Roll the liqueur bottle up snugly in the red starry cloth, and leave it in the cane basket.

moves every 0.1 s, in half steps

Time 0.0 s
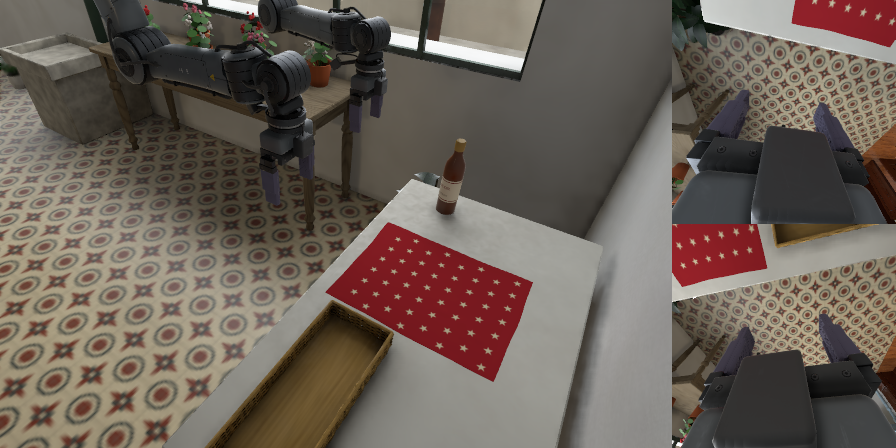C539 R478616417500600500447500415094e402570465 L518623503500600500447500415094e456573569

hold
B500500502
B500499508
B499498517
B498497525
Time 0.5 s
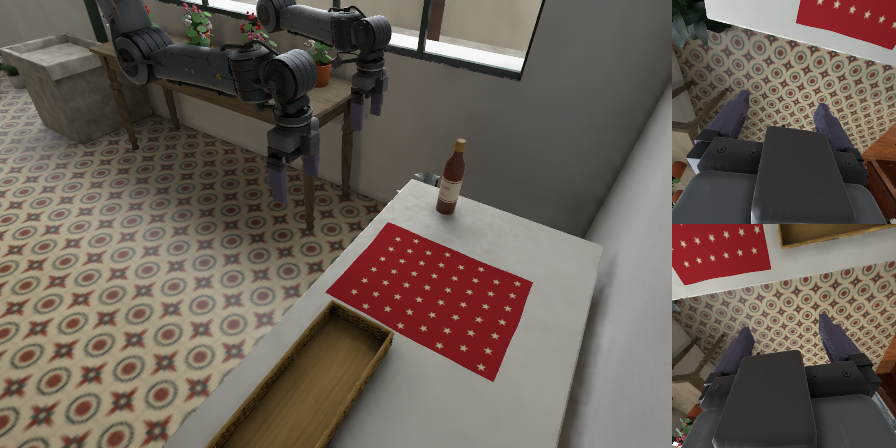C539 R482616420500600500450500414094e403570465 L519623507500600500450500413094e455573571

B498496533
B498496540
B498495547
B498494554
B497493560
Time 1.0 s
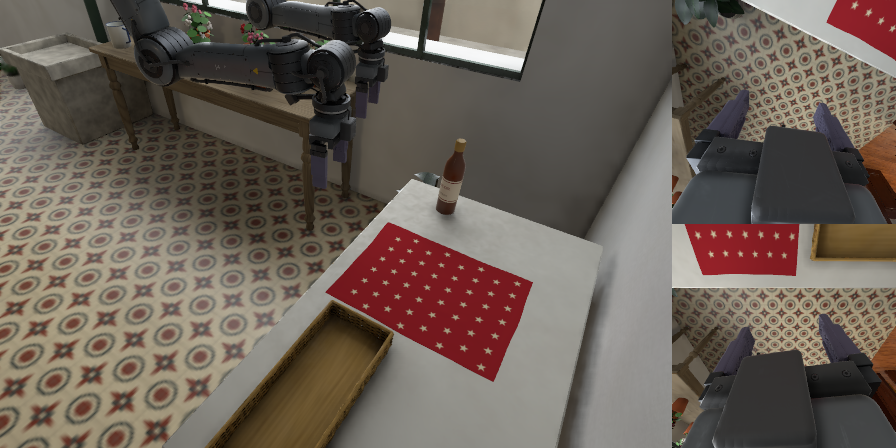C539 R499616434500600500466500406094e413570465 L520623527500600500466500406094e447573578

B497493564
B497492569
B497492574
B496491577
B496491578
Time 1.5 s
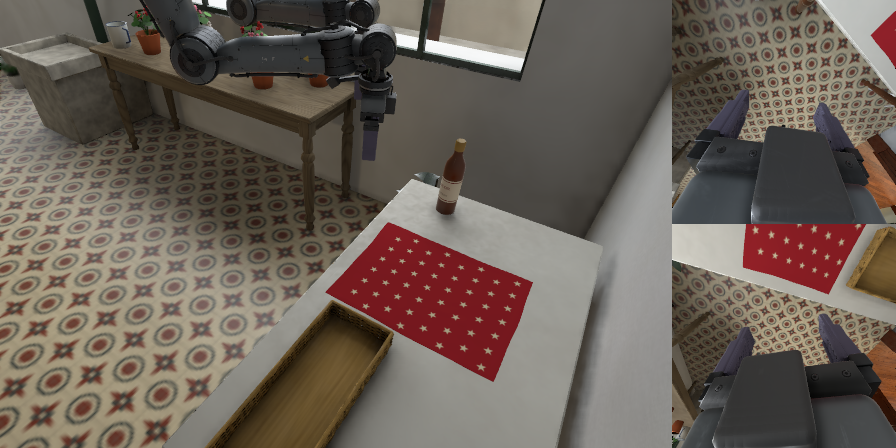C539 R521616463500600500493500400094e429570468 L515623558500600500493500400094e431573586

B496491580
B497491581
B497491581
B497491579
B496491577
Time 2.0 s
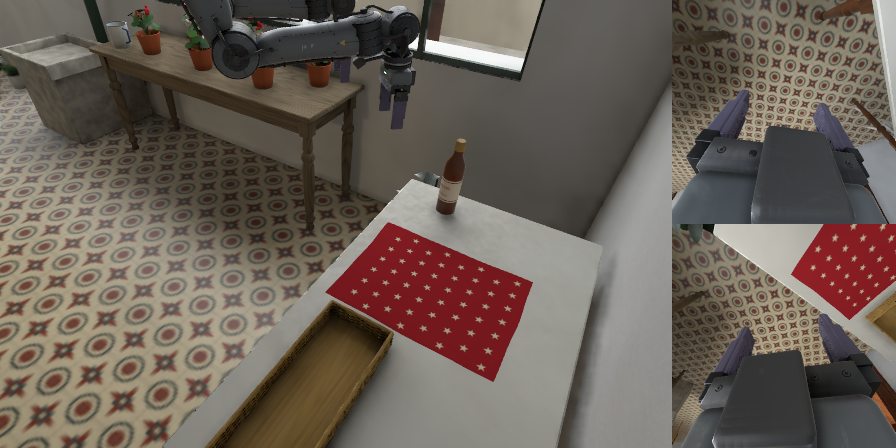C539 R534616500500600500524500403094e445570477 L500623589500600500524500403094e411573590

B496492574
B497492571
B497492567
B497493562
B497494556
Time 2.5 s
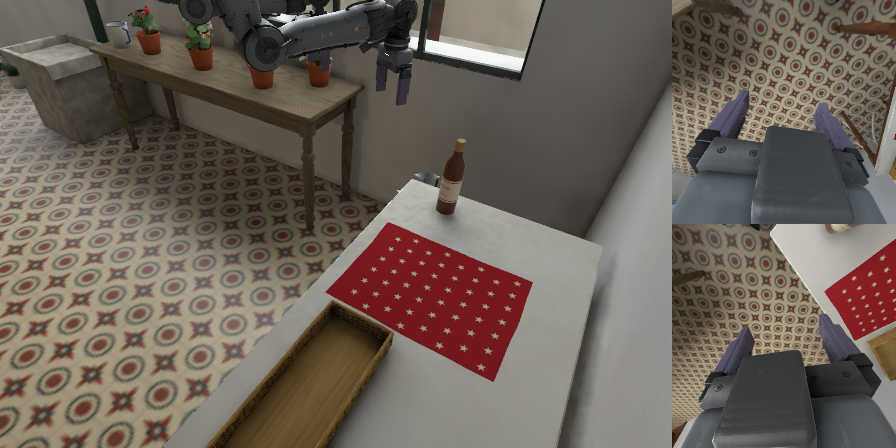C539 R536616530500600500546500411094e457570488 L482623608500600500547500411094e394573588

B498495550
B498495543
B498496536
B499497528
B499498520
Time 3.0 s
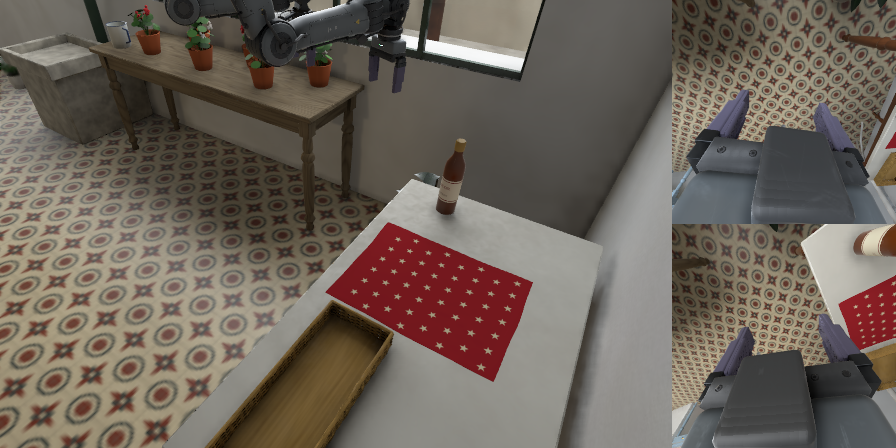C539 R533616551500600500560500420094e462570496 L467623620500600500560500420094e384573585

B499498512
hold
hold
hold
hold
hold
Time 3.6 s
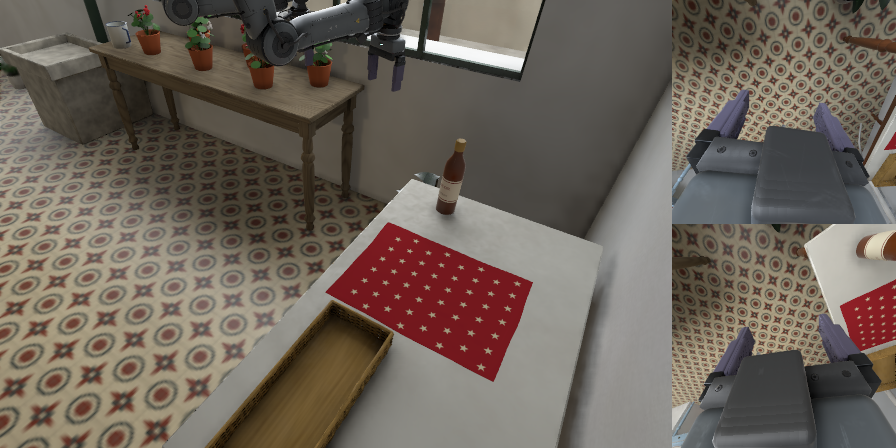C539 R533616553500600500561500421094e462570497 L466623620500600500561500421094e383573584

R505500503504502497500
R511498505509502491500
R517498511516504486500
R522496513522506482500
R529494510524508479500
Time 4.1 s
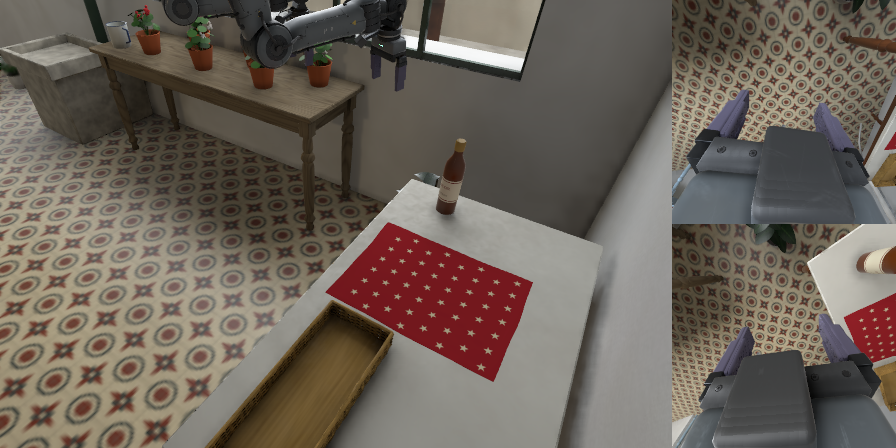C539 R537615555509599512559504419094e458571497 L466623620500600500561500421094e383573584

R533490505526510475500
R534486499524512474500
R535482493522512473500
R535480484521512472500
R534478477518514473500
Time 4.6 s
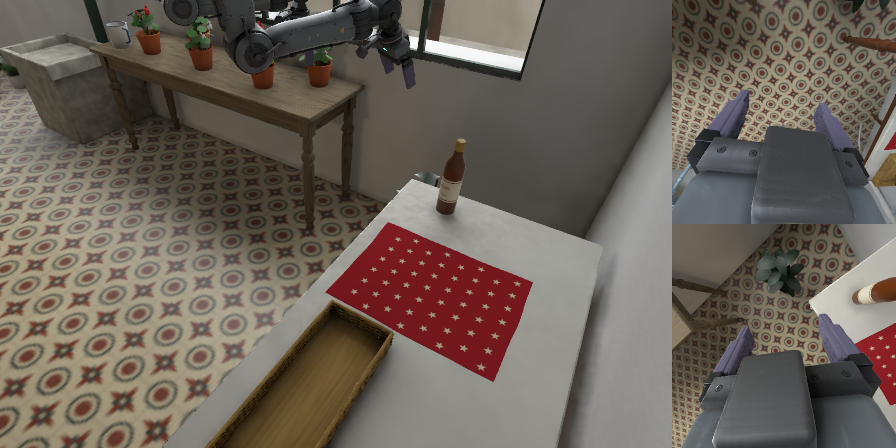C539 R546611554535589531552509415094e448574495 L466623620500600500561500421094e383573584

R535474471516516472500
R536470464517516471500
R532468454515516470500
R530466445511518470500
R528464440508520470500
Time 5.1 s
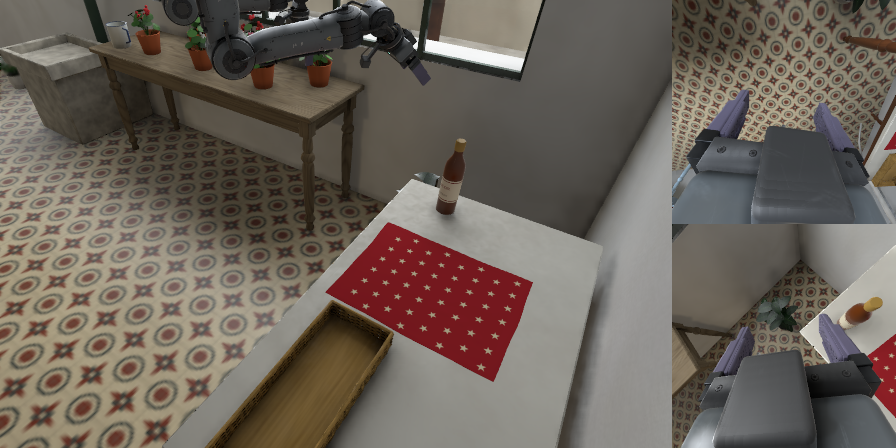C539 R555603543562570535540510409094e438575489 L466623620500600500561500421094e383573584

R525462437508520470500
R520460429506520470500
R516458423505520469500
R512456419502520470500
R508456417499520470500
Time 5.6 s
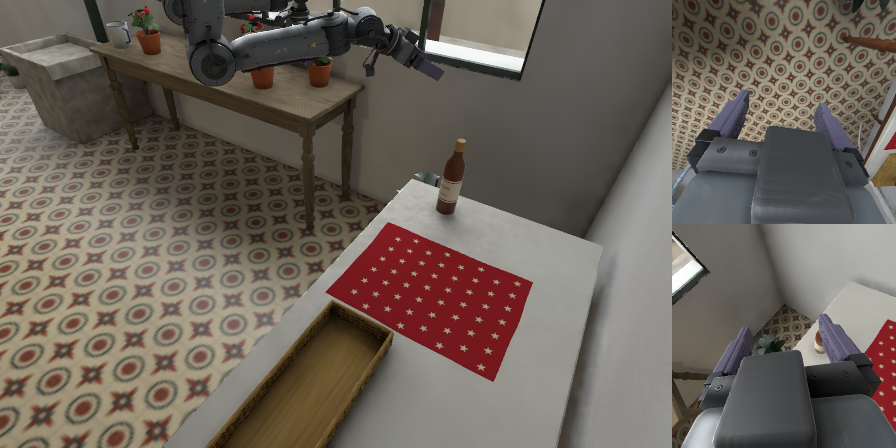C539 R561591523585547524524506403094e429575480 L466623620500600500561500421094e383573584

R503454419496520471500
R498456423497518474500
R497468440499514479500
R497480461498510486500
R500490482
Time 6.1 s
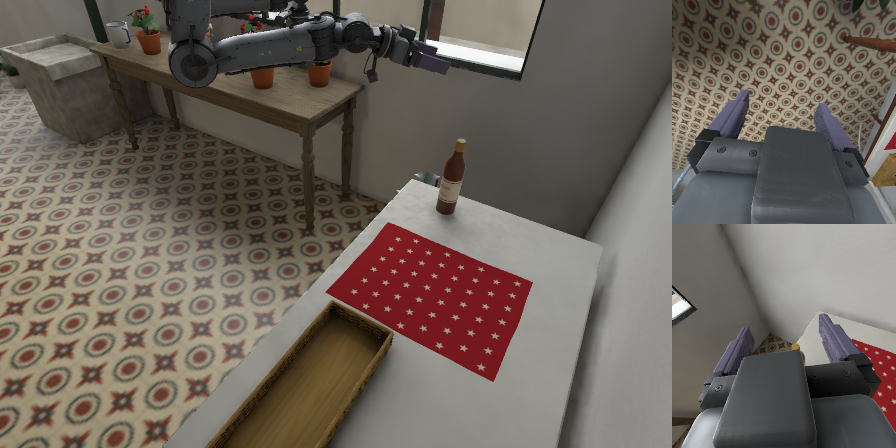C539 R561581505595528510511500401094e422574475 L466623620500600500561500421094e383573584

hold
hold
hold
hold
R500504500 L500504500
R500510500e496510507 L500510500e500510500
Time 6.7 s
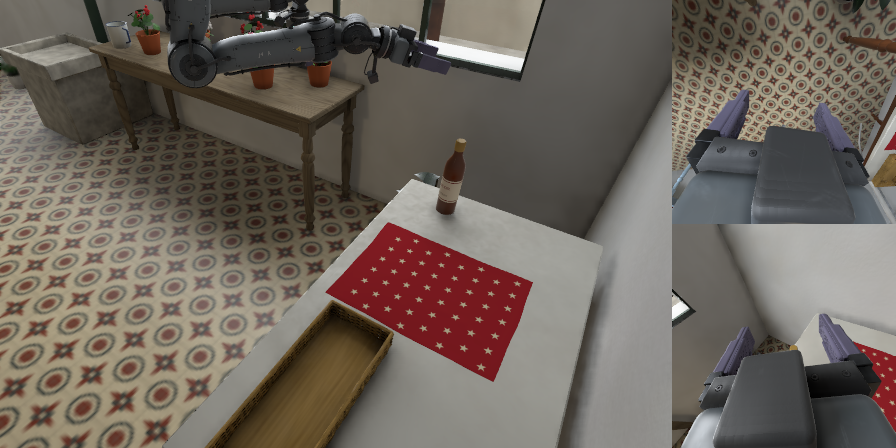C539 R561581504596528510510500401094e422574475 L466623620500600500561500421094e383573584

R500518500e498520508 L500518500e500520500
R500524500e499528502 L500524500e500528500
R500530500e500534500 L500530500e500534500
R500538500e500540500 L500538500e500540500
R500546500e498542499 L500546500e500542500
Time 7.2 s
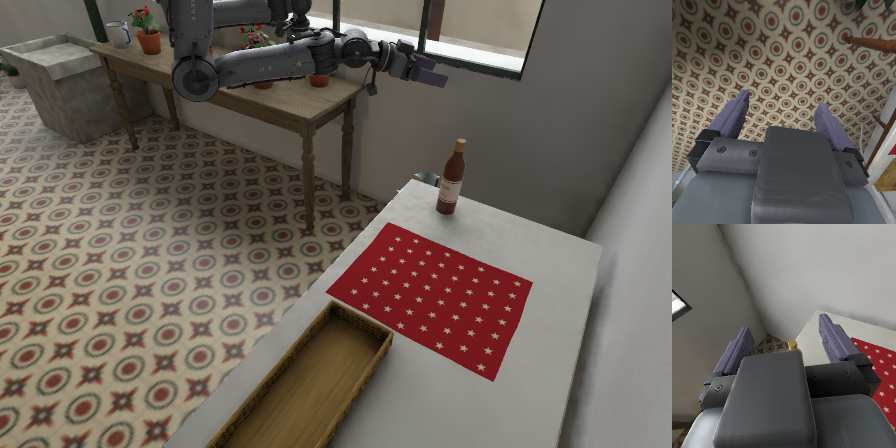C539 R561591504596528510510500401094e422582476 L466632620500600500562500421094e383581584

R500550500e498542499 L500550500e500542500
R500550500e498540499 L500550500e500542500
R500546500e498540499 L500546500e500540500
R500542500e498540499 L500542500e500540500
R500540500e500540500 L500540500e500540500
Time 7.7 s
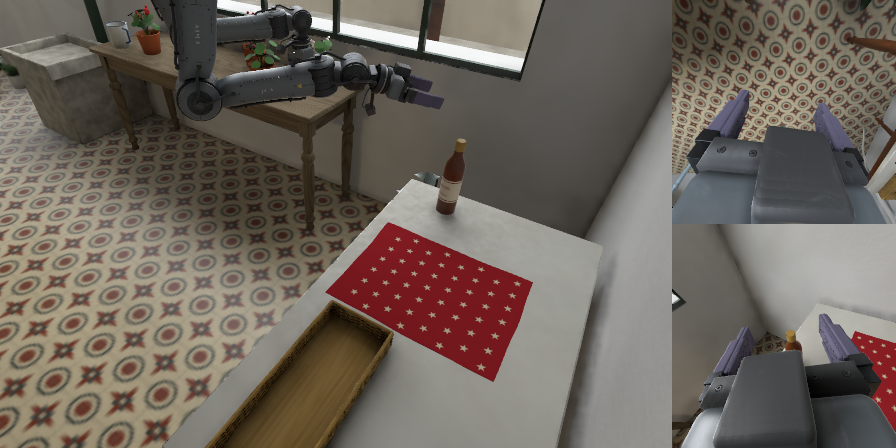C539 R561604504596528510510500401094e422594476 L466645620500600500561500421094e383592584

R500536500e500540500 L500536500e500540500
R500538500e500540500 L500538500e500540500
R500538500e500540500 L500538500e500540500
R500540500e500540500 L500540500e500540500
R500540500e500540500 L500540500e500540500
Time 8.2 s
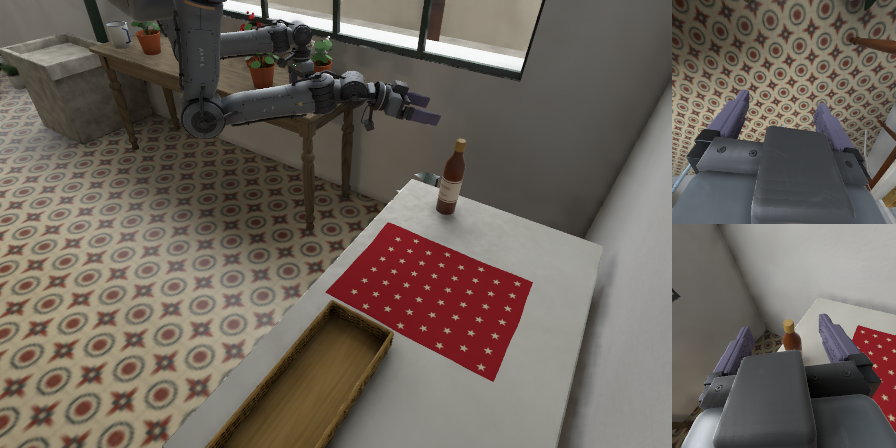C539 R561615504596528510510500401094e422605476 L466656620500600500561500421094e383603584

R500542500e500540500 L500542500e500540500
R500540500e500540500 L500540500e500540500
R500538500e500540500 L500538500e500540500
R500538500e500540500 L500536500e500540500
R500542500e500540500 L500540500e500540500
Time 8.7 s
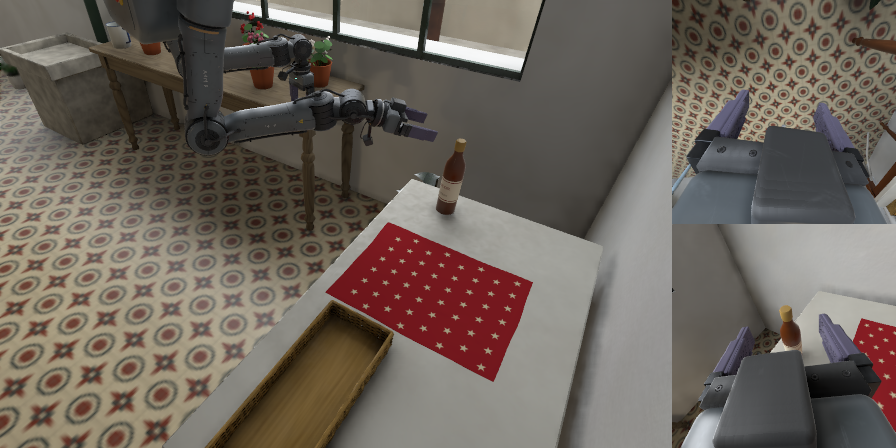C539 R561626504596528510510500401094e422616476 L466667620500600500561500421094e383615584

R500540500e500540500 L500542500e500540500
R500538500e500540500 L500540500e500540500
R500536500e500540500 L500536500e500540500
R500540500e500540500 L500538500e500540500
R500540500e500540500 L500540500e500540500
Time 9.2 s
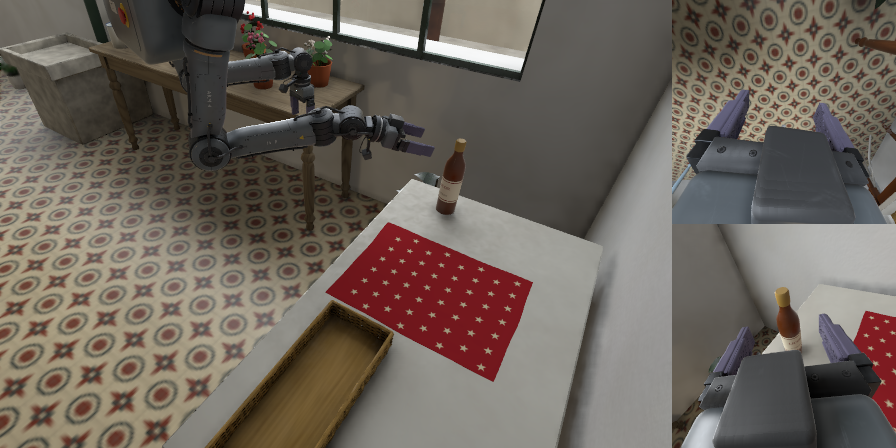C539 R561637504596528510510500401094e422627476 L466679620500600500561500421094e383626584

R500540500e500540500 L500542500e500540500
R500540500e500540500 L500540500e500540500
R500540500e500540500 L500540500e500540500
R500540500e500540500 L500540500e500540500
R500538500e500540500 L500538500e500540500
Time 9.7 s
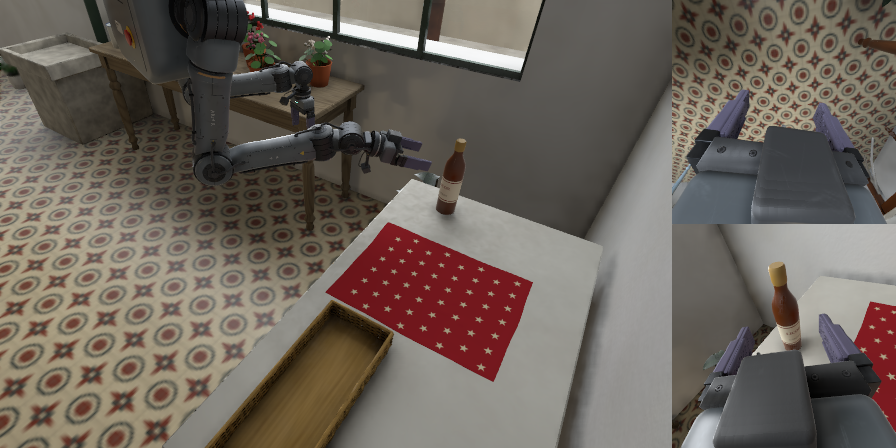C539 R561648504596528510510500401094e422638476 L466690620500600500561500421094e383637584

R500540500e500540500 L500538500e500540500
R500540500e500540500 L500538500e500540500
R500540500e500540500 L500540500e500540500
R500540500e500540500 L500542500e500540500
R500540500e500540500 L500542500e500540500
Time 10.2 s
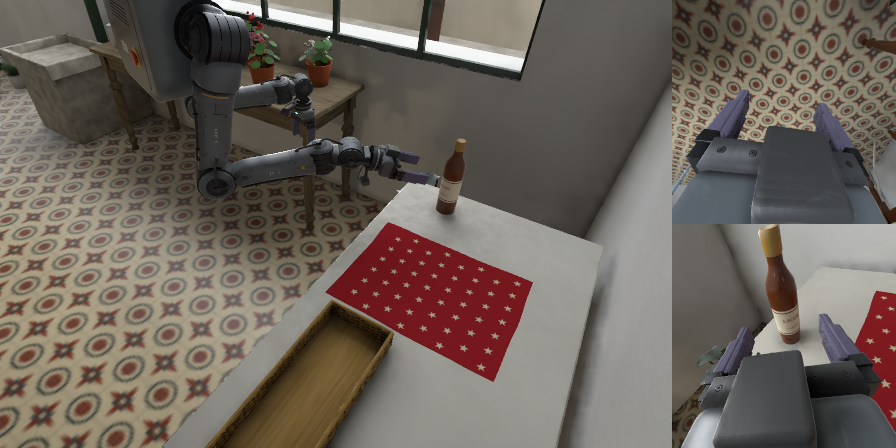C539 R561659504596528510510500401094e422650476 L466701620500600500561500421094e383648584

R500538500e500540500 L500536500e500540500
R500530500e500540500 L500530500e500540500
R500522500e500536500 L500524500e500534500
R500516500e500522500 L500516500e500522500
R500510500e500510500 L500508500e500510500
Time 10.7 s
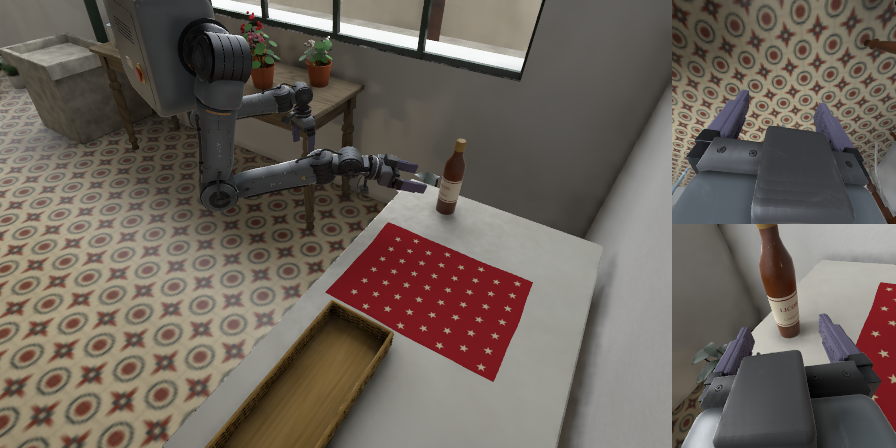C539 R561665504596528510510500401094e422659476 L466707620500600500561500421094e383658584

hold
hold
hold
R511506501 L500502500
R526510502
R546514503
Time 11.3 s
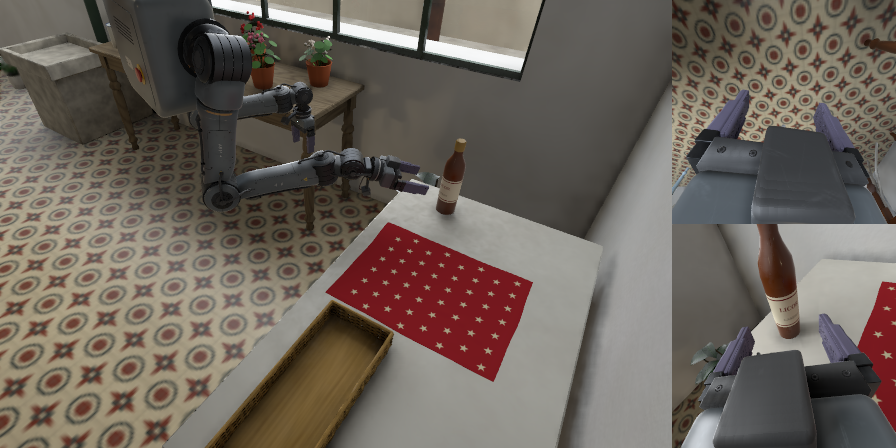C539 R564667504596528510510500401094e425660476 L466708620500600500561500421094e383658584

R562518506
R568520507
R567518505
R561518504
R554518505500500500500
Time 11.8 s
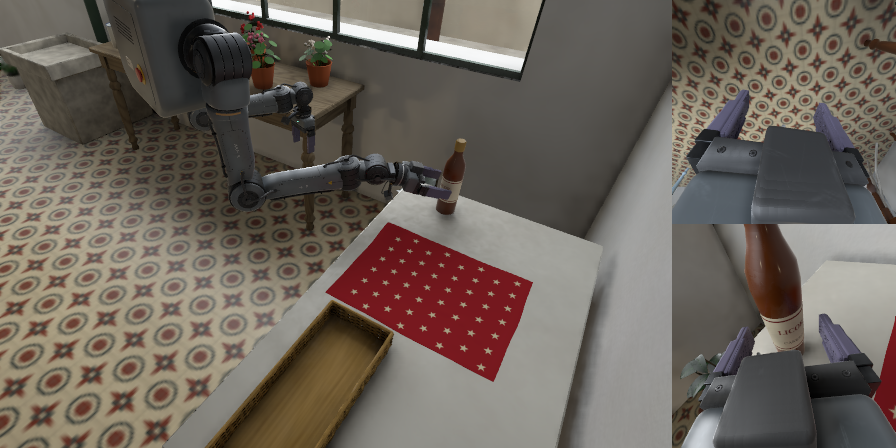C539 R580672506596528510510500401094e441661479 L466708620500600500561500421094e383658584

R541512503
R526508502
R511504501
hold
hold
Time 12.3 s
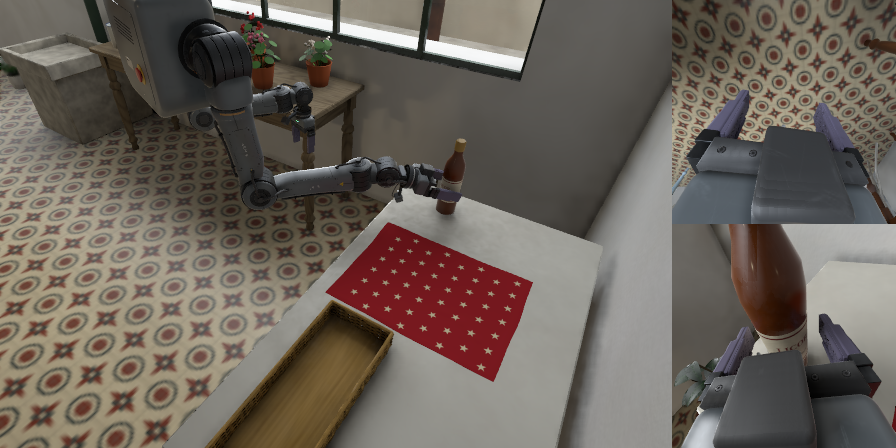C539 R588674507596528510510500401094e448660480 L466708620500600500561500421094e383658584

hold
R500500500500500500460
R500500500500500500460
R500500500500500500460
hold
R500500500500500500460
R500500500500500500460
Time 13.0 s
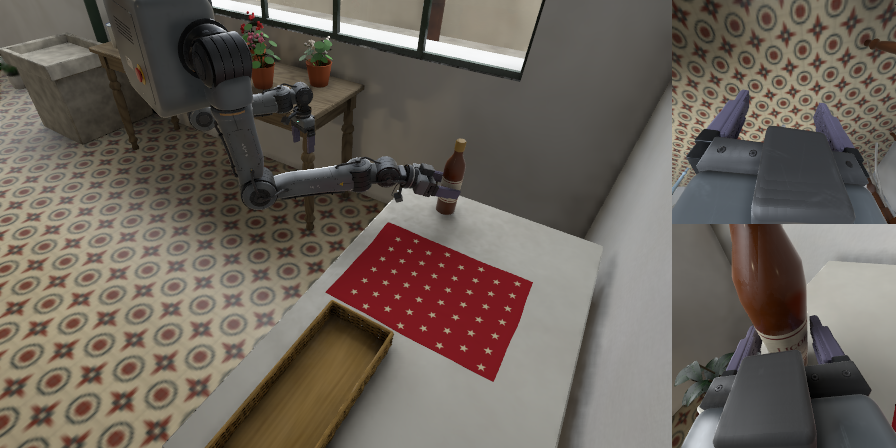C539 R588674507596528510510500401063e448660480 L466708620500600500561500421094e383658584

R500500500500500500460
R500502500500500500490
R500500500500500500490
R497492496496502503490
R496482491491502504500
R493466479485502508500
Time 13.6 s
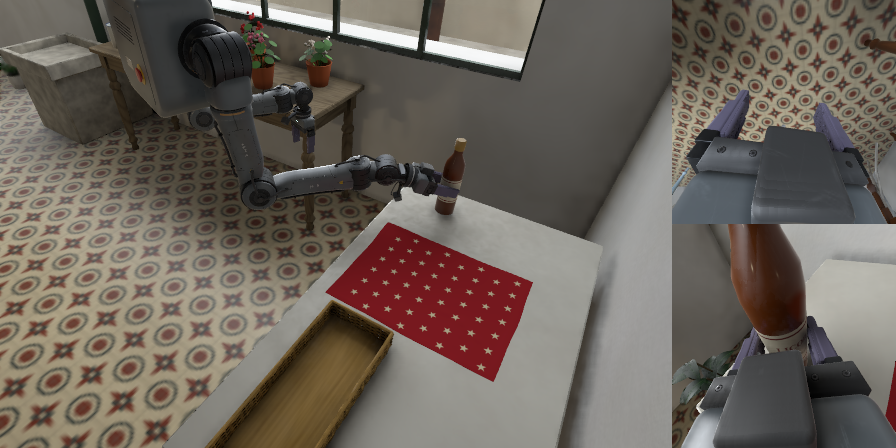C539 R587673506595530508509497400059e447660480 L465708620500600500561500421094e383658584

R491456469479502512500
R488462462475502514500
R483476458473502518500
R480488452474502521500
R480492452474502521500
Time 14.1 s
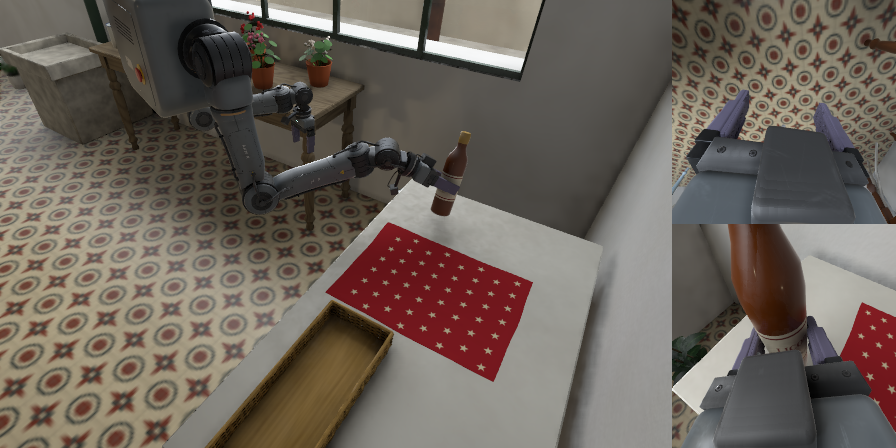C539 R582666495589546497510475404059e450660474 L465708620500600500561500421094e383658584

R480494450474502521500
R480494450474500521500
R480494450475498523500
R480496447477500524500
R478496446478498525500
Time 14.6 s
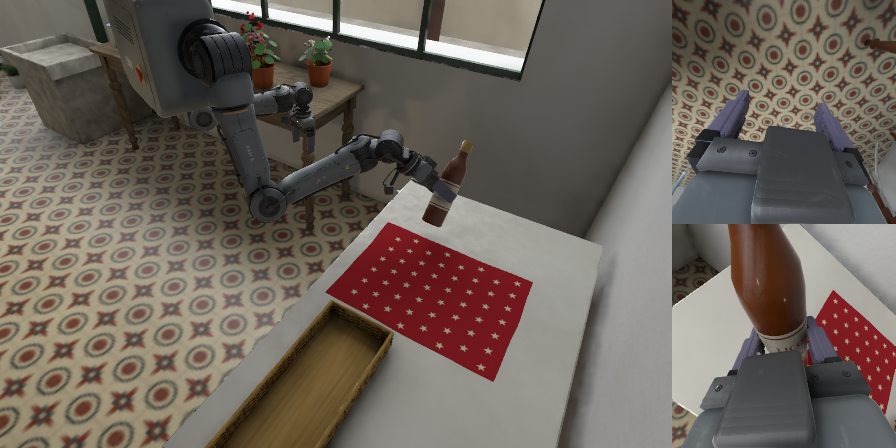C539 R576666481577562484518456412059e456657461 L465708620500600500561500421094e383658584

R475498447480496526500
R475498447479496528500
R476500445479496528500
R477500444482496527500
R475502443484496528500
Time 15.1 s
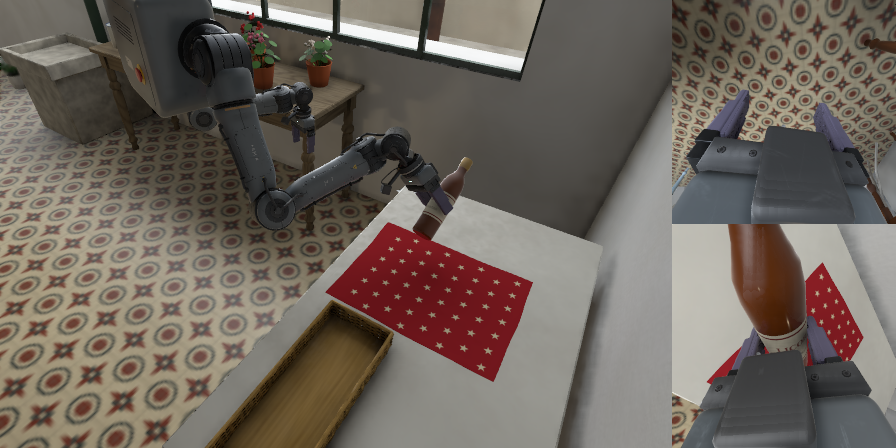C539 R569667467559576474535447423059e463650445 L466708620500600500561500421094e383658584

R473506442485494530500
R471512441487492531500
R470514440489492530500
R470514440489492530500
R469514437491492531500
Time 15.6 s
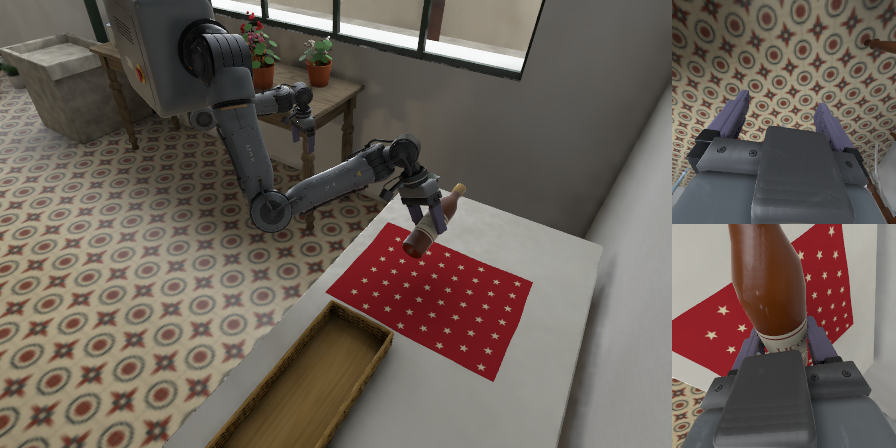C539 R562670452539586467554450432059e462648441 L466708620500600500561500421094e383658584

R470516436492492530500
R466522434494488530500
R463526430495486531500
R465526431498488530500
R470522436500490527500
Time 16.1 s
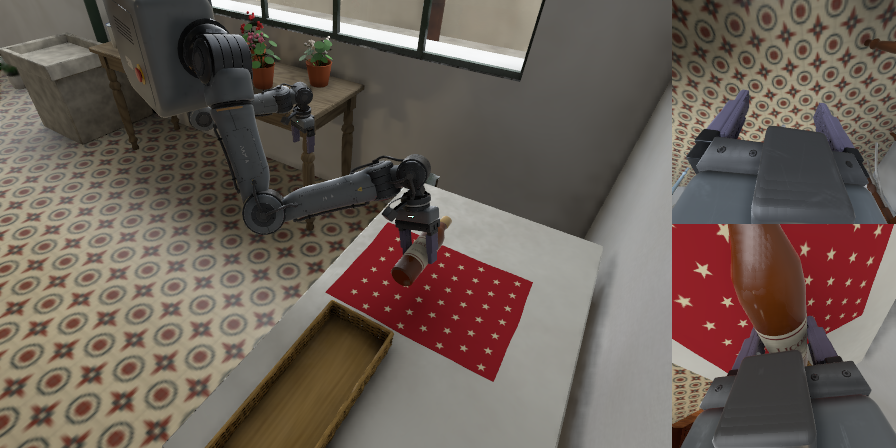C539 R553677433515592464574466443059e459649441 L465708620500600500561500421094e383658584

R479514453499492520500
R486508470498494513500
R494502486
hold
hold
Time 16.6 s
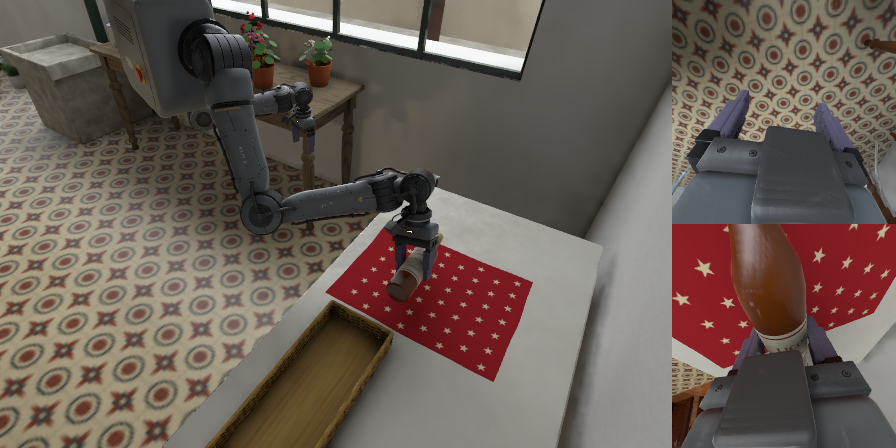C539 R548681424504593464581476447059e459649441 L466708620500600500561500421094e383658584

hold
hold
hold
R503494499
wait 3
R501510503504500506500
R498524504510500512500
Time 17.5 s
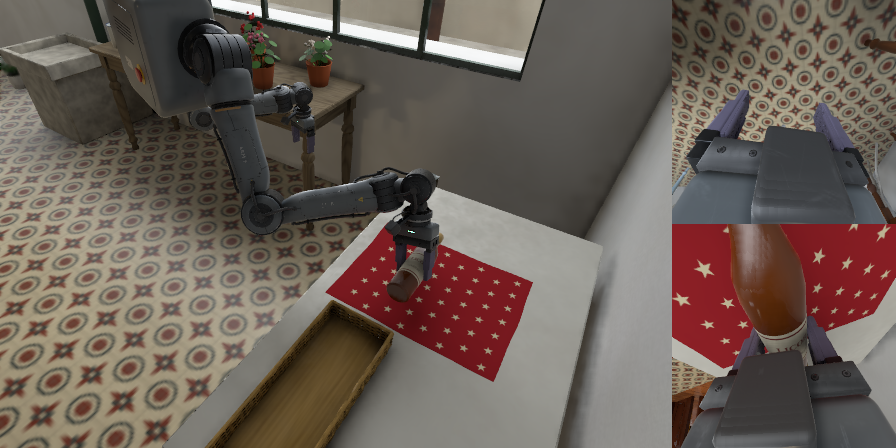C539 R548682424503594465582478447059e460649442 L465708620500600500561500421094e383658584

R498534504511500514500
R498538504509500513500
R499528502505500507500
R500518500503500504527
hold
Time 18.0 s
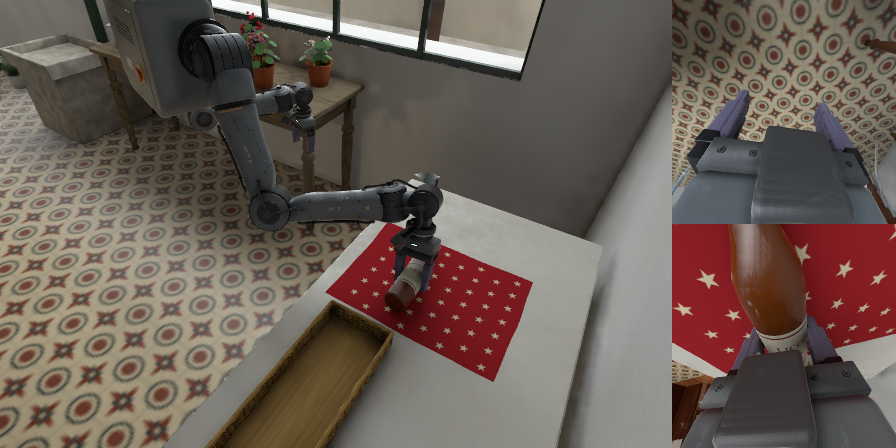C539 R548691425493596472583490446059e463651447 L466708620500600500561500421094e383658584

R500504500500500500500
R500504500
R500504500
hold
hold
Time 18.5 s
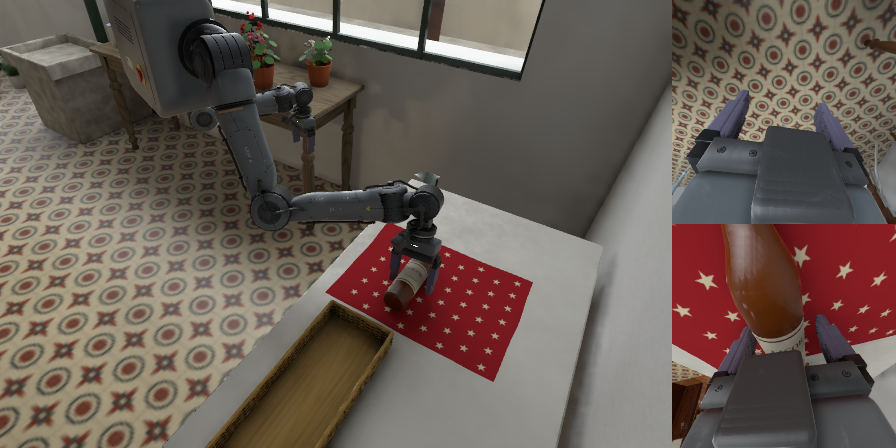C539 R548691425493596472583490446086e463651447 L466708620500600500561500421094e383658584

hold
hold
hold
R497500501
hold
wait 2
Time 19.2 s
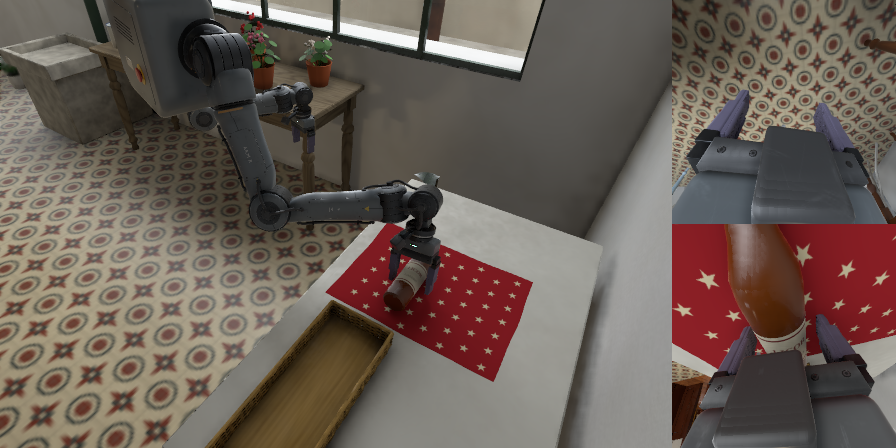C539 R547692425493596472583490446086e463651447 L466708620500600500561500421094e383658584

R503492504503498495500
R504480509507498490500
R507462517513498484500e492508516
R509448522516496477495
R502446528514496476500
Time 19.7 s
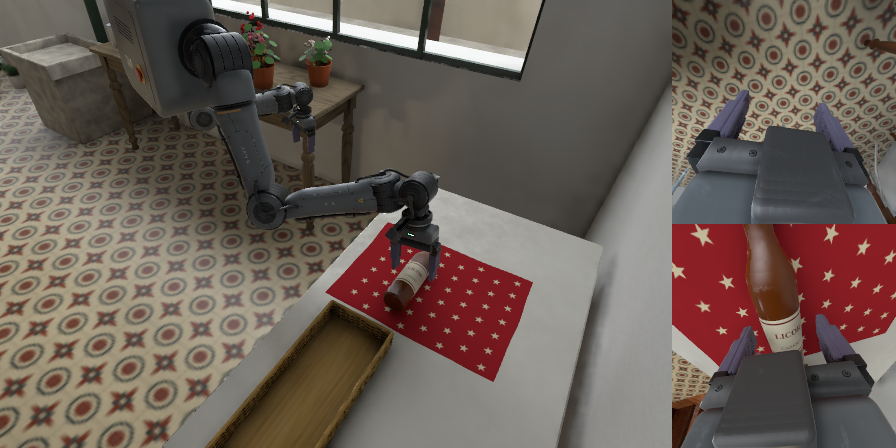C539 R549682429509598482583483447086e460653451 L466708620500600500561500421094e383658584

R487452534513496478480
R463468542510496485500
R440486548504498491479
R427506551503500499500
R423524551504500506484
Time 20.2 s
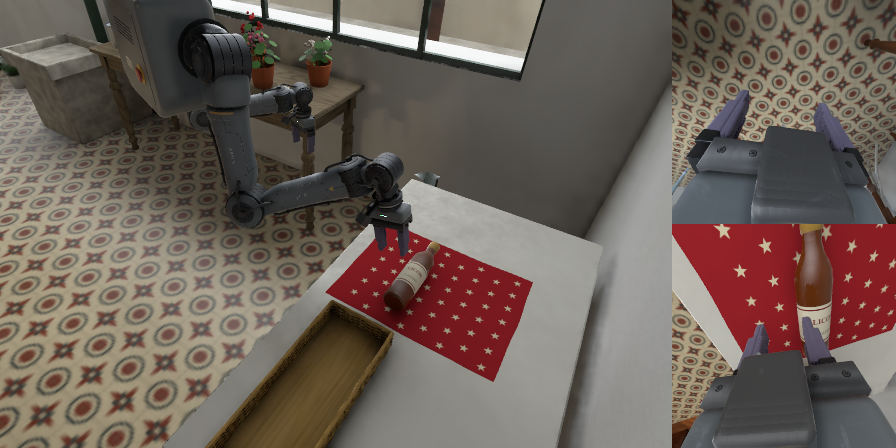C539 R535678441518598489582479447043e446658458 L466708620500600500561500421094e383658584

R428542549509500513500
R437552545512500517495
R454544533511500514500
R470528519506500510500
R487514507504500506500
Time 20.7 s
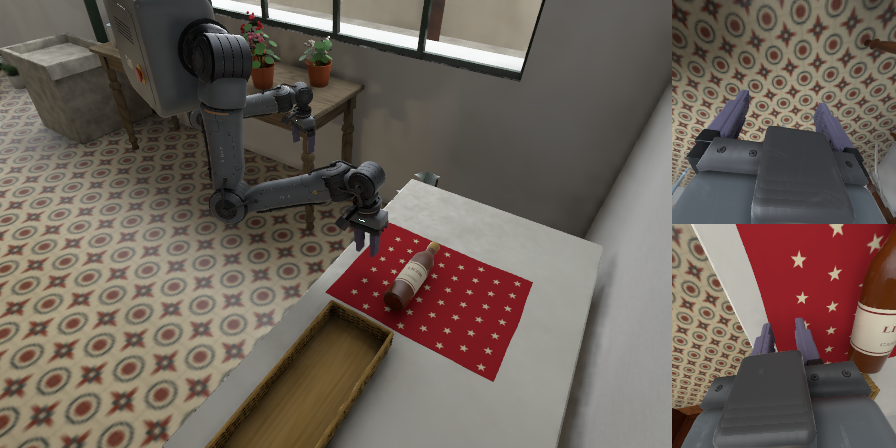C539 R521688450506600496584492446032e434659463 L466708620500600500561500421094e383658584

R497504501
hold
hold
R500512500503500504500
R500526500505500507500
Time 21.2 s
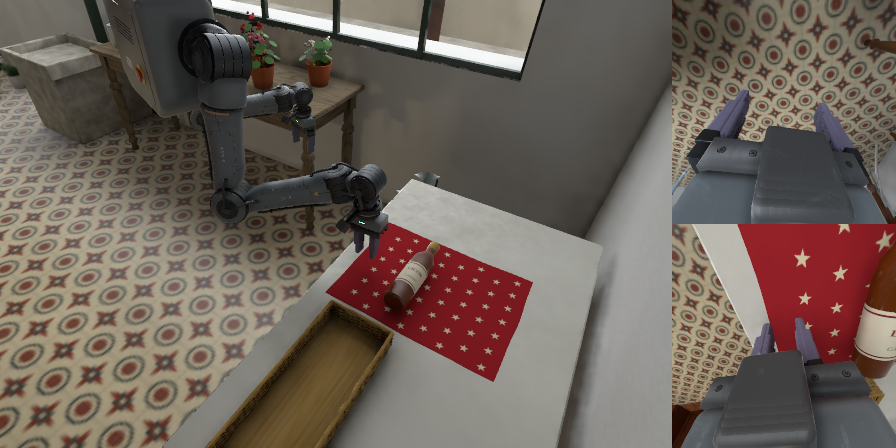C539 R521690450504600498584496446032e434660464 L466708620500600500561500421094e383658584

R502532501505500507500
R502532501504500506500
R500524500
R498514499
hold
R497510501500500500490
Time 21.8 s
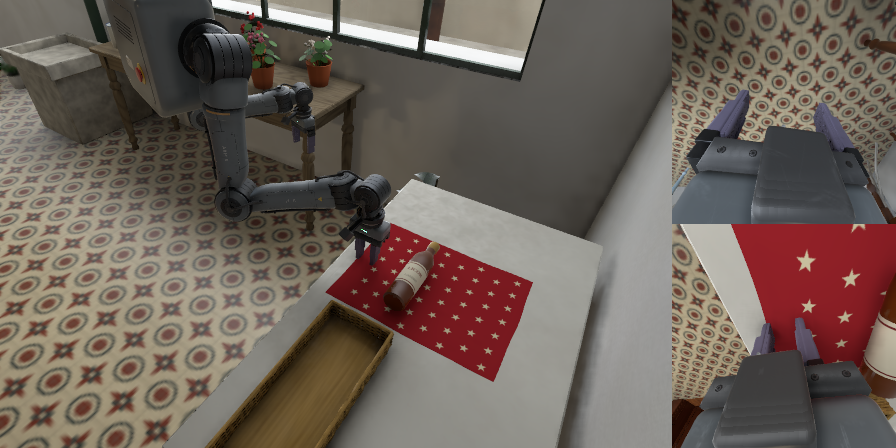C539 R522695450500600500584500446032e436660467 L466708620500600500561500421094e383658584

R498510499500500500490
R498510499500500500490
R497510501500500500490
R496510503500500500490
R495510502500500500492
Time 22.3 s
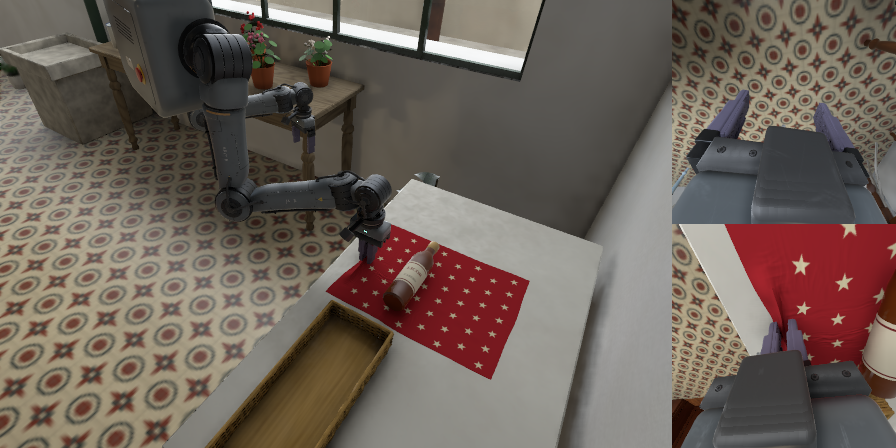C539 R522695450500600500584500446008e437660467 L466708620500600500561500421094e383658584

R495510502500500500493
R497510501
hold
hold
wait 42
R492506503497502496500
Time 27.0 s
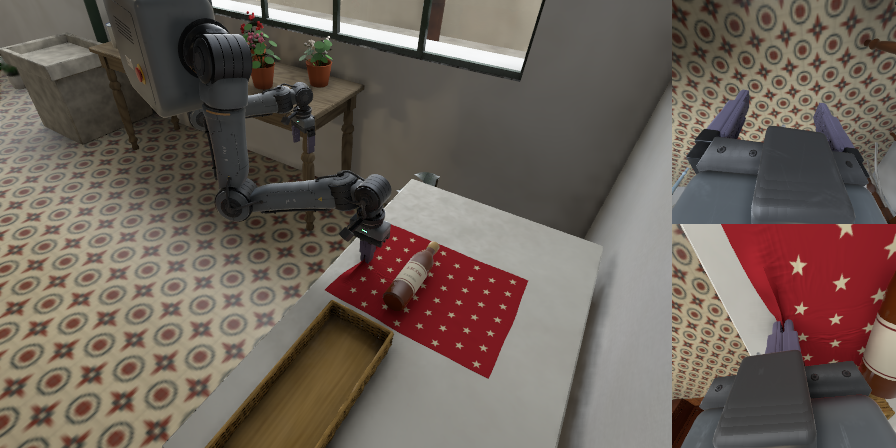C539 R522695450500600500584500446003e436660467 L466708620500600500561500421094e383658584

R487500509496502494500e472498493
R477490515494500490495e456496489
R473476518489500486500
R477462515488500483500
R487452507488500480500
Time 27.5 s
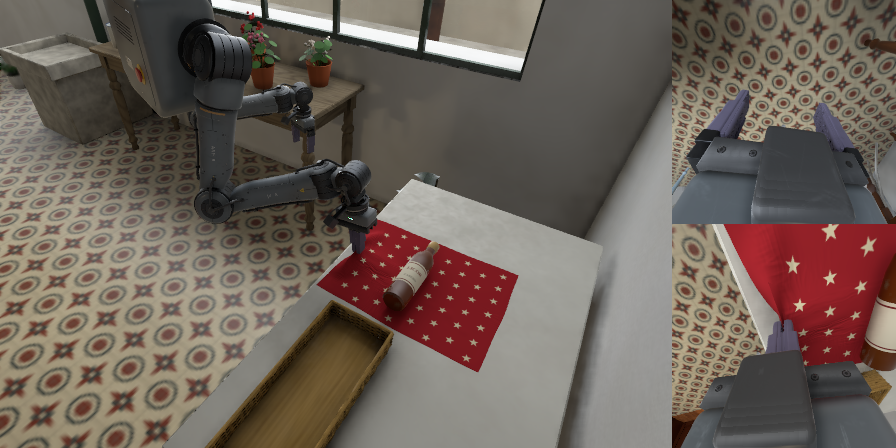C539 R516689453513599492583484446002e425658462 L466708620500600500561500421094e383658584

R504442496488500480500
R521434486488500483500
R540434473491500487500
R556440465492500489500
R563448460495500493500
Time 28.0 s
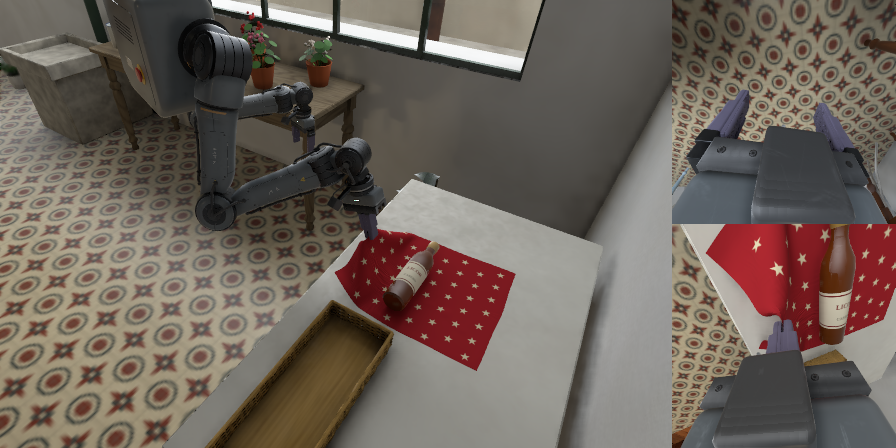C539 R524673448526595483580469448002e428656453 L466708620500600500561500421094e383658584

R567454455
R571466453
R573476449500500500500
R573484449503500504500
R572494451504500506500
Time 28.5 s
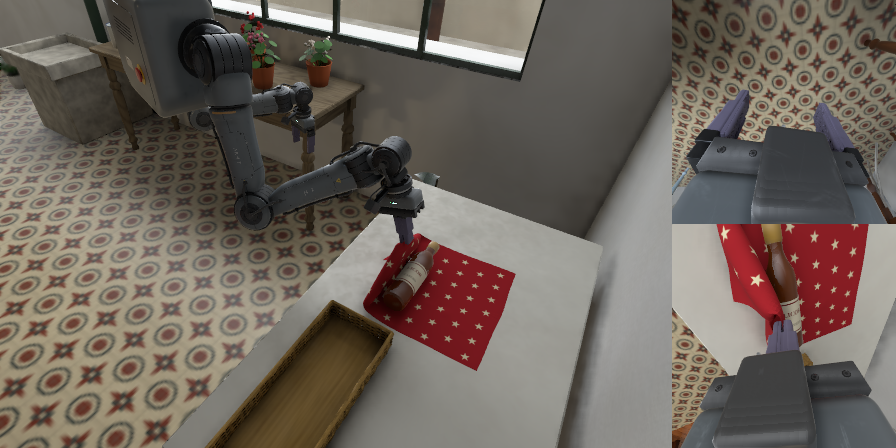C539 R545664434525596484580471448002e452656454 L466708620500600500561500421094e383658584

R571510453505500507500
R567526455506500510500
R561538459506500510500
R554546464504500509500
R543556472505500507500
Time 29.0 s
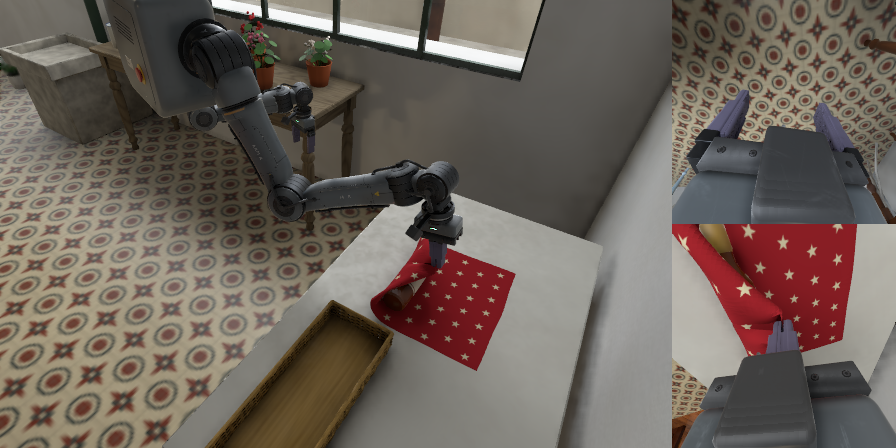C539 R562672424516598489582481447002e473650456 L466708620500600500561500421094e383658584

R531562478505500507500
R521564486
R513562491501500503500
R504556497
R500546500
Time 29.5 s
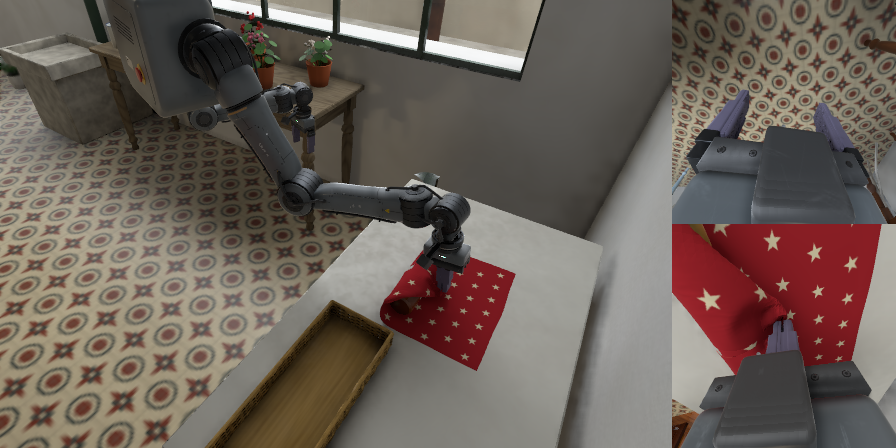C539 R567689420512599493583486446002e479648459 L466708620500600500561500421094e383658584

R499534502
R499522502500500500518
hold
R497506501
hold
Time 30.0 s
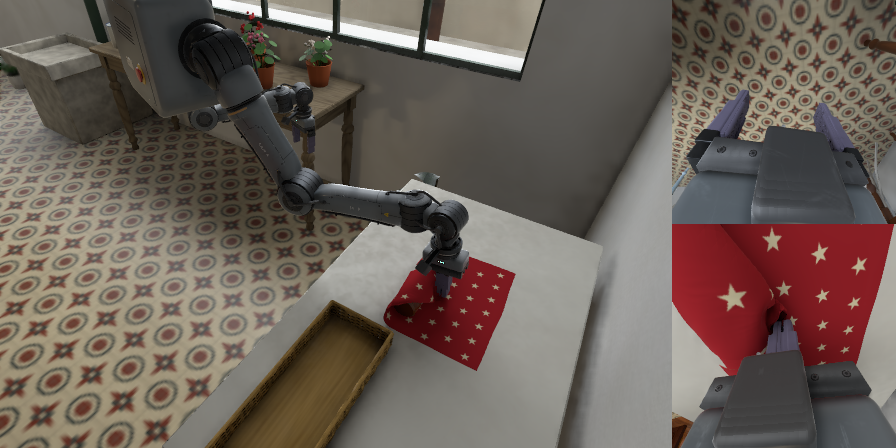C539 R567693420512599492583486446008e478648460 L466708620500600500561500421094e383658584

hold
hold
hold
R500490500499500497500
R501476498496500494500
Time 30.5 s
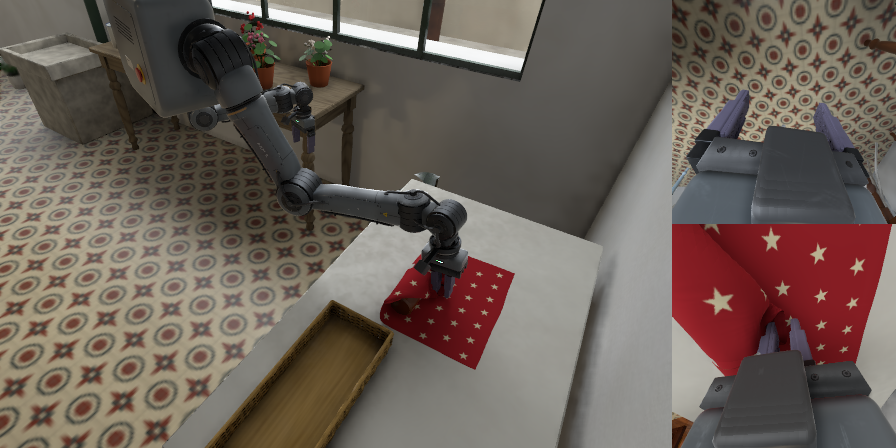C539 R567692420513599492583484446020e478648460 L466708620500600500561500421094e383658584

R504458497494500490500
R504444497489500486503
R503436499487500482500
R497436501486500479509
R491442504485500477500
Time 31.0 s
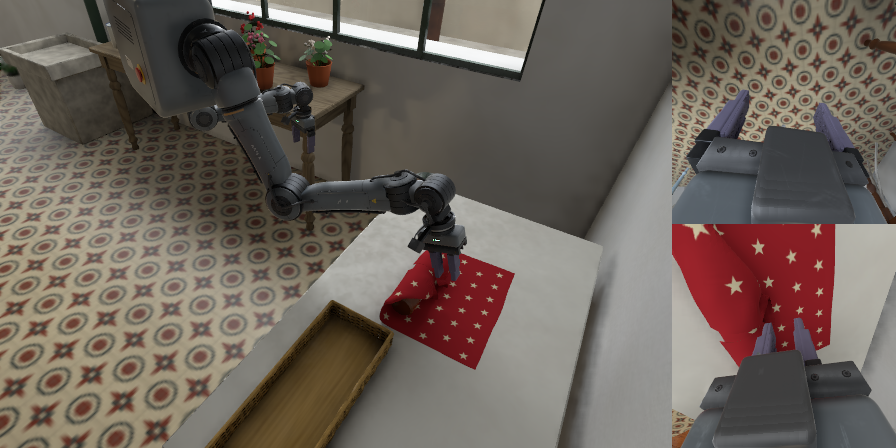C539 R567678420527595482579468448029e471651459 L466708620500600500561500421094e383658584

R485450508482500473513
R479458507480500472500
R474468503480500472518
R474476498480500472500e433520513
R472482497481500470521e433518527
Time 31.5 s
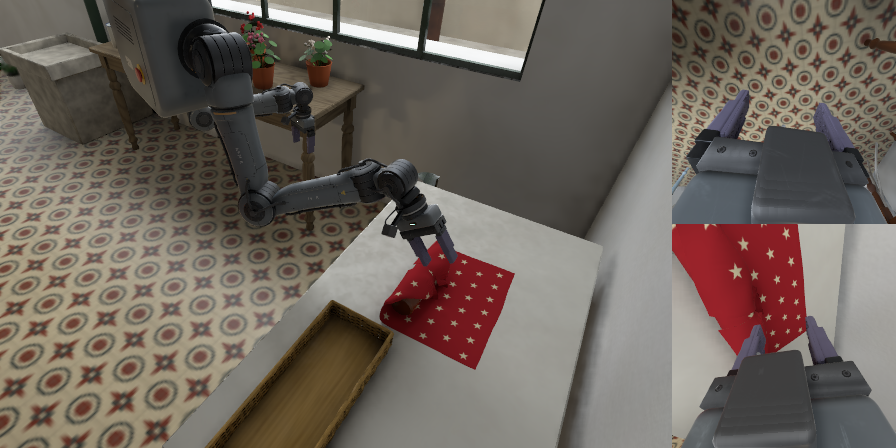C539 R561667421551580467567439457060e454657459 L466708620500600500561500421094e383658584

R472484497481500470500
R470484496480500472517
R472484497480500472500
R474484498481500470504
R477490502481500470500
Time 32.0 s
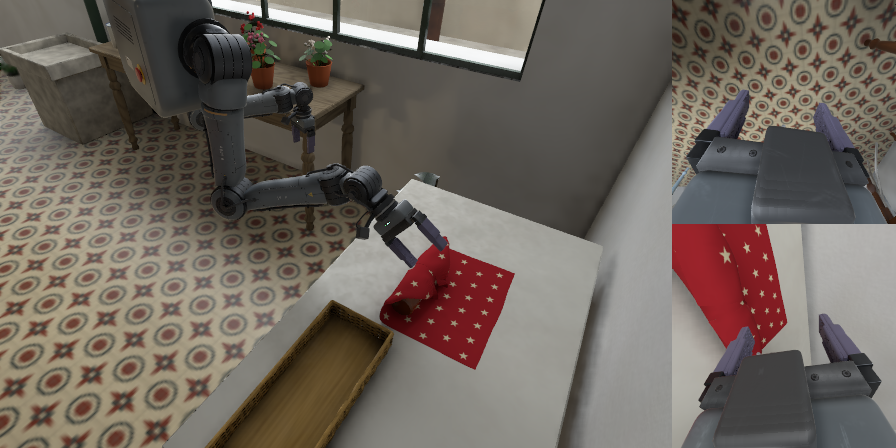C539 R554662420570556455546417470094e434660468 L466708620500600500561500421094e383658584

R479496507479500471500
R481500511479500471500
R480502512481500470500
R480502512481500470500
R482502513480500472500
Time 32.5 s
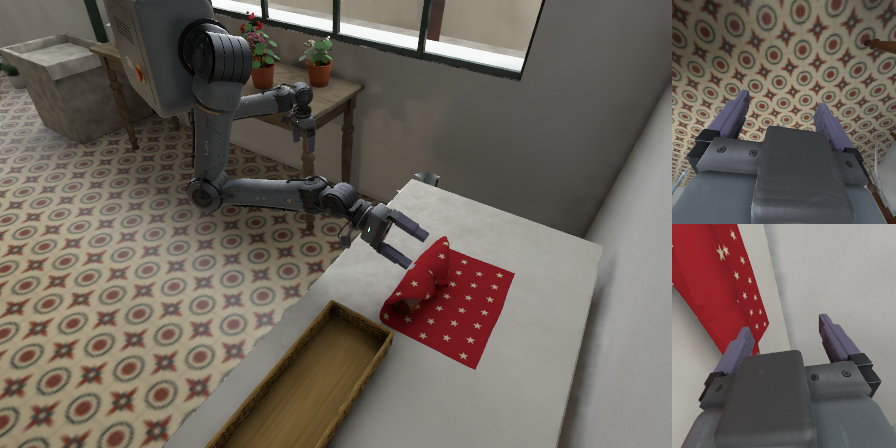C539 R547662423582522447518402488094e417658474 L466708620500600500561500421094e383658584

R482502513480500472500e466490505
R483502512482500473500e471490487
R487500509488500480500e481494479
R491498504493500487500e490496484
R496498503e496498491
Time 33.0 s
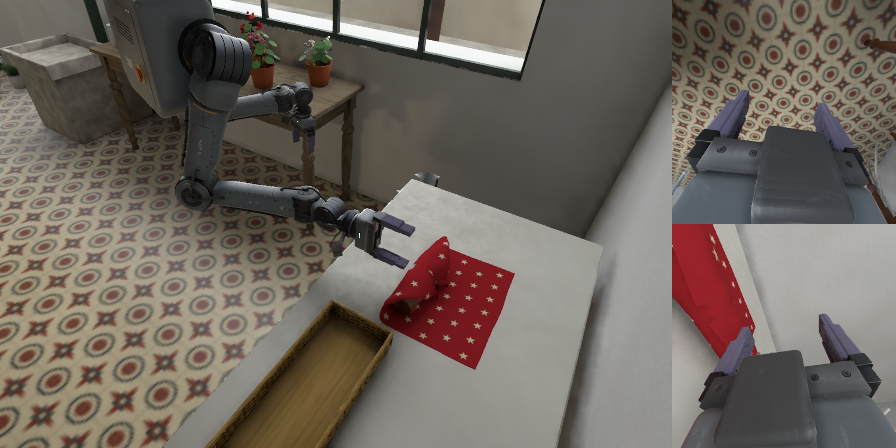C539 R543662426584500446500400499094e410656472 L466708620500600500561500421094e383658584

R499500502498500499500
hold
hold
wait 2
R503500499
hold
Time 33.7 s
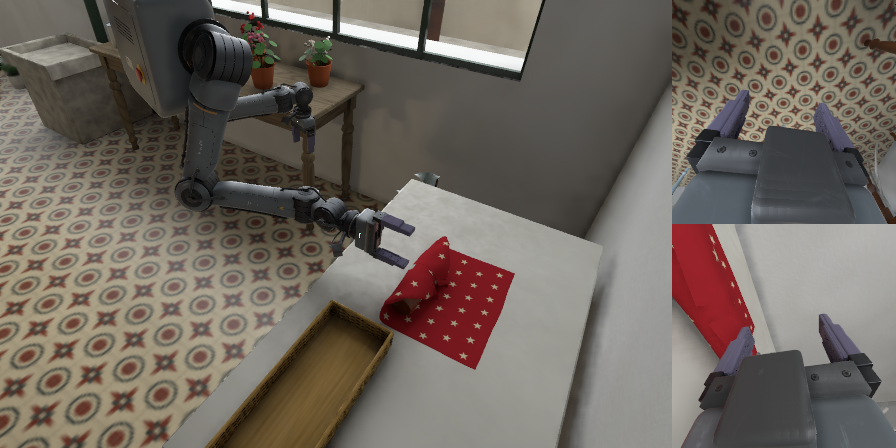C539 R544662426584500446500400500094e410656471 L466708620500600500561500421094e383658584

R501500498
hold
hold
R506510496
R516518490
R530518479
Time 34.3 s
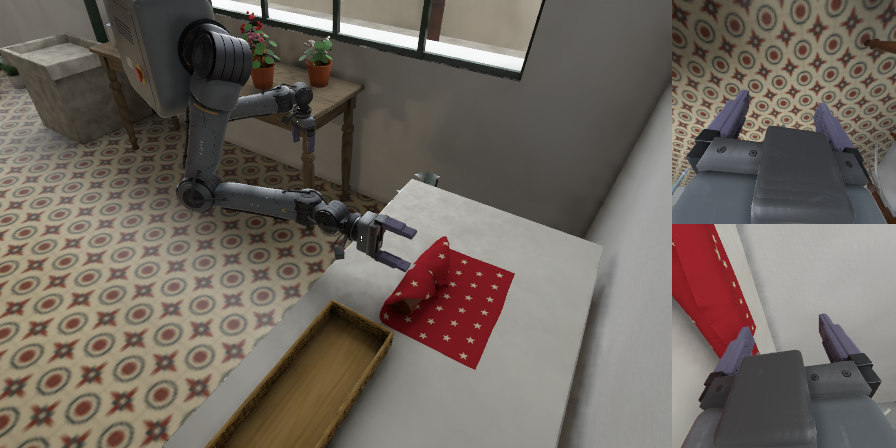C539 R545664425584500446500400500094e412657471 L466708620500600500561500421094e383658584

R544514471
R555508463
R562504457
R568508454
R571512453
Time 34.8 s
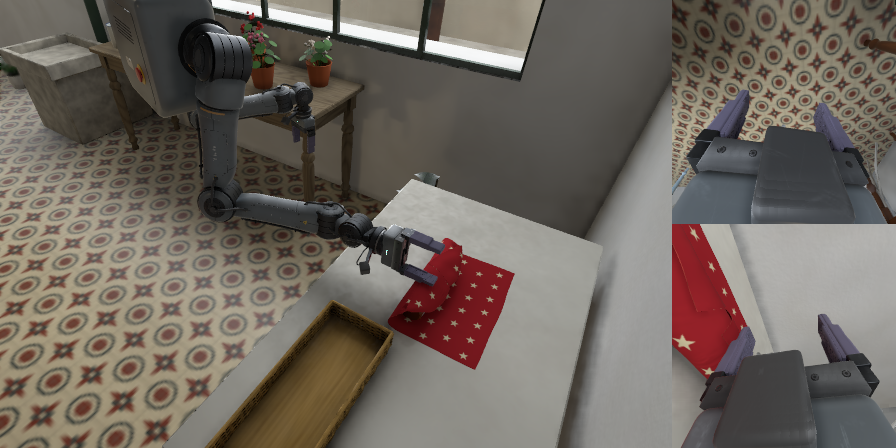C539 R561665414584498446499400501091e428659463 L466708620500600500561500421094e383658584

R573514452
R574514450
R574514450
R571516453
R558514460
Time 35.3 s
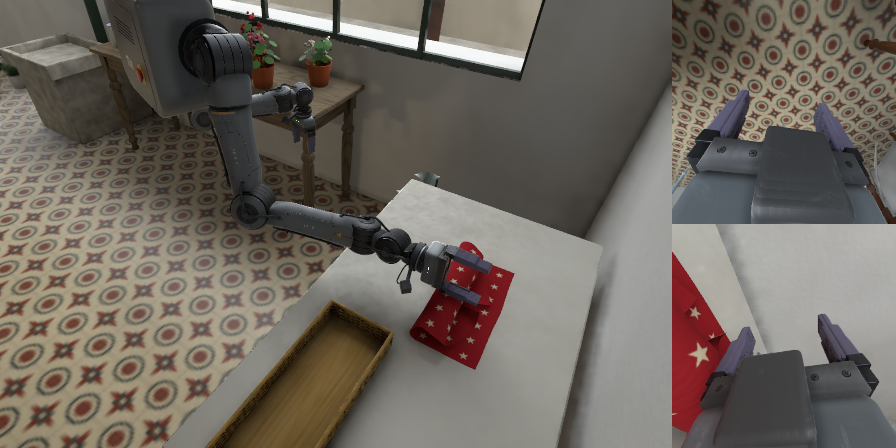C539 R583665400584499446499400500092e451657455 L466708620500600500562500421094e383658584

R546510467
R530500477
R513488488
R484476510
R458472530e451516518
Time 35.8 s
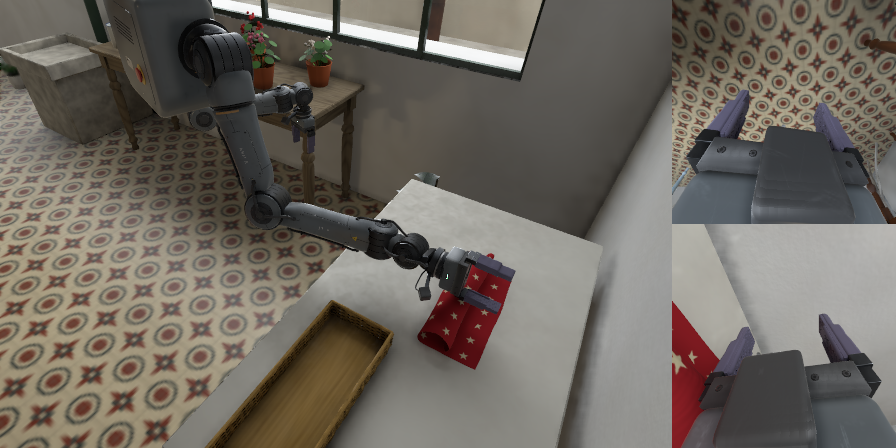C539 R589662396584500446500400500094e458654452 L466708620500600500561500421094e383658584

R434484547
R419496555
R413504557
R419506555
R433510545
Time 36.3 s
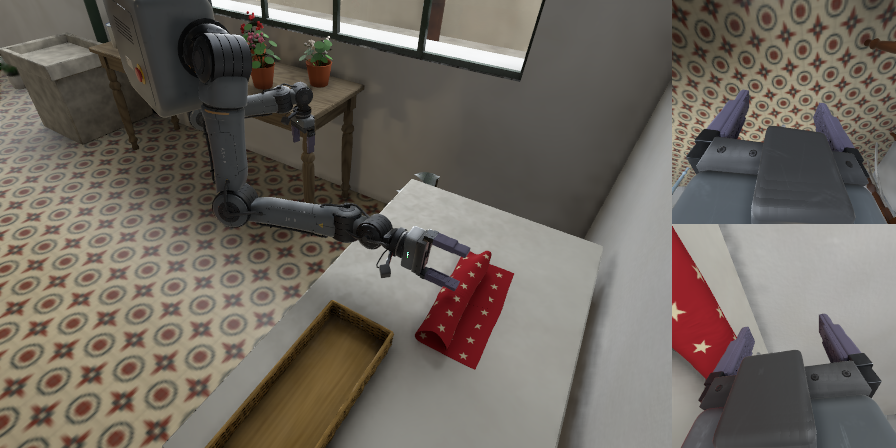C539 R570660408584500446500400500094e435659460 L466708620500600500561500421094e383658584

R452510534
R476506517
hold
hold
R502500501
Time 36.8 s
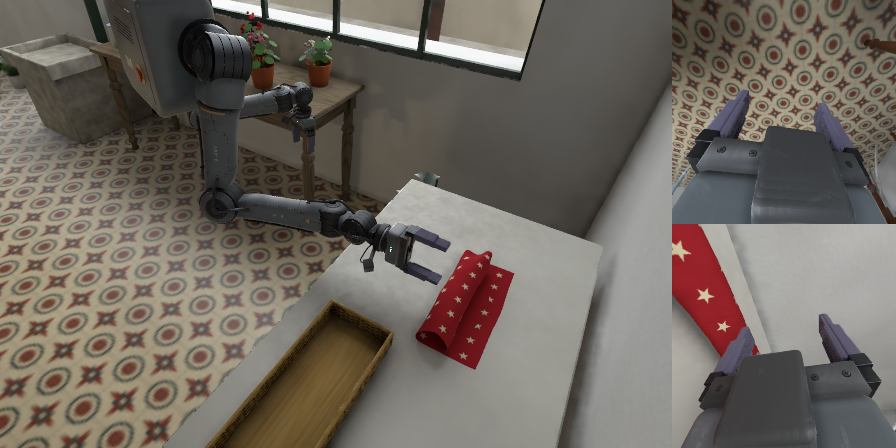C539 R561662414584500446500400500094e428659463 L466708620500600500561500421094e383658584

hold
hold
hold
R499502502
hold
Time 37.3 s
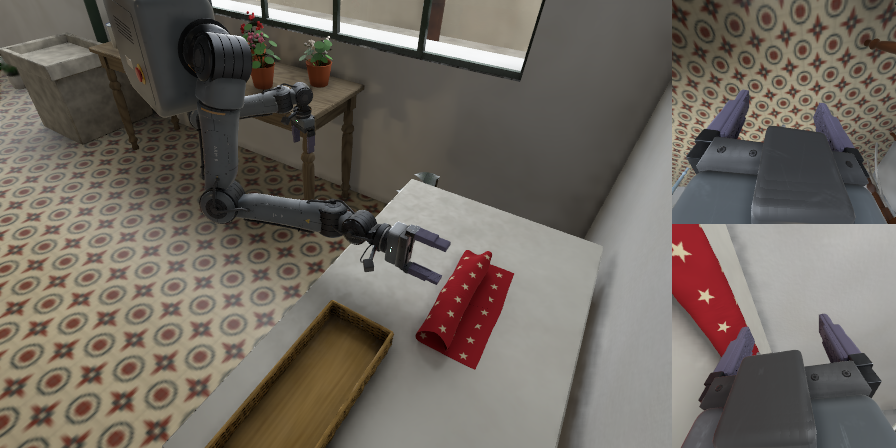C539 R561662414584500446500400500094e428659463 L466708620500600500561500421094e383658584

hold
hold
hold
R506510496
R513520493
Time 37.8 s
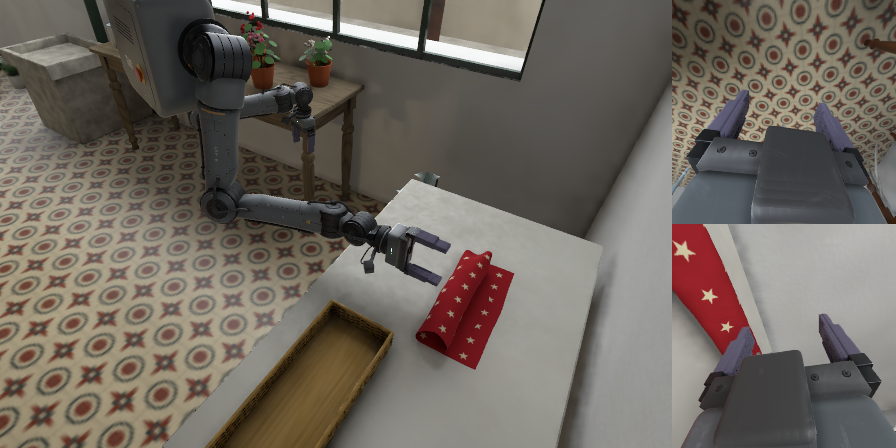C539 R562664414584500446500400500094e429659463 L466708620500600500561500421094e383658584

R523522485
R535520475
R548510466
R557498462
R562500457
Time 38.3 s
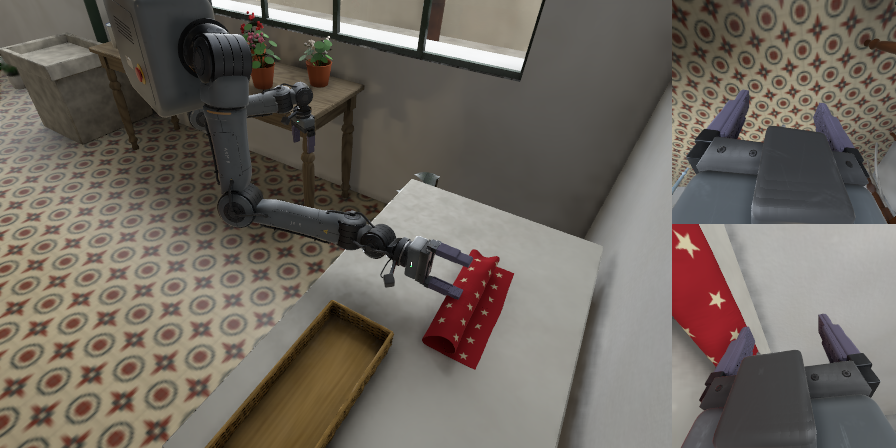C539 R575666406584499446499400500093e440658459 L466708620500600500561500421094e383658584

R565504454
R571508453
R573510449
R575514448
R573518449
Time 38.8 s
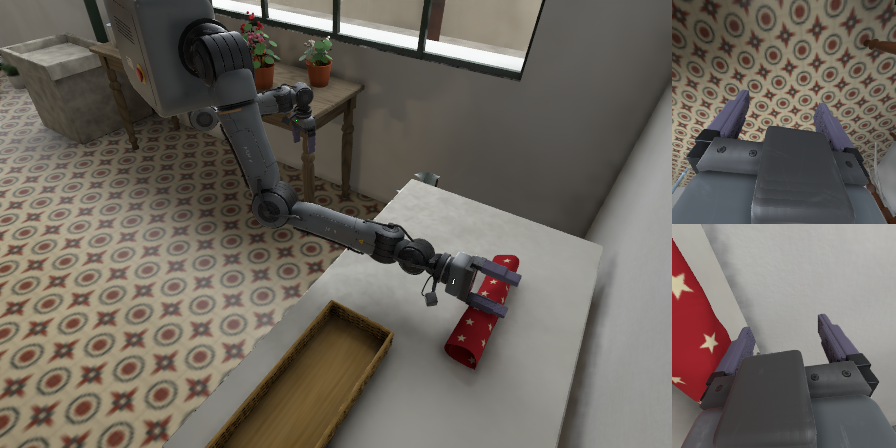C539 R596665392584498446498400500091e463652452 L466708620500600500561500421094e383658584

R567518455
R559516458
R547514468
R534508477
R517496488501500503500
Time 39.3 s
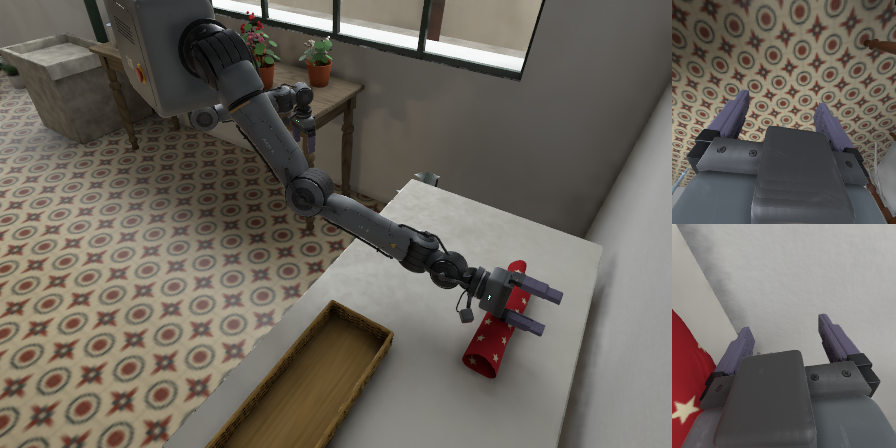C539 R611665382584500445500400499094e485640448 L466708620500600500561500421094e383658584

R504482500504500506500
R495484511509500513500e475518501
R486494520514500521500e462526504
R478504527518500527500e462524501
R474508529519500530500e470518503
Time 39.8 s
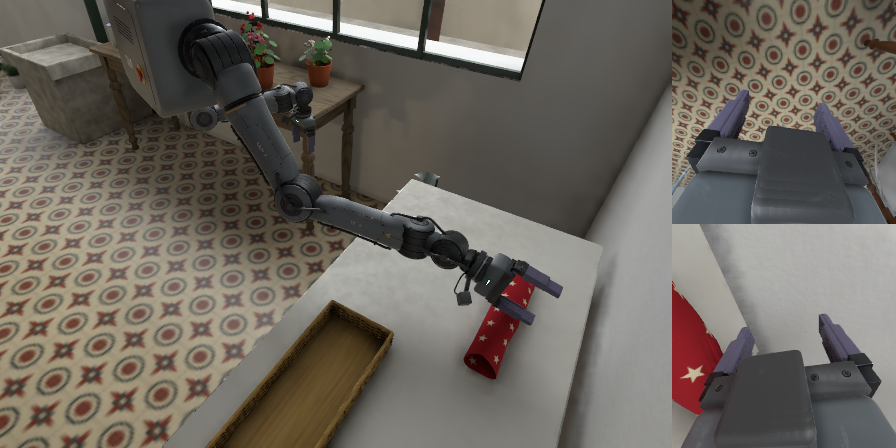C539 R607663387582522447519403488094e479644447 L466708620500600500561500421094e383658584

R476508530521498530500
R477508529521498530500
R474510525521500530500
R475512523521500530500
R474512521520500528500
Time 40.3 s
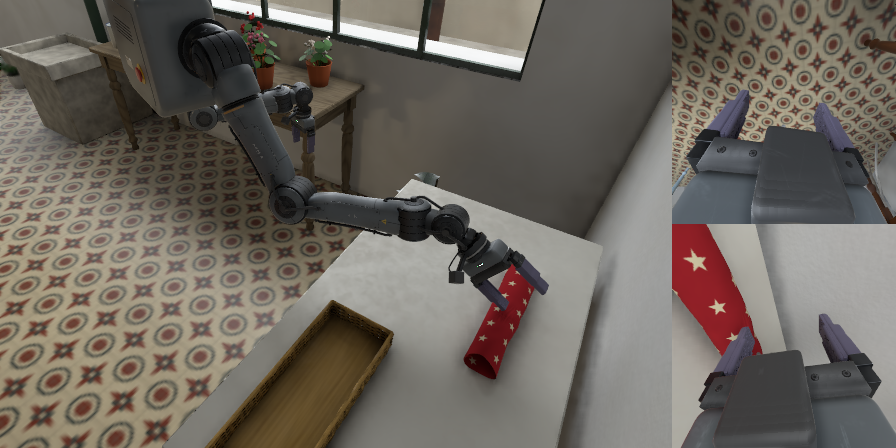C539 R600665394571554455545416471094e475645448 L466708620500600500561500421094e383658584

R473510518520500528500
R472512520521500530500
R474512516521500530500
R479516514521500530500
R482520513521500530500
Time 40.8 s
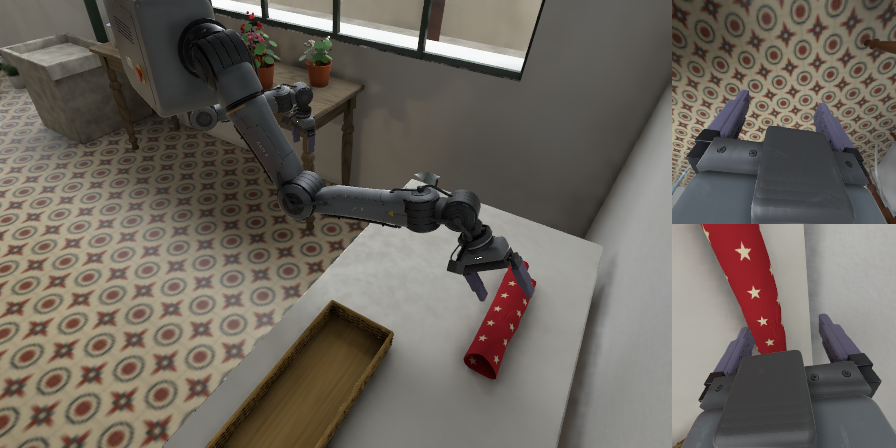C539 R593669398554577466565436458094e481643449 L466708620500600500561500421094e383658584

R483522512521500530500
R484522510519500530500
R487518509517500524500
R490510506512500517500
R496506504506500510500
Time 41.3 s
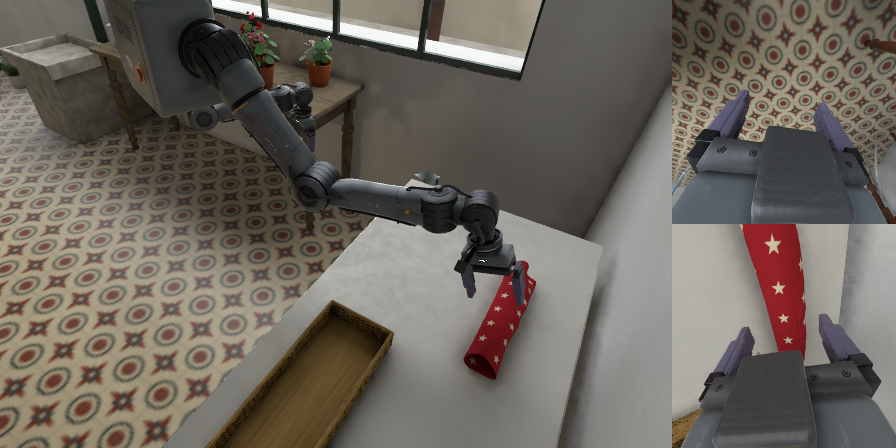C539 R589674401532592479578462450094e489636449 L466708620500600500561500421094e383658584

R499502502
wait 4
R501500498
hold
hold
hold
R507514495500502500500
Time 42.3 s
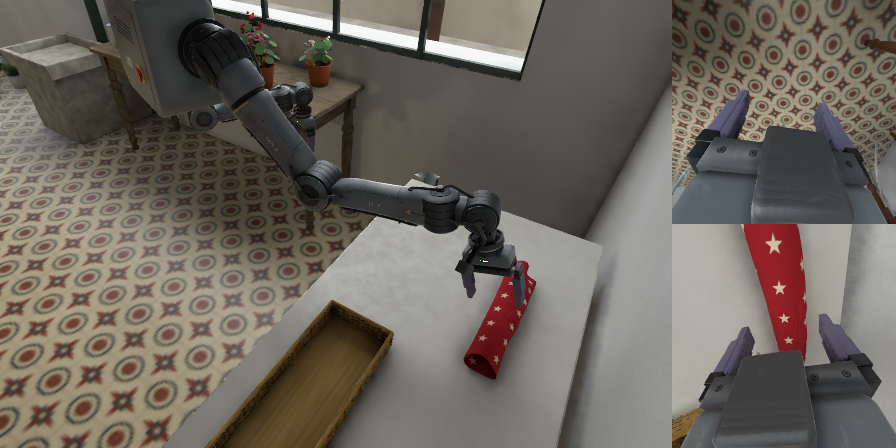C539 R589674401532593480578463450094e490636449 L466708620500600500561500421094e383658584

R513530491500502500497
R520546488500502500500
R523558485500502500500
R521556486
R514544489
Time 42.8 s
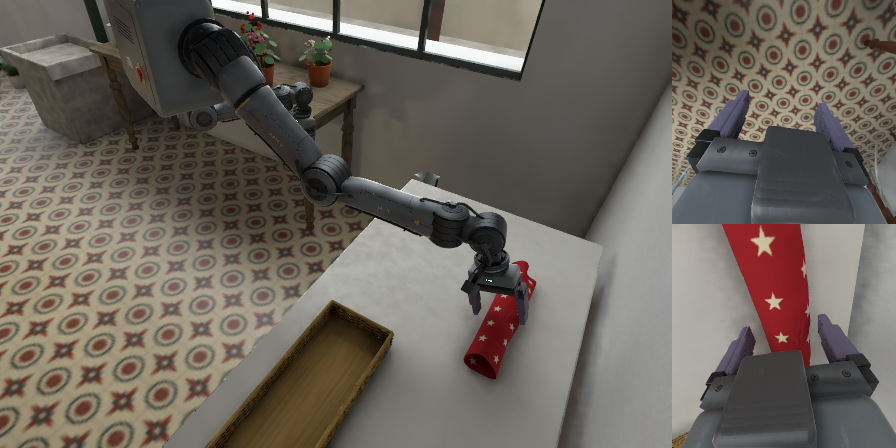C539 R595687398531593479577463448091e495629446 L466708620500600500561500421094e383658584

R508528493498502499479
R504516496
R503508499500500500500
hold
hold
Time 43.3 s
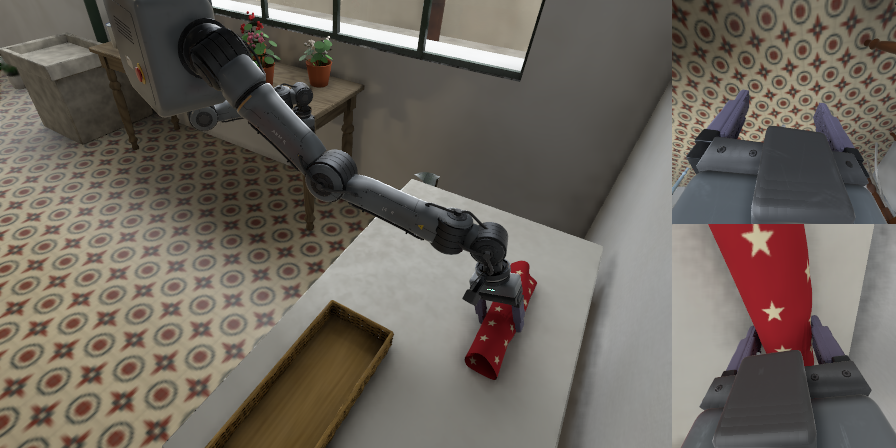C539 R596691397531593479577462448070e497626445 L466708620500600500561500421094e383658584

R500500500500500500460
R500500500500500500460
R499500502500500500490
R497500501500500500490
R498500499500500500490
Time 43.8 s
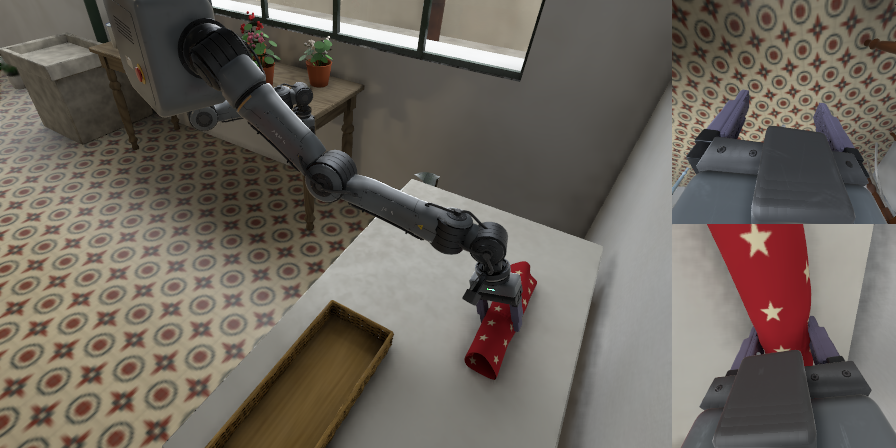C539 R596691397531593479577462448062e497627445 L466708620500600500561500421094e383658584

R500500500
hold
hold
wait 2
R496490503
R493478505
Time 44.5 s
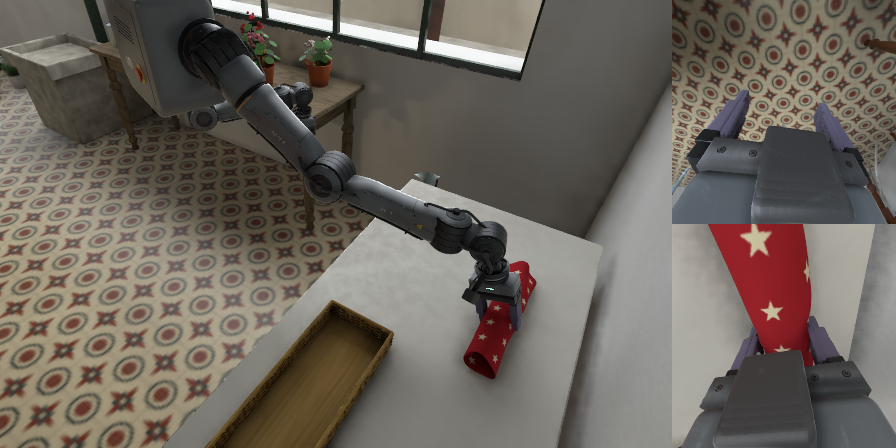C539 R595690397531593479577463448062e497627446 L466708620500600500561500421094e383658584

R488454505
R485432504
R473422500502500501500
R459416493
R446420482503500504500
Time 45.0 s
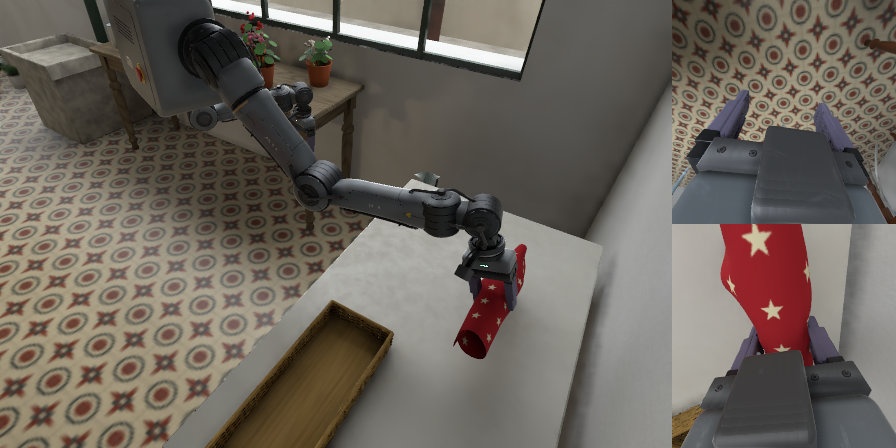C539 R587672397530593480577464448062e491634447 L466708620500600500561500421094e383658584

R437430473504498504500
R430450465503498504500
R422470459502500505500
R415486455502500505500
R412492452503500504500
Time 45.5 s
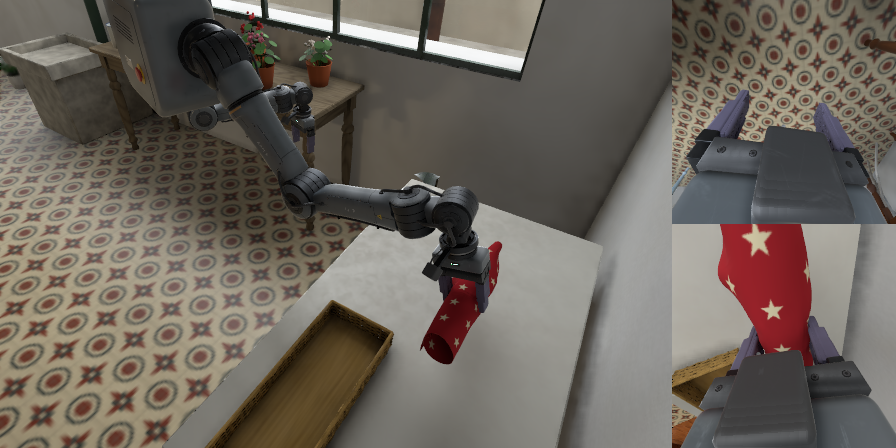C539 R565663386525595483579470447062e484639446 L466708620500600500561500421094e383658584

R411496451503498504500
R411498451502498505500
R412498452502500505500
R412496452503500504500
R411494451503500504500e474510489
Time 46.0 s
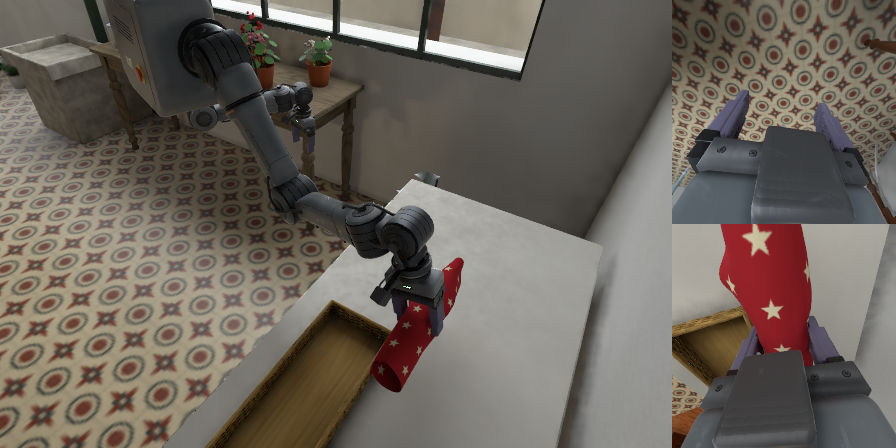C539 R540663372522597486581474447062e477643446 L466708620500600500561500421094e383658584

R411496451502500505500
R411496451502500505500
R411494451503498504500
R411494451503498504500
R411496451502500505500
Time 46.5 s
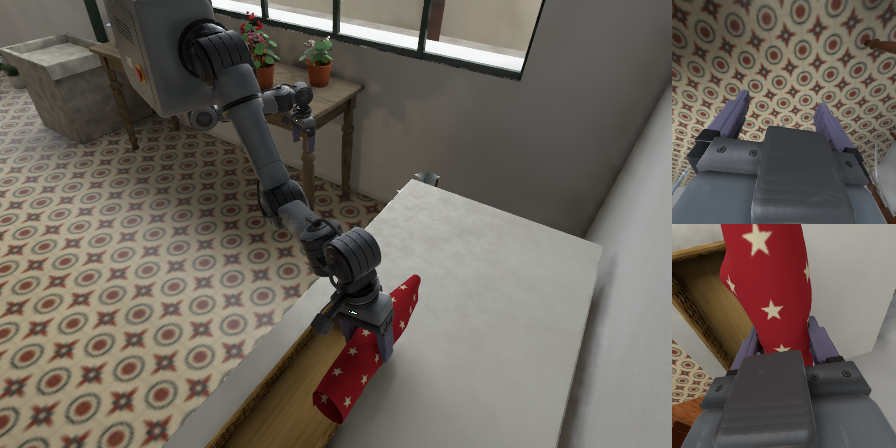C539 R515663358518598489582479447062e471644441 L466708620500600500561500421094e383658584

R411496451502500505500
R411496451503500504500
R414494452503500504500
R420494458502498505500
R442494469
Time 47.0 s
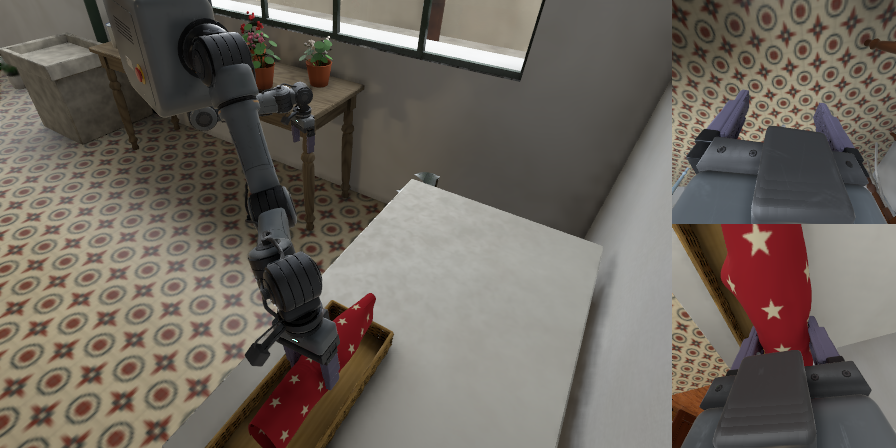C539 R492663346514599492584484448062e465642432 L466708620500600500561500421094e383658584

R463496479
R485496490
hold
hold
hold
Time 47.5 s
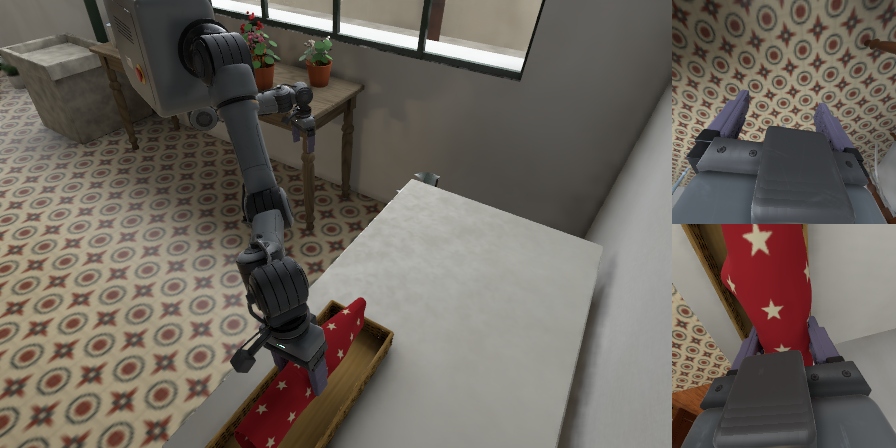C539 R489664344513599491584484448062e464641431 L466708620500600500562500421094e383658584

hold
hold
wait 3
R501510498502500501500
R501528498504500504500
R500548500505500507500
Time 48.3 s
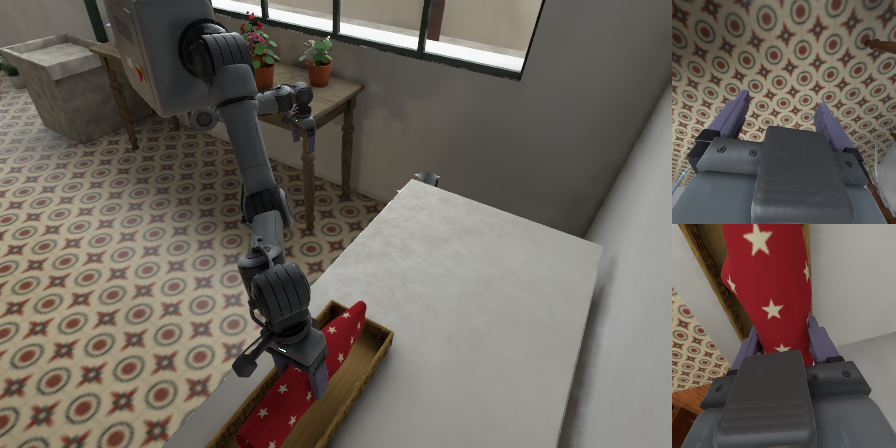C539 R489667344512599493584486448062e463641430 L466708620500600500561500421094e383658584

R499560502504502509500
R499562502504502509500
R499558502505500507500
R496548504
R490536506
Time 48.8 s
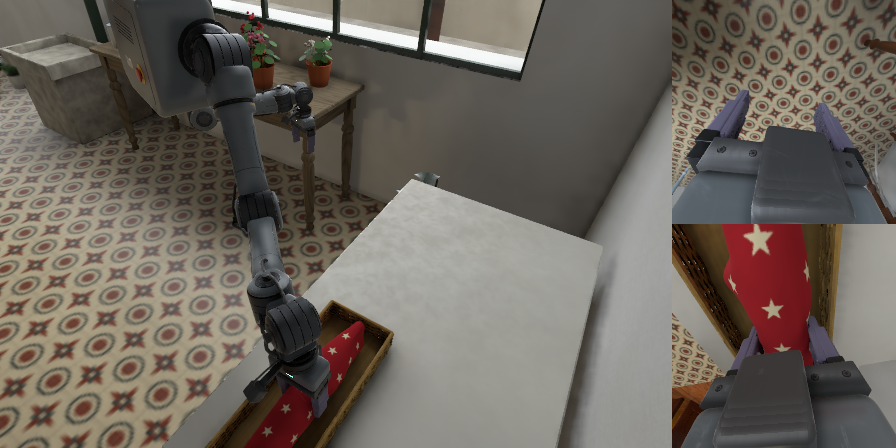C539 R488683345505600497584494447062e458643431 L466708620500600500561500421094e383658584

R487526507500500500500
R487518509
R488508505
R492506503500500500522
R496506503
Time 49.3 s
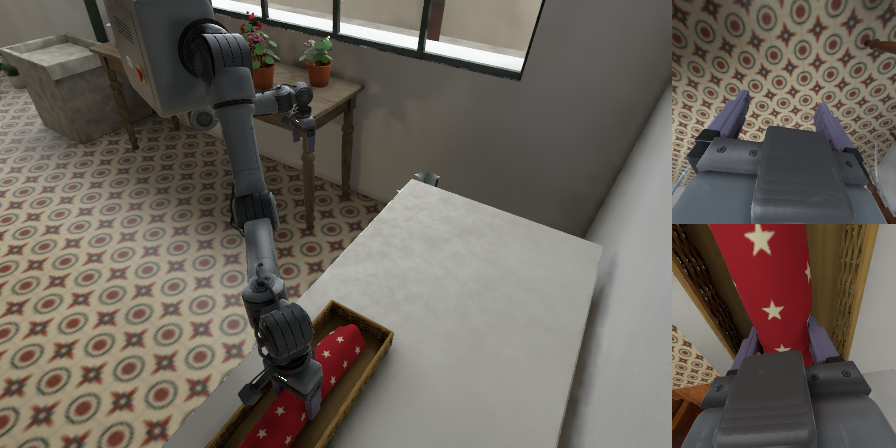C539 R485689347505600497584494447062e456646433 L466708620500600500562500421094e383658584

hold
R496506503
hold
hold
hold
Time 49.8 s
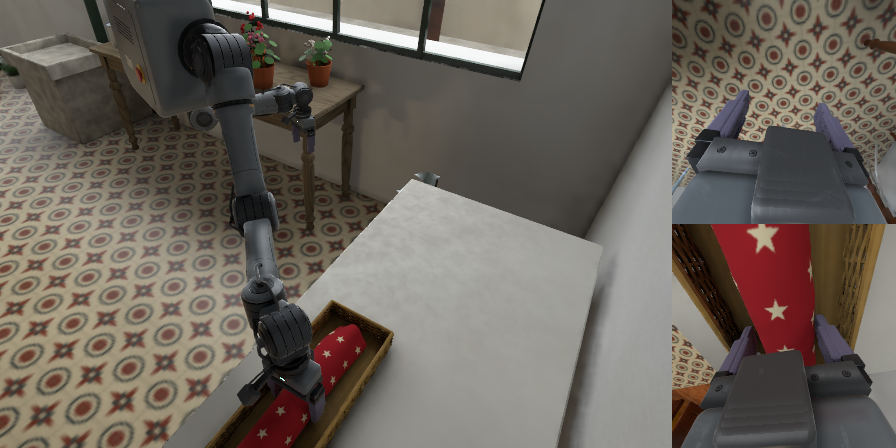C539 R485690347505600497584494447084e455646434 L466708620500600500561500421094e383658584

hold
hold
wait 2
R500486500498500499500
R500468500497500496500
R503444499495500493500
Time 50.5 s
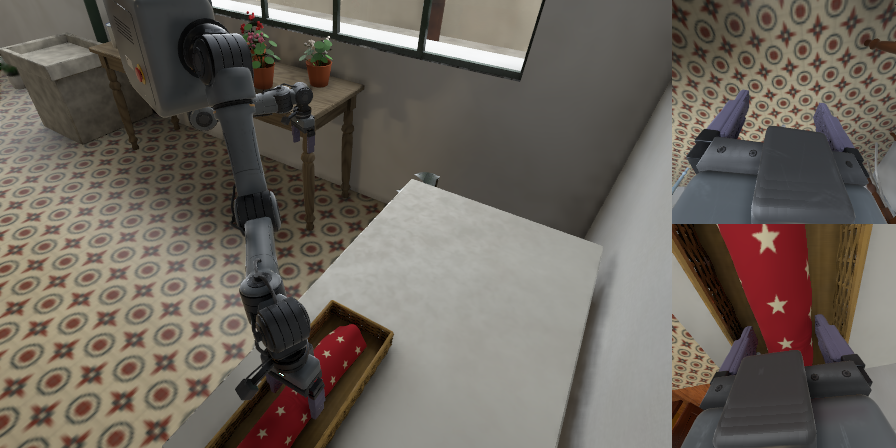C539 R485685347507600496584492447084e456646434 L466708620500600500561500421094e383658584

R501424498492500489503
R494416504492500485500
R484418510489500481508
R472422520485500477500
R463432524483500476500
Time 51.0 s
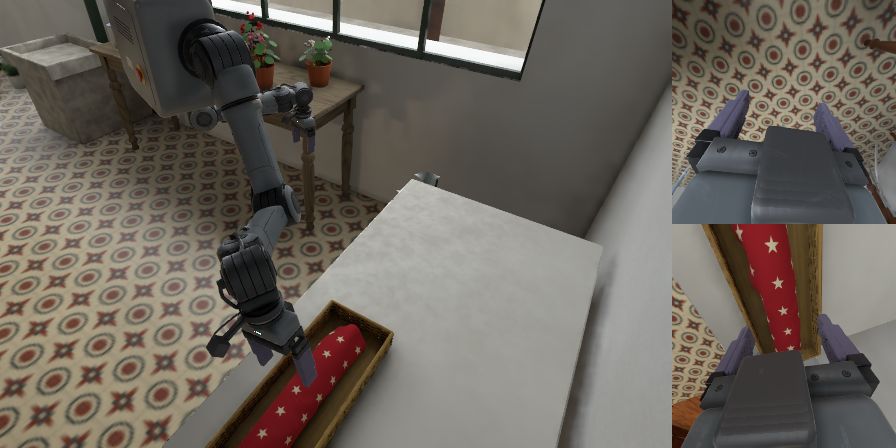C539 R481664349523596486581473449092e466646440 L466708620500600500561500421094e383658584

R469452522488500480500
R479470514491500487500
R491484504
hold
hold
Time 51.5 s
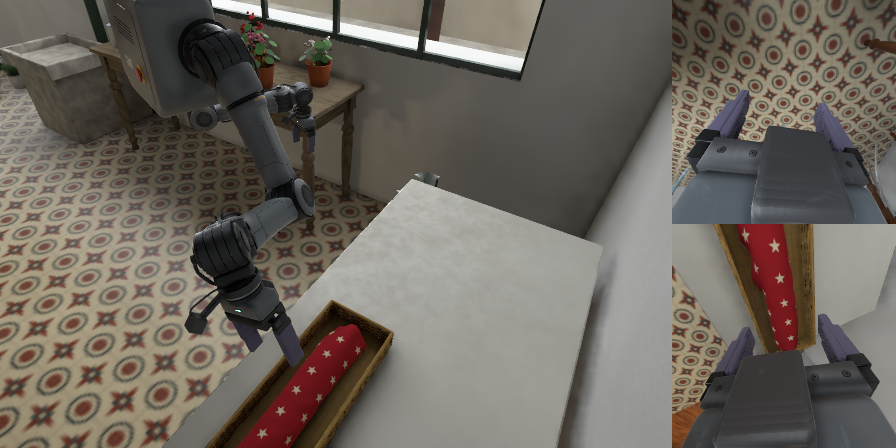C539 R476657352533592479578461451092e474644443 L466708620500600500561500421094e383658584

hold
hold
hold
hold
hold
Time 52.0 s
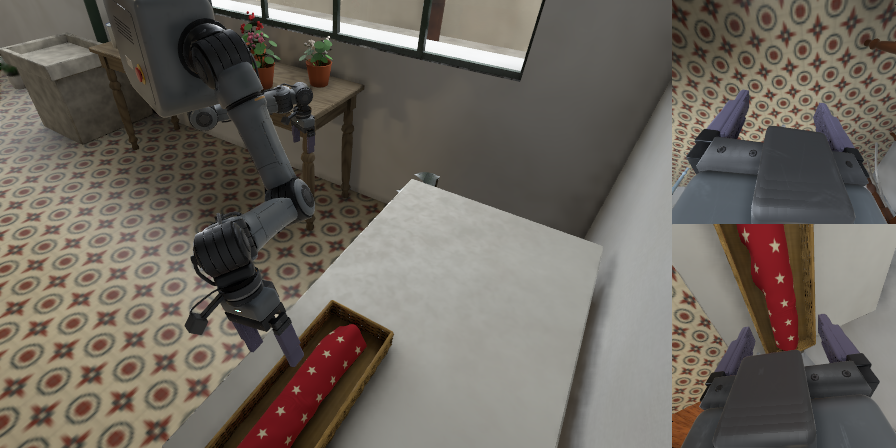C539 R476657352533592479578461451092e474644443 L466708620500600500561500421094e383658584

hold
hold
hold
hold
hold
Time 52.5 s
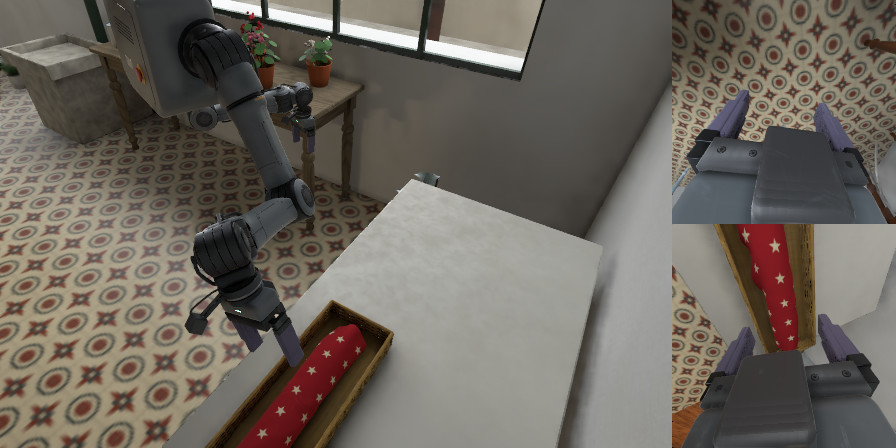C539 R476657352533592479578461451092e474644443 L466708620500600500561500421094e383658584

done
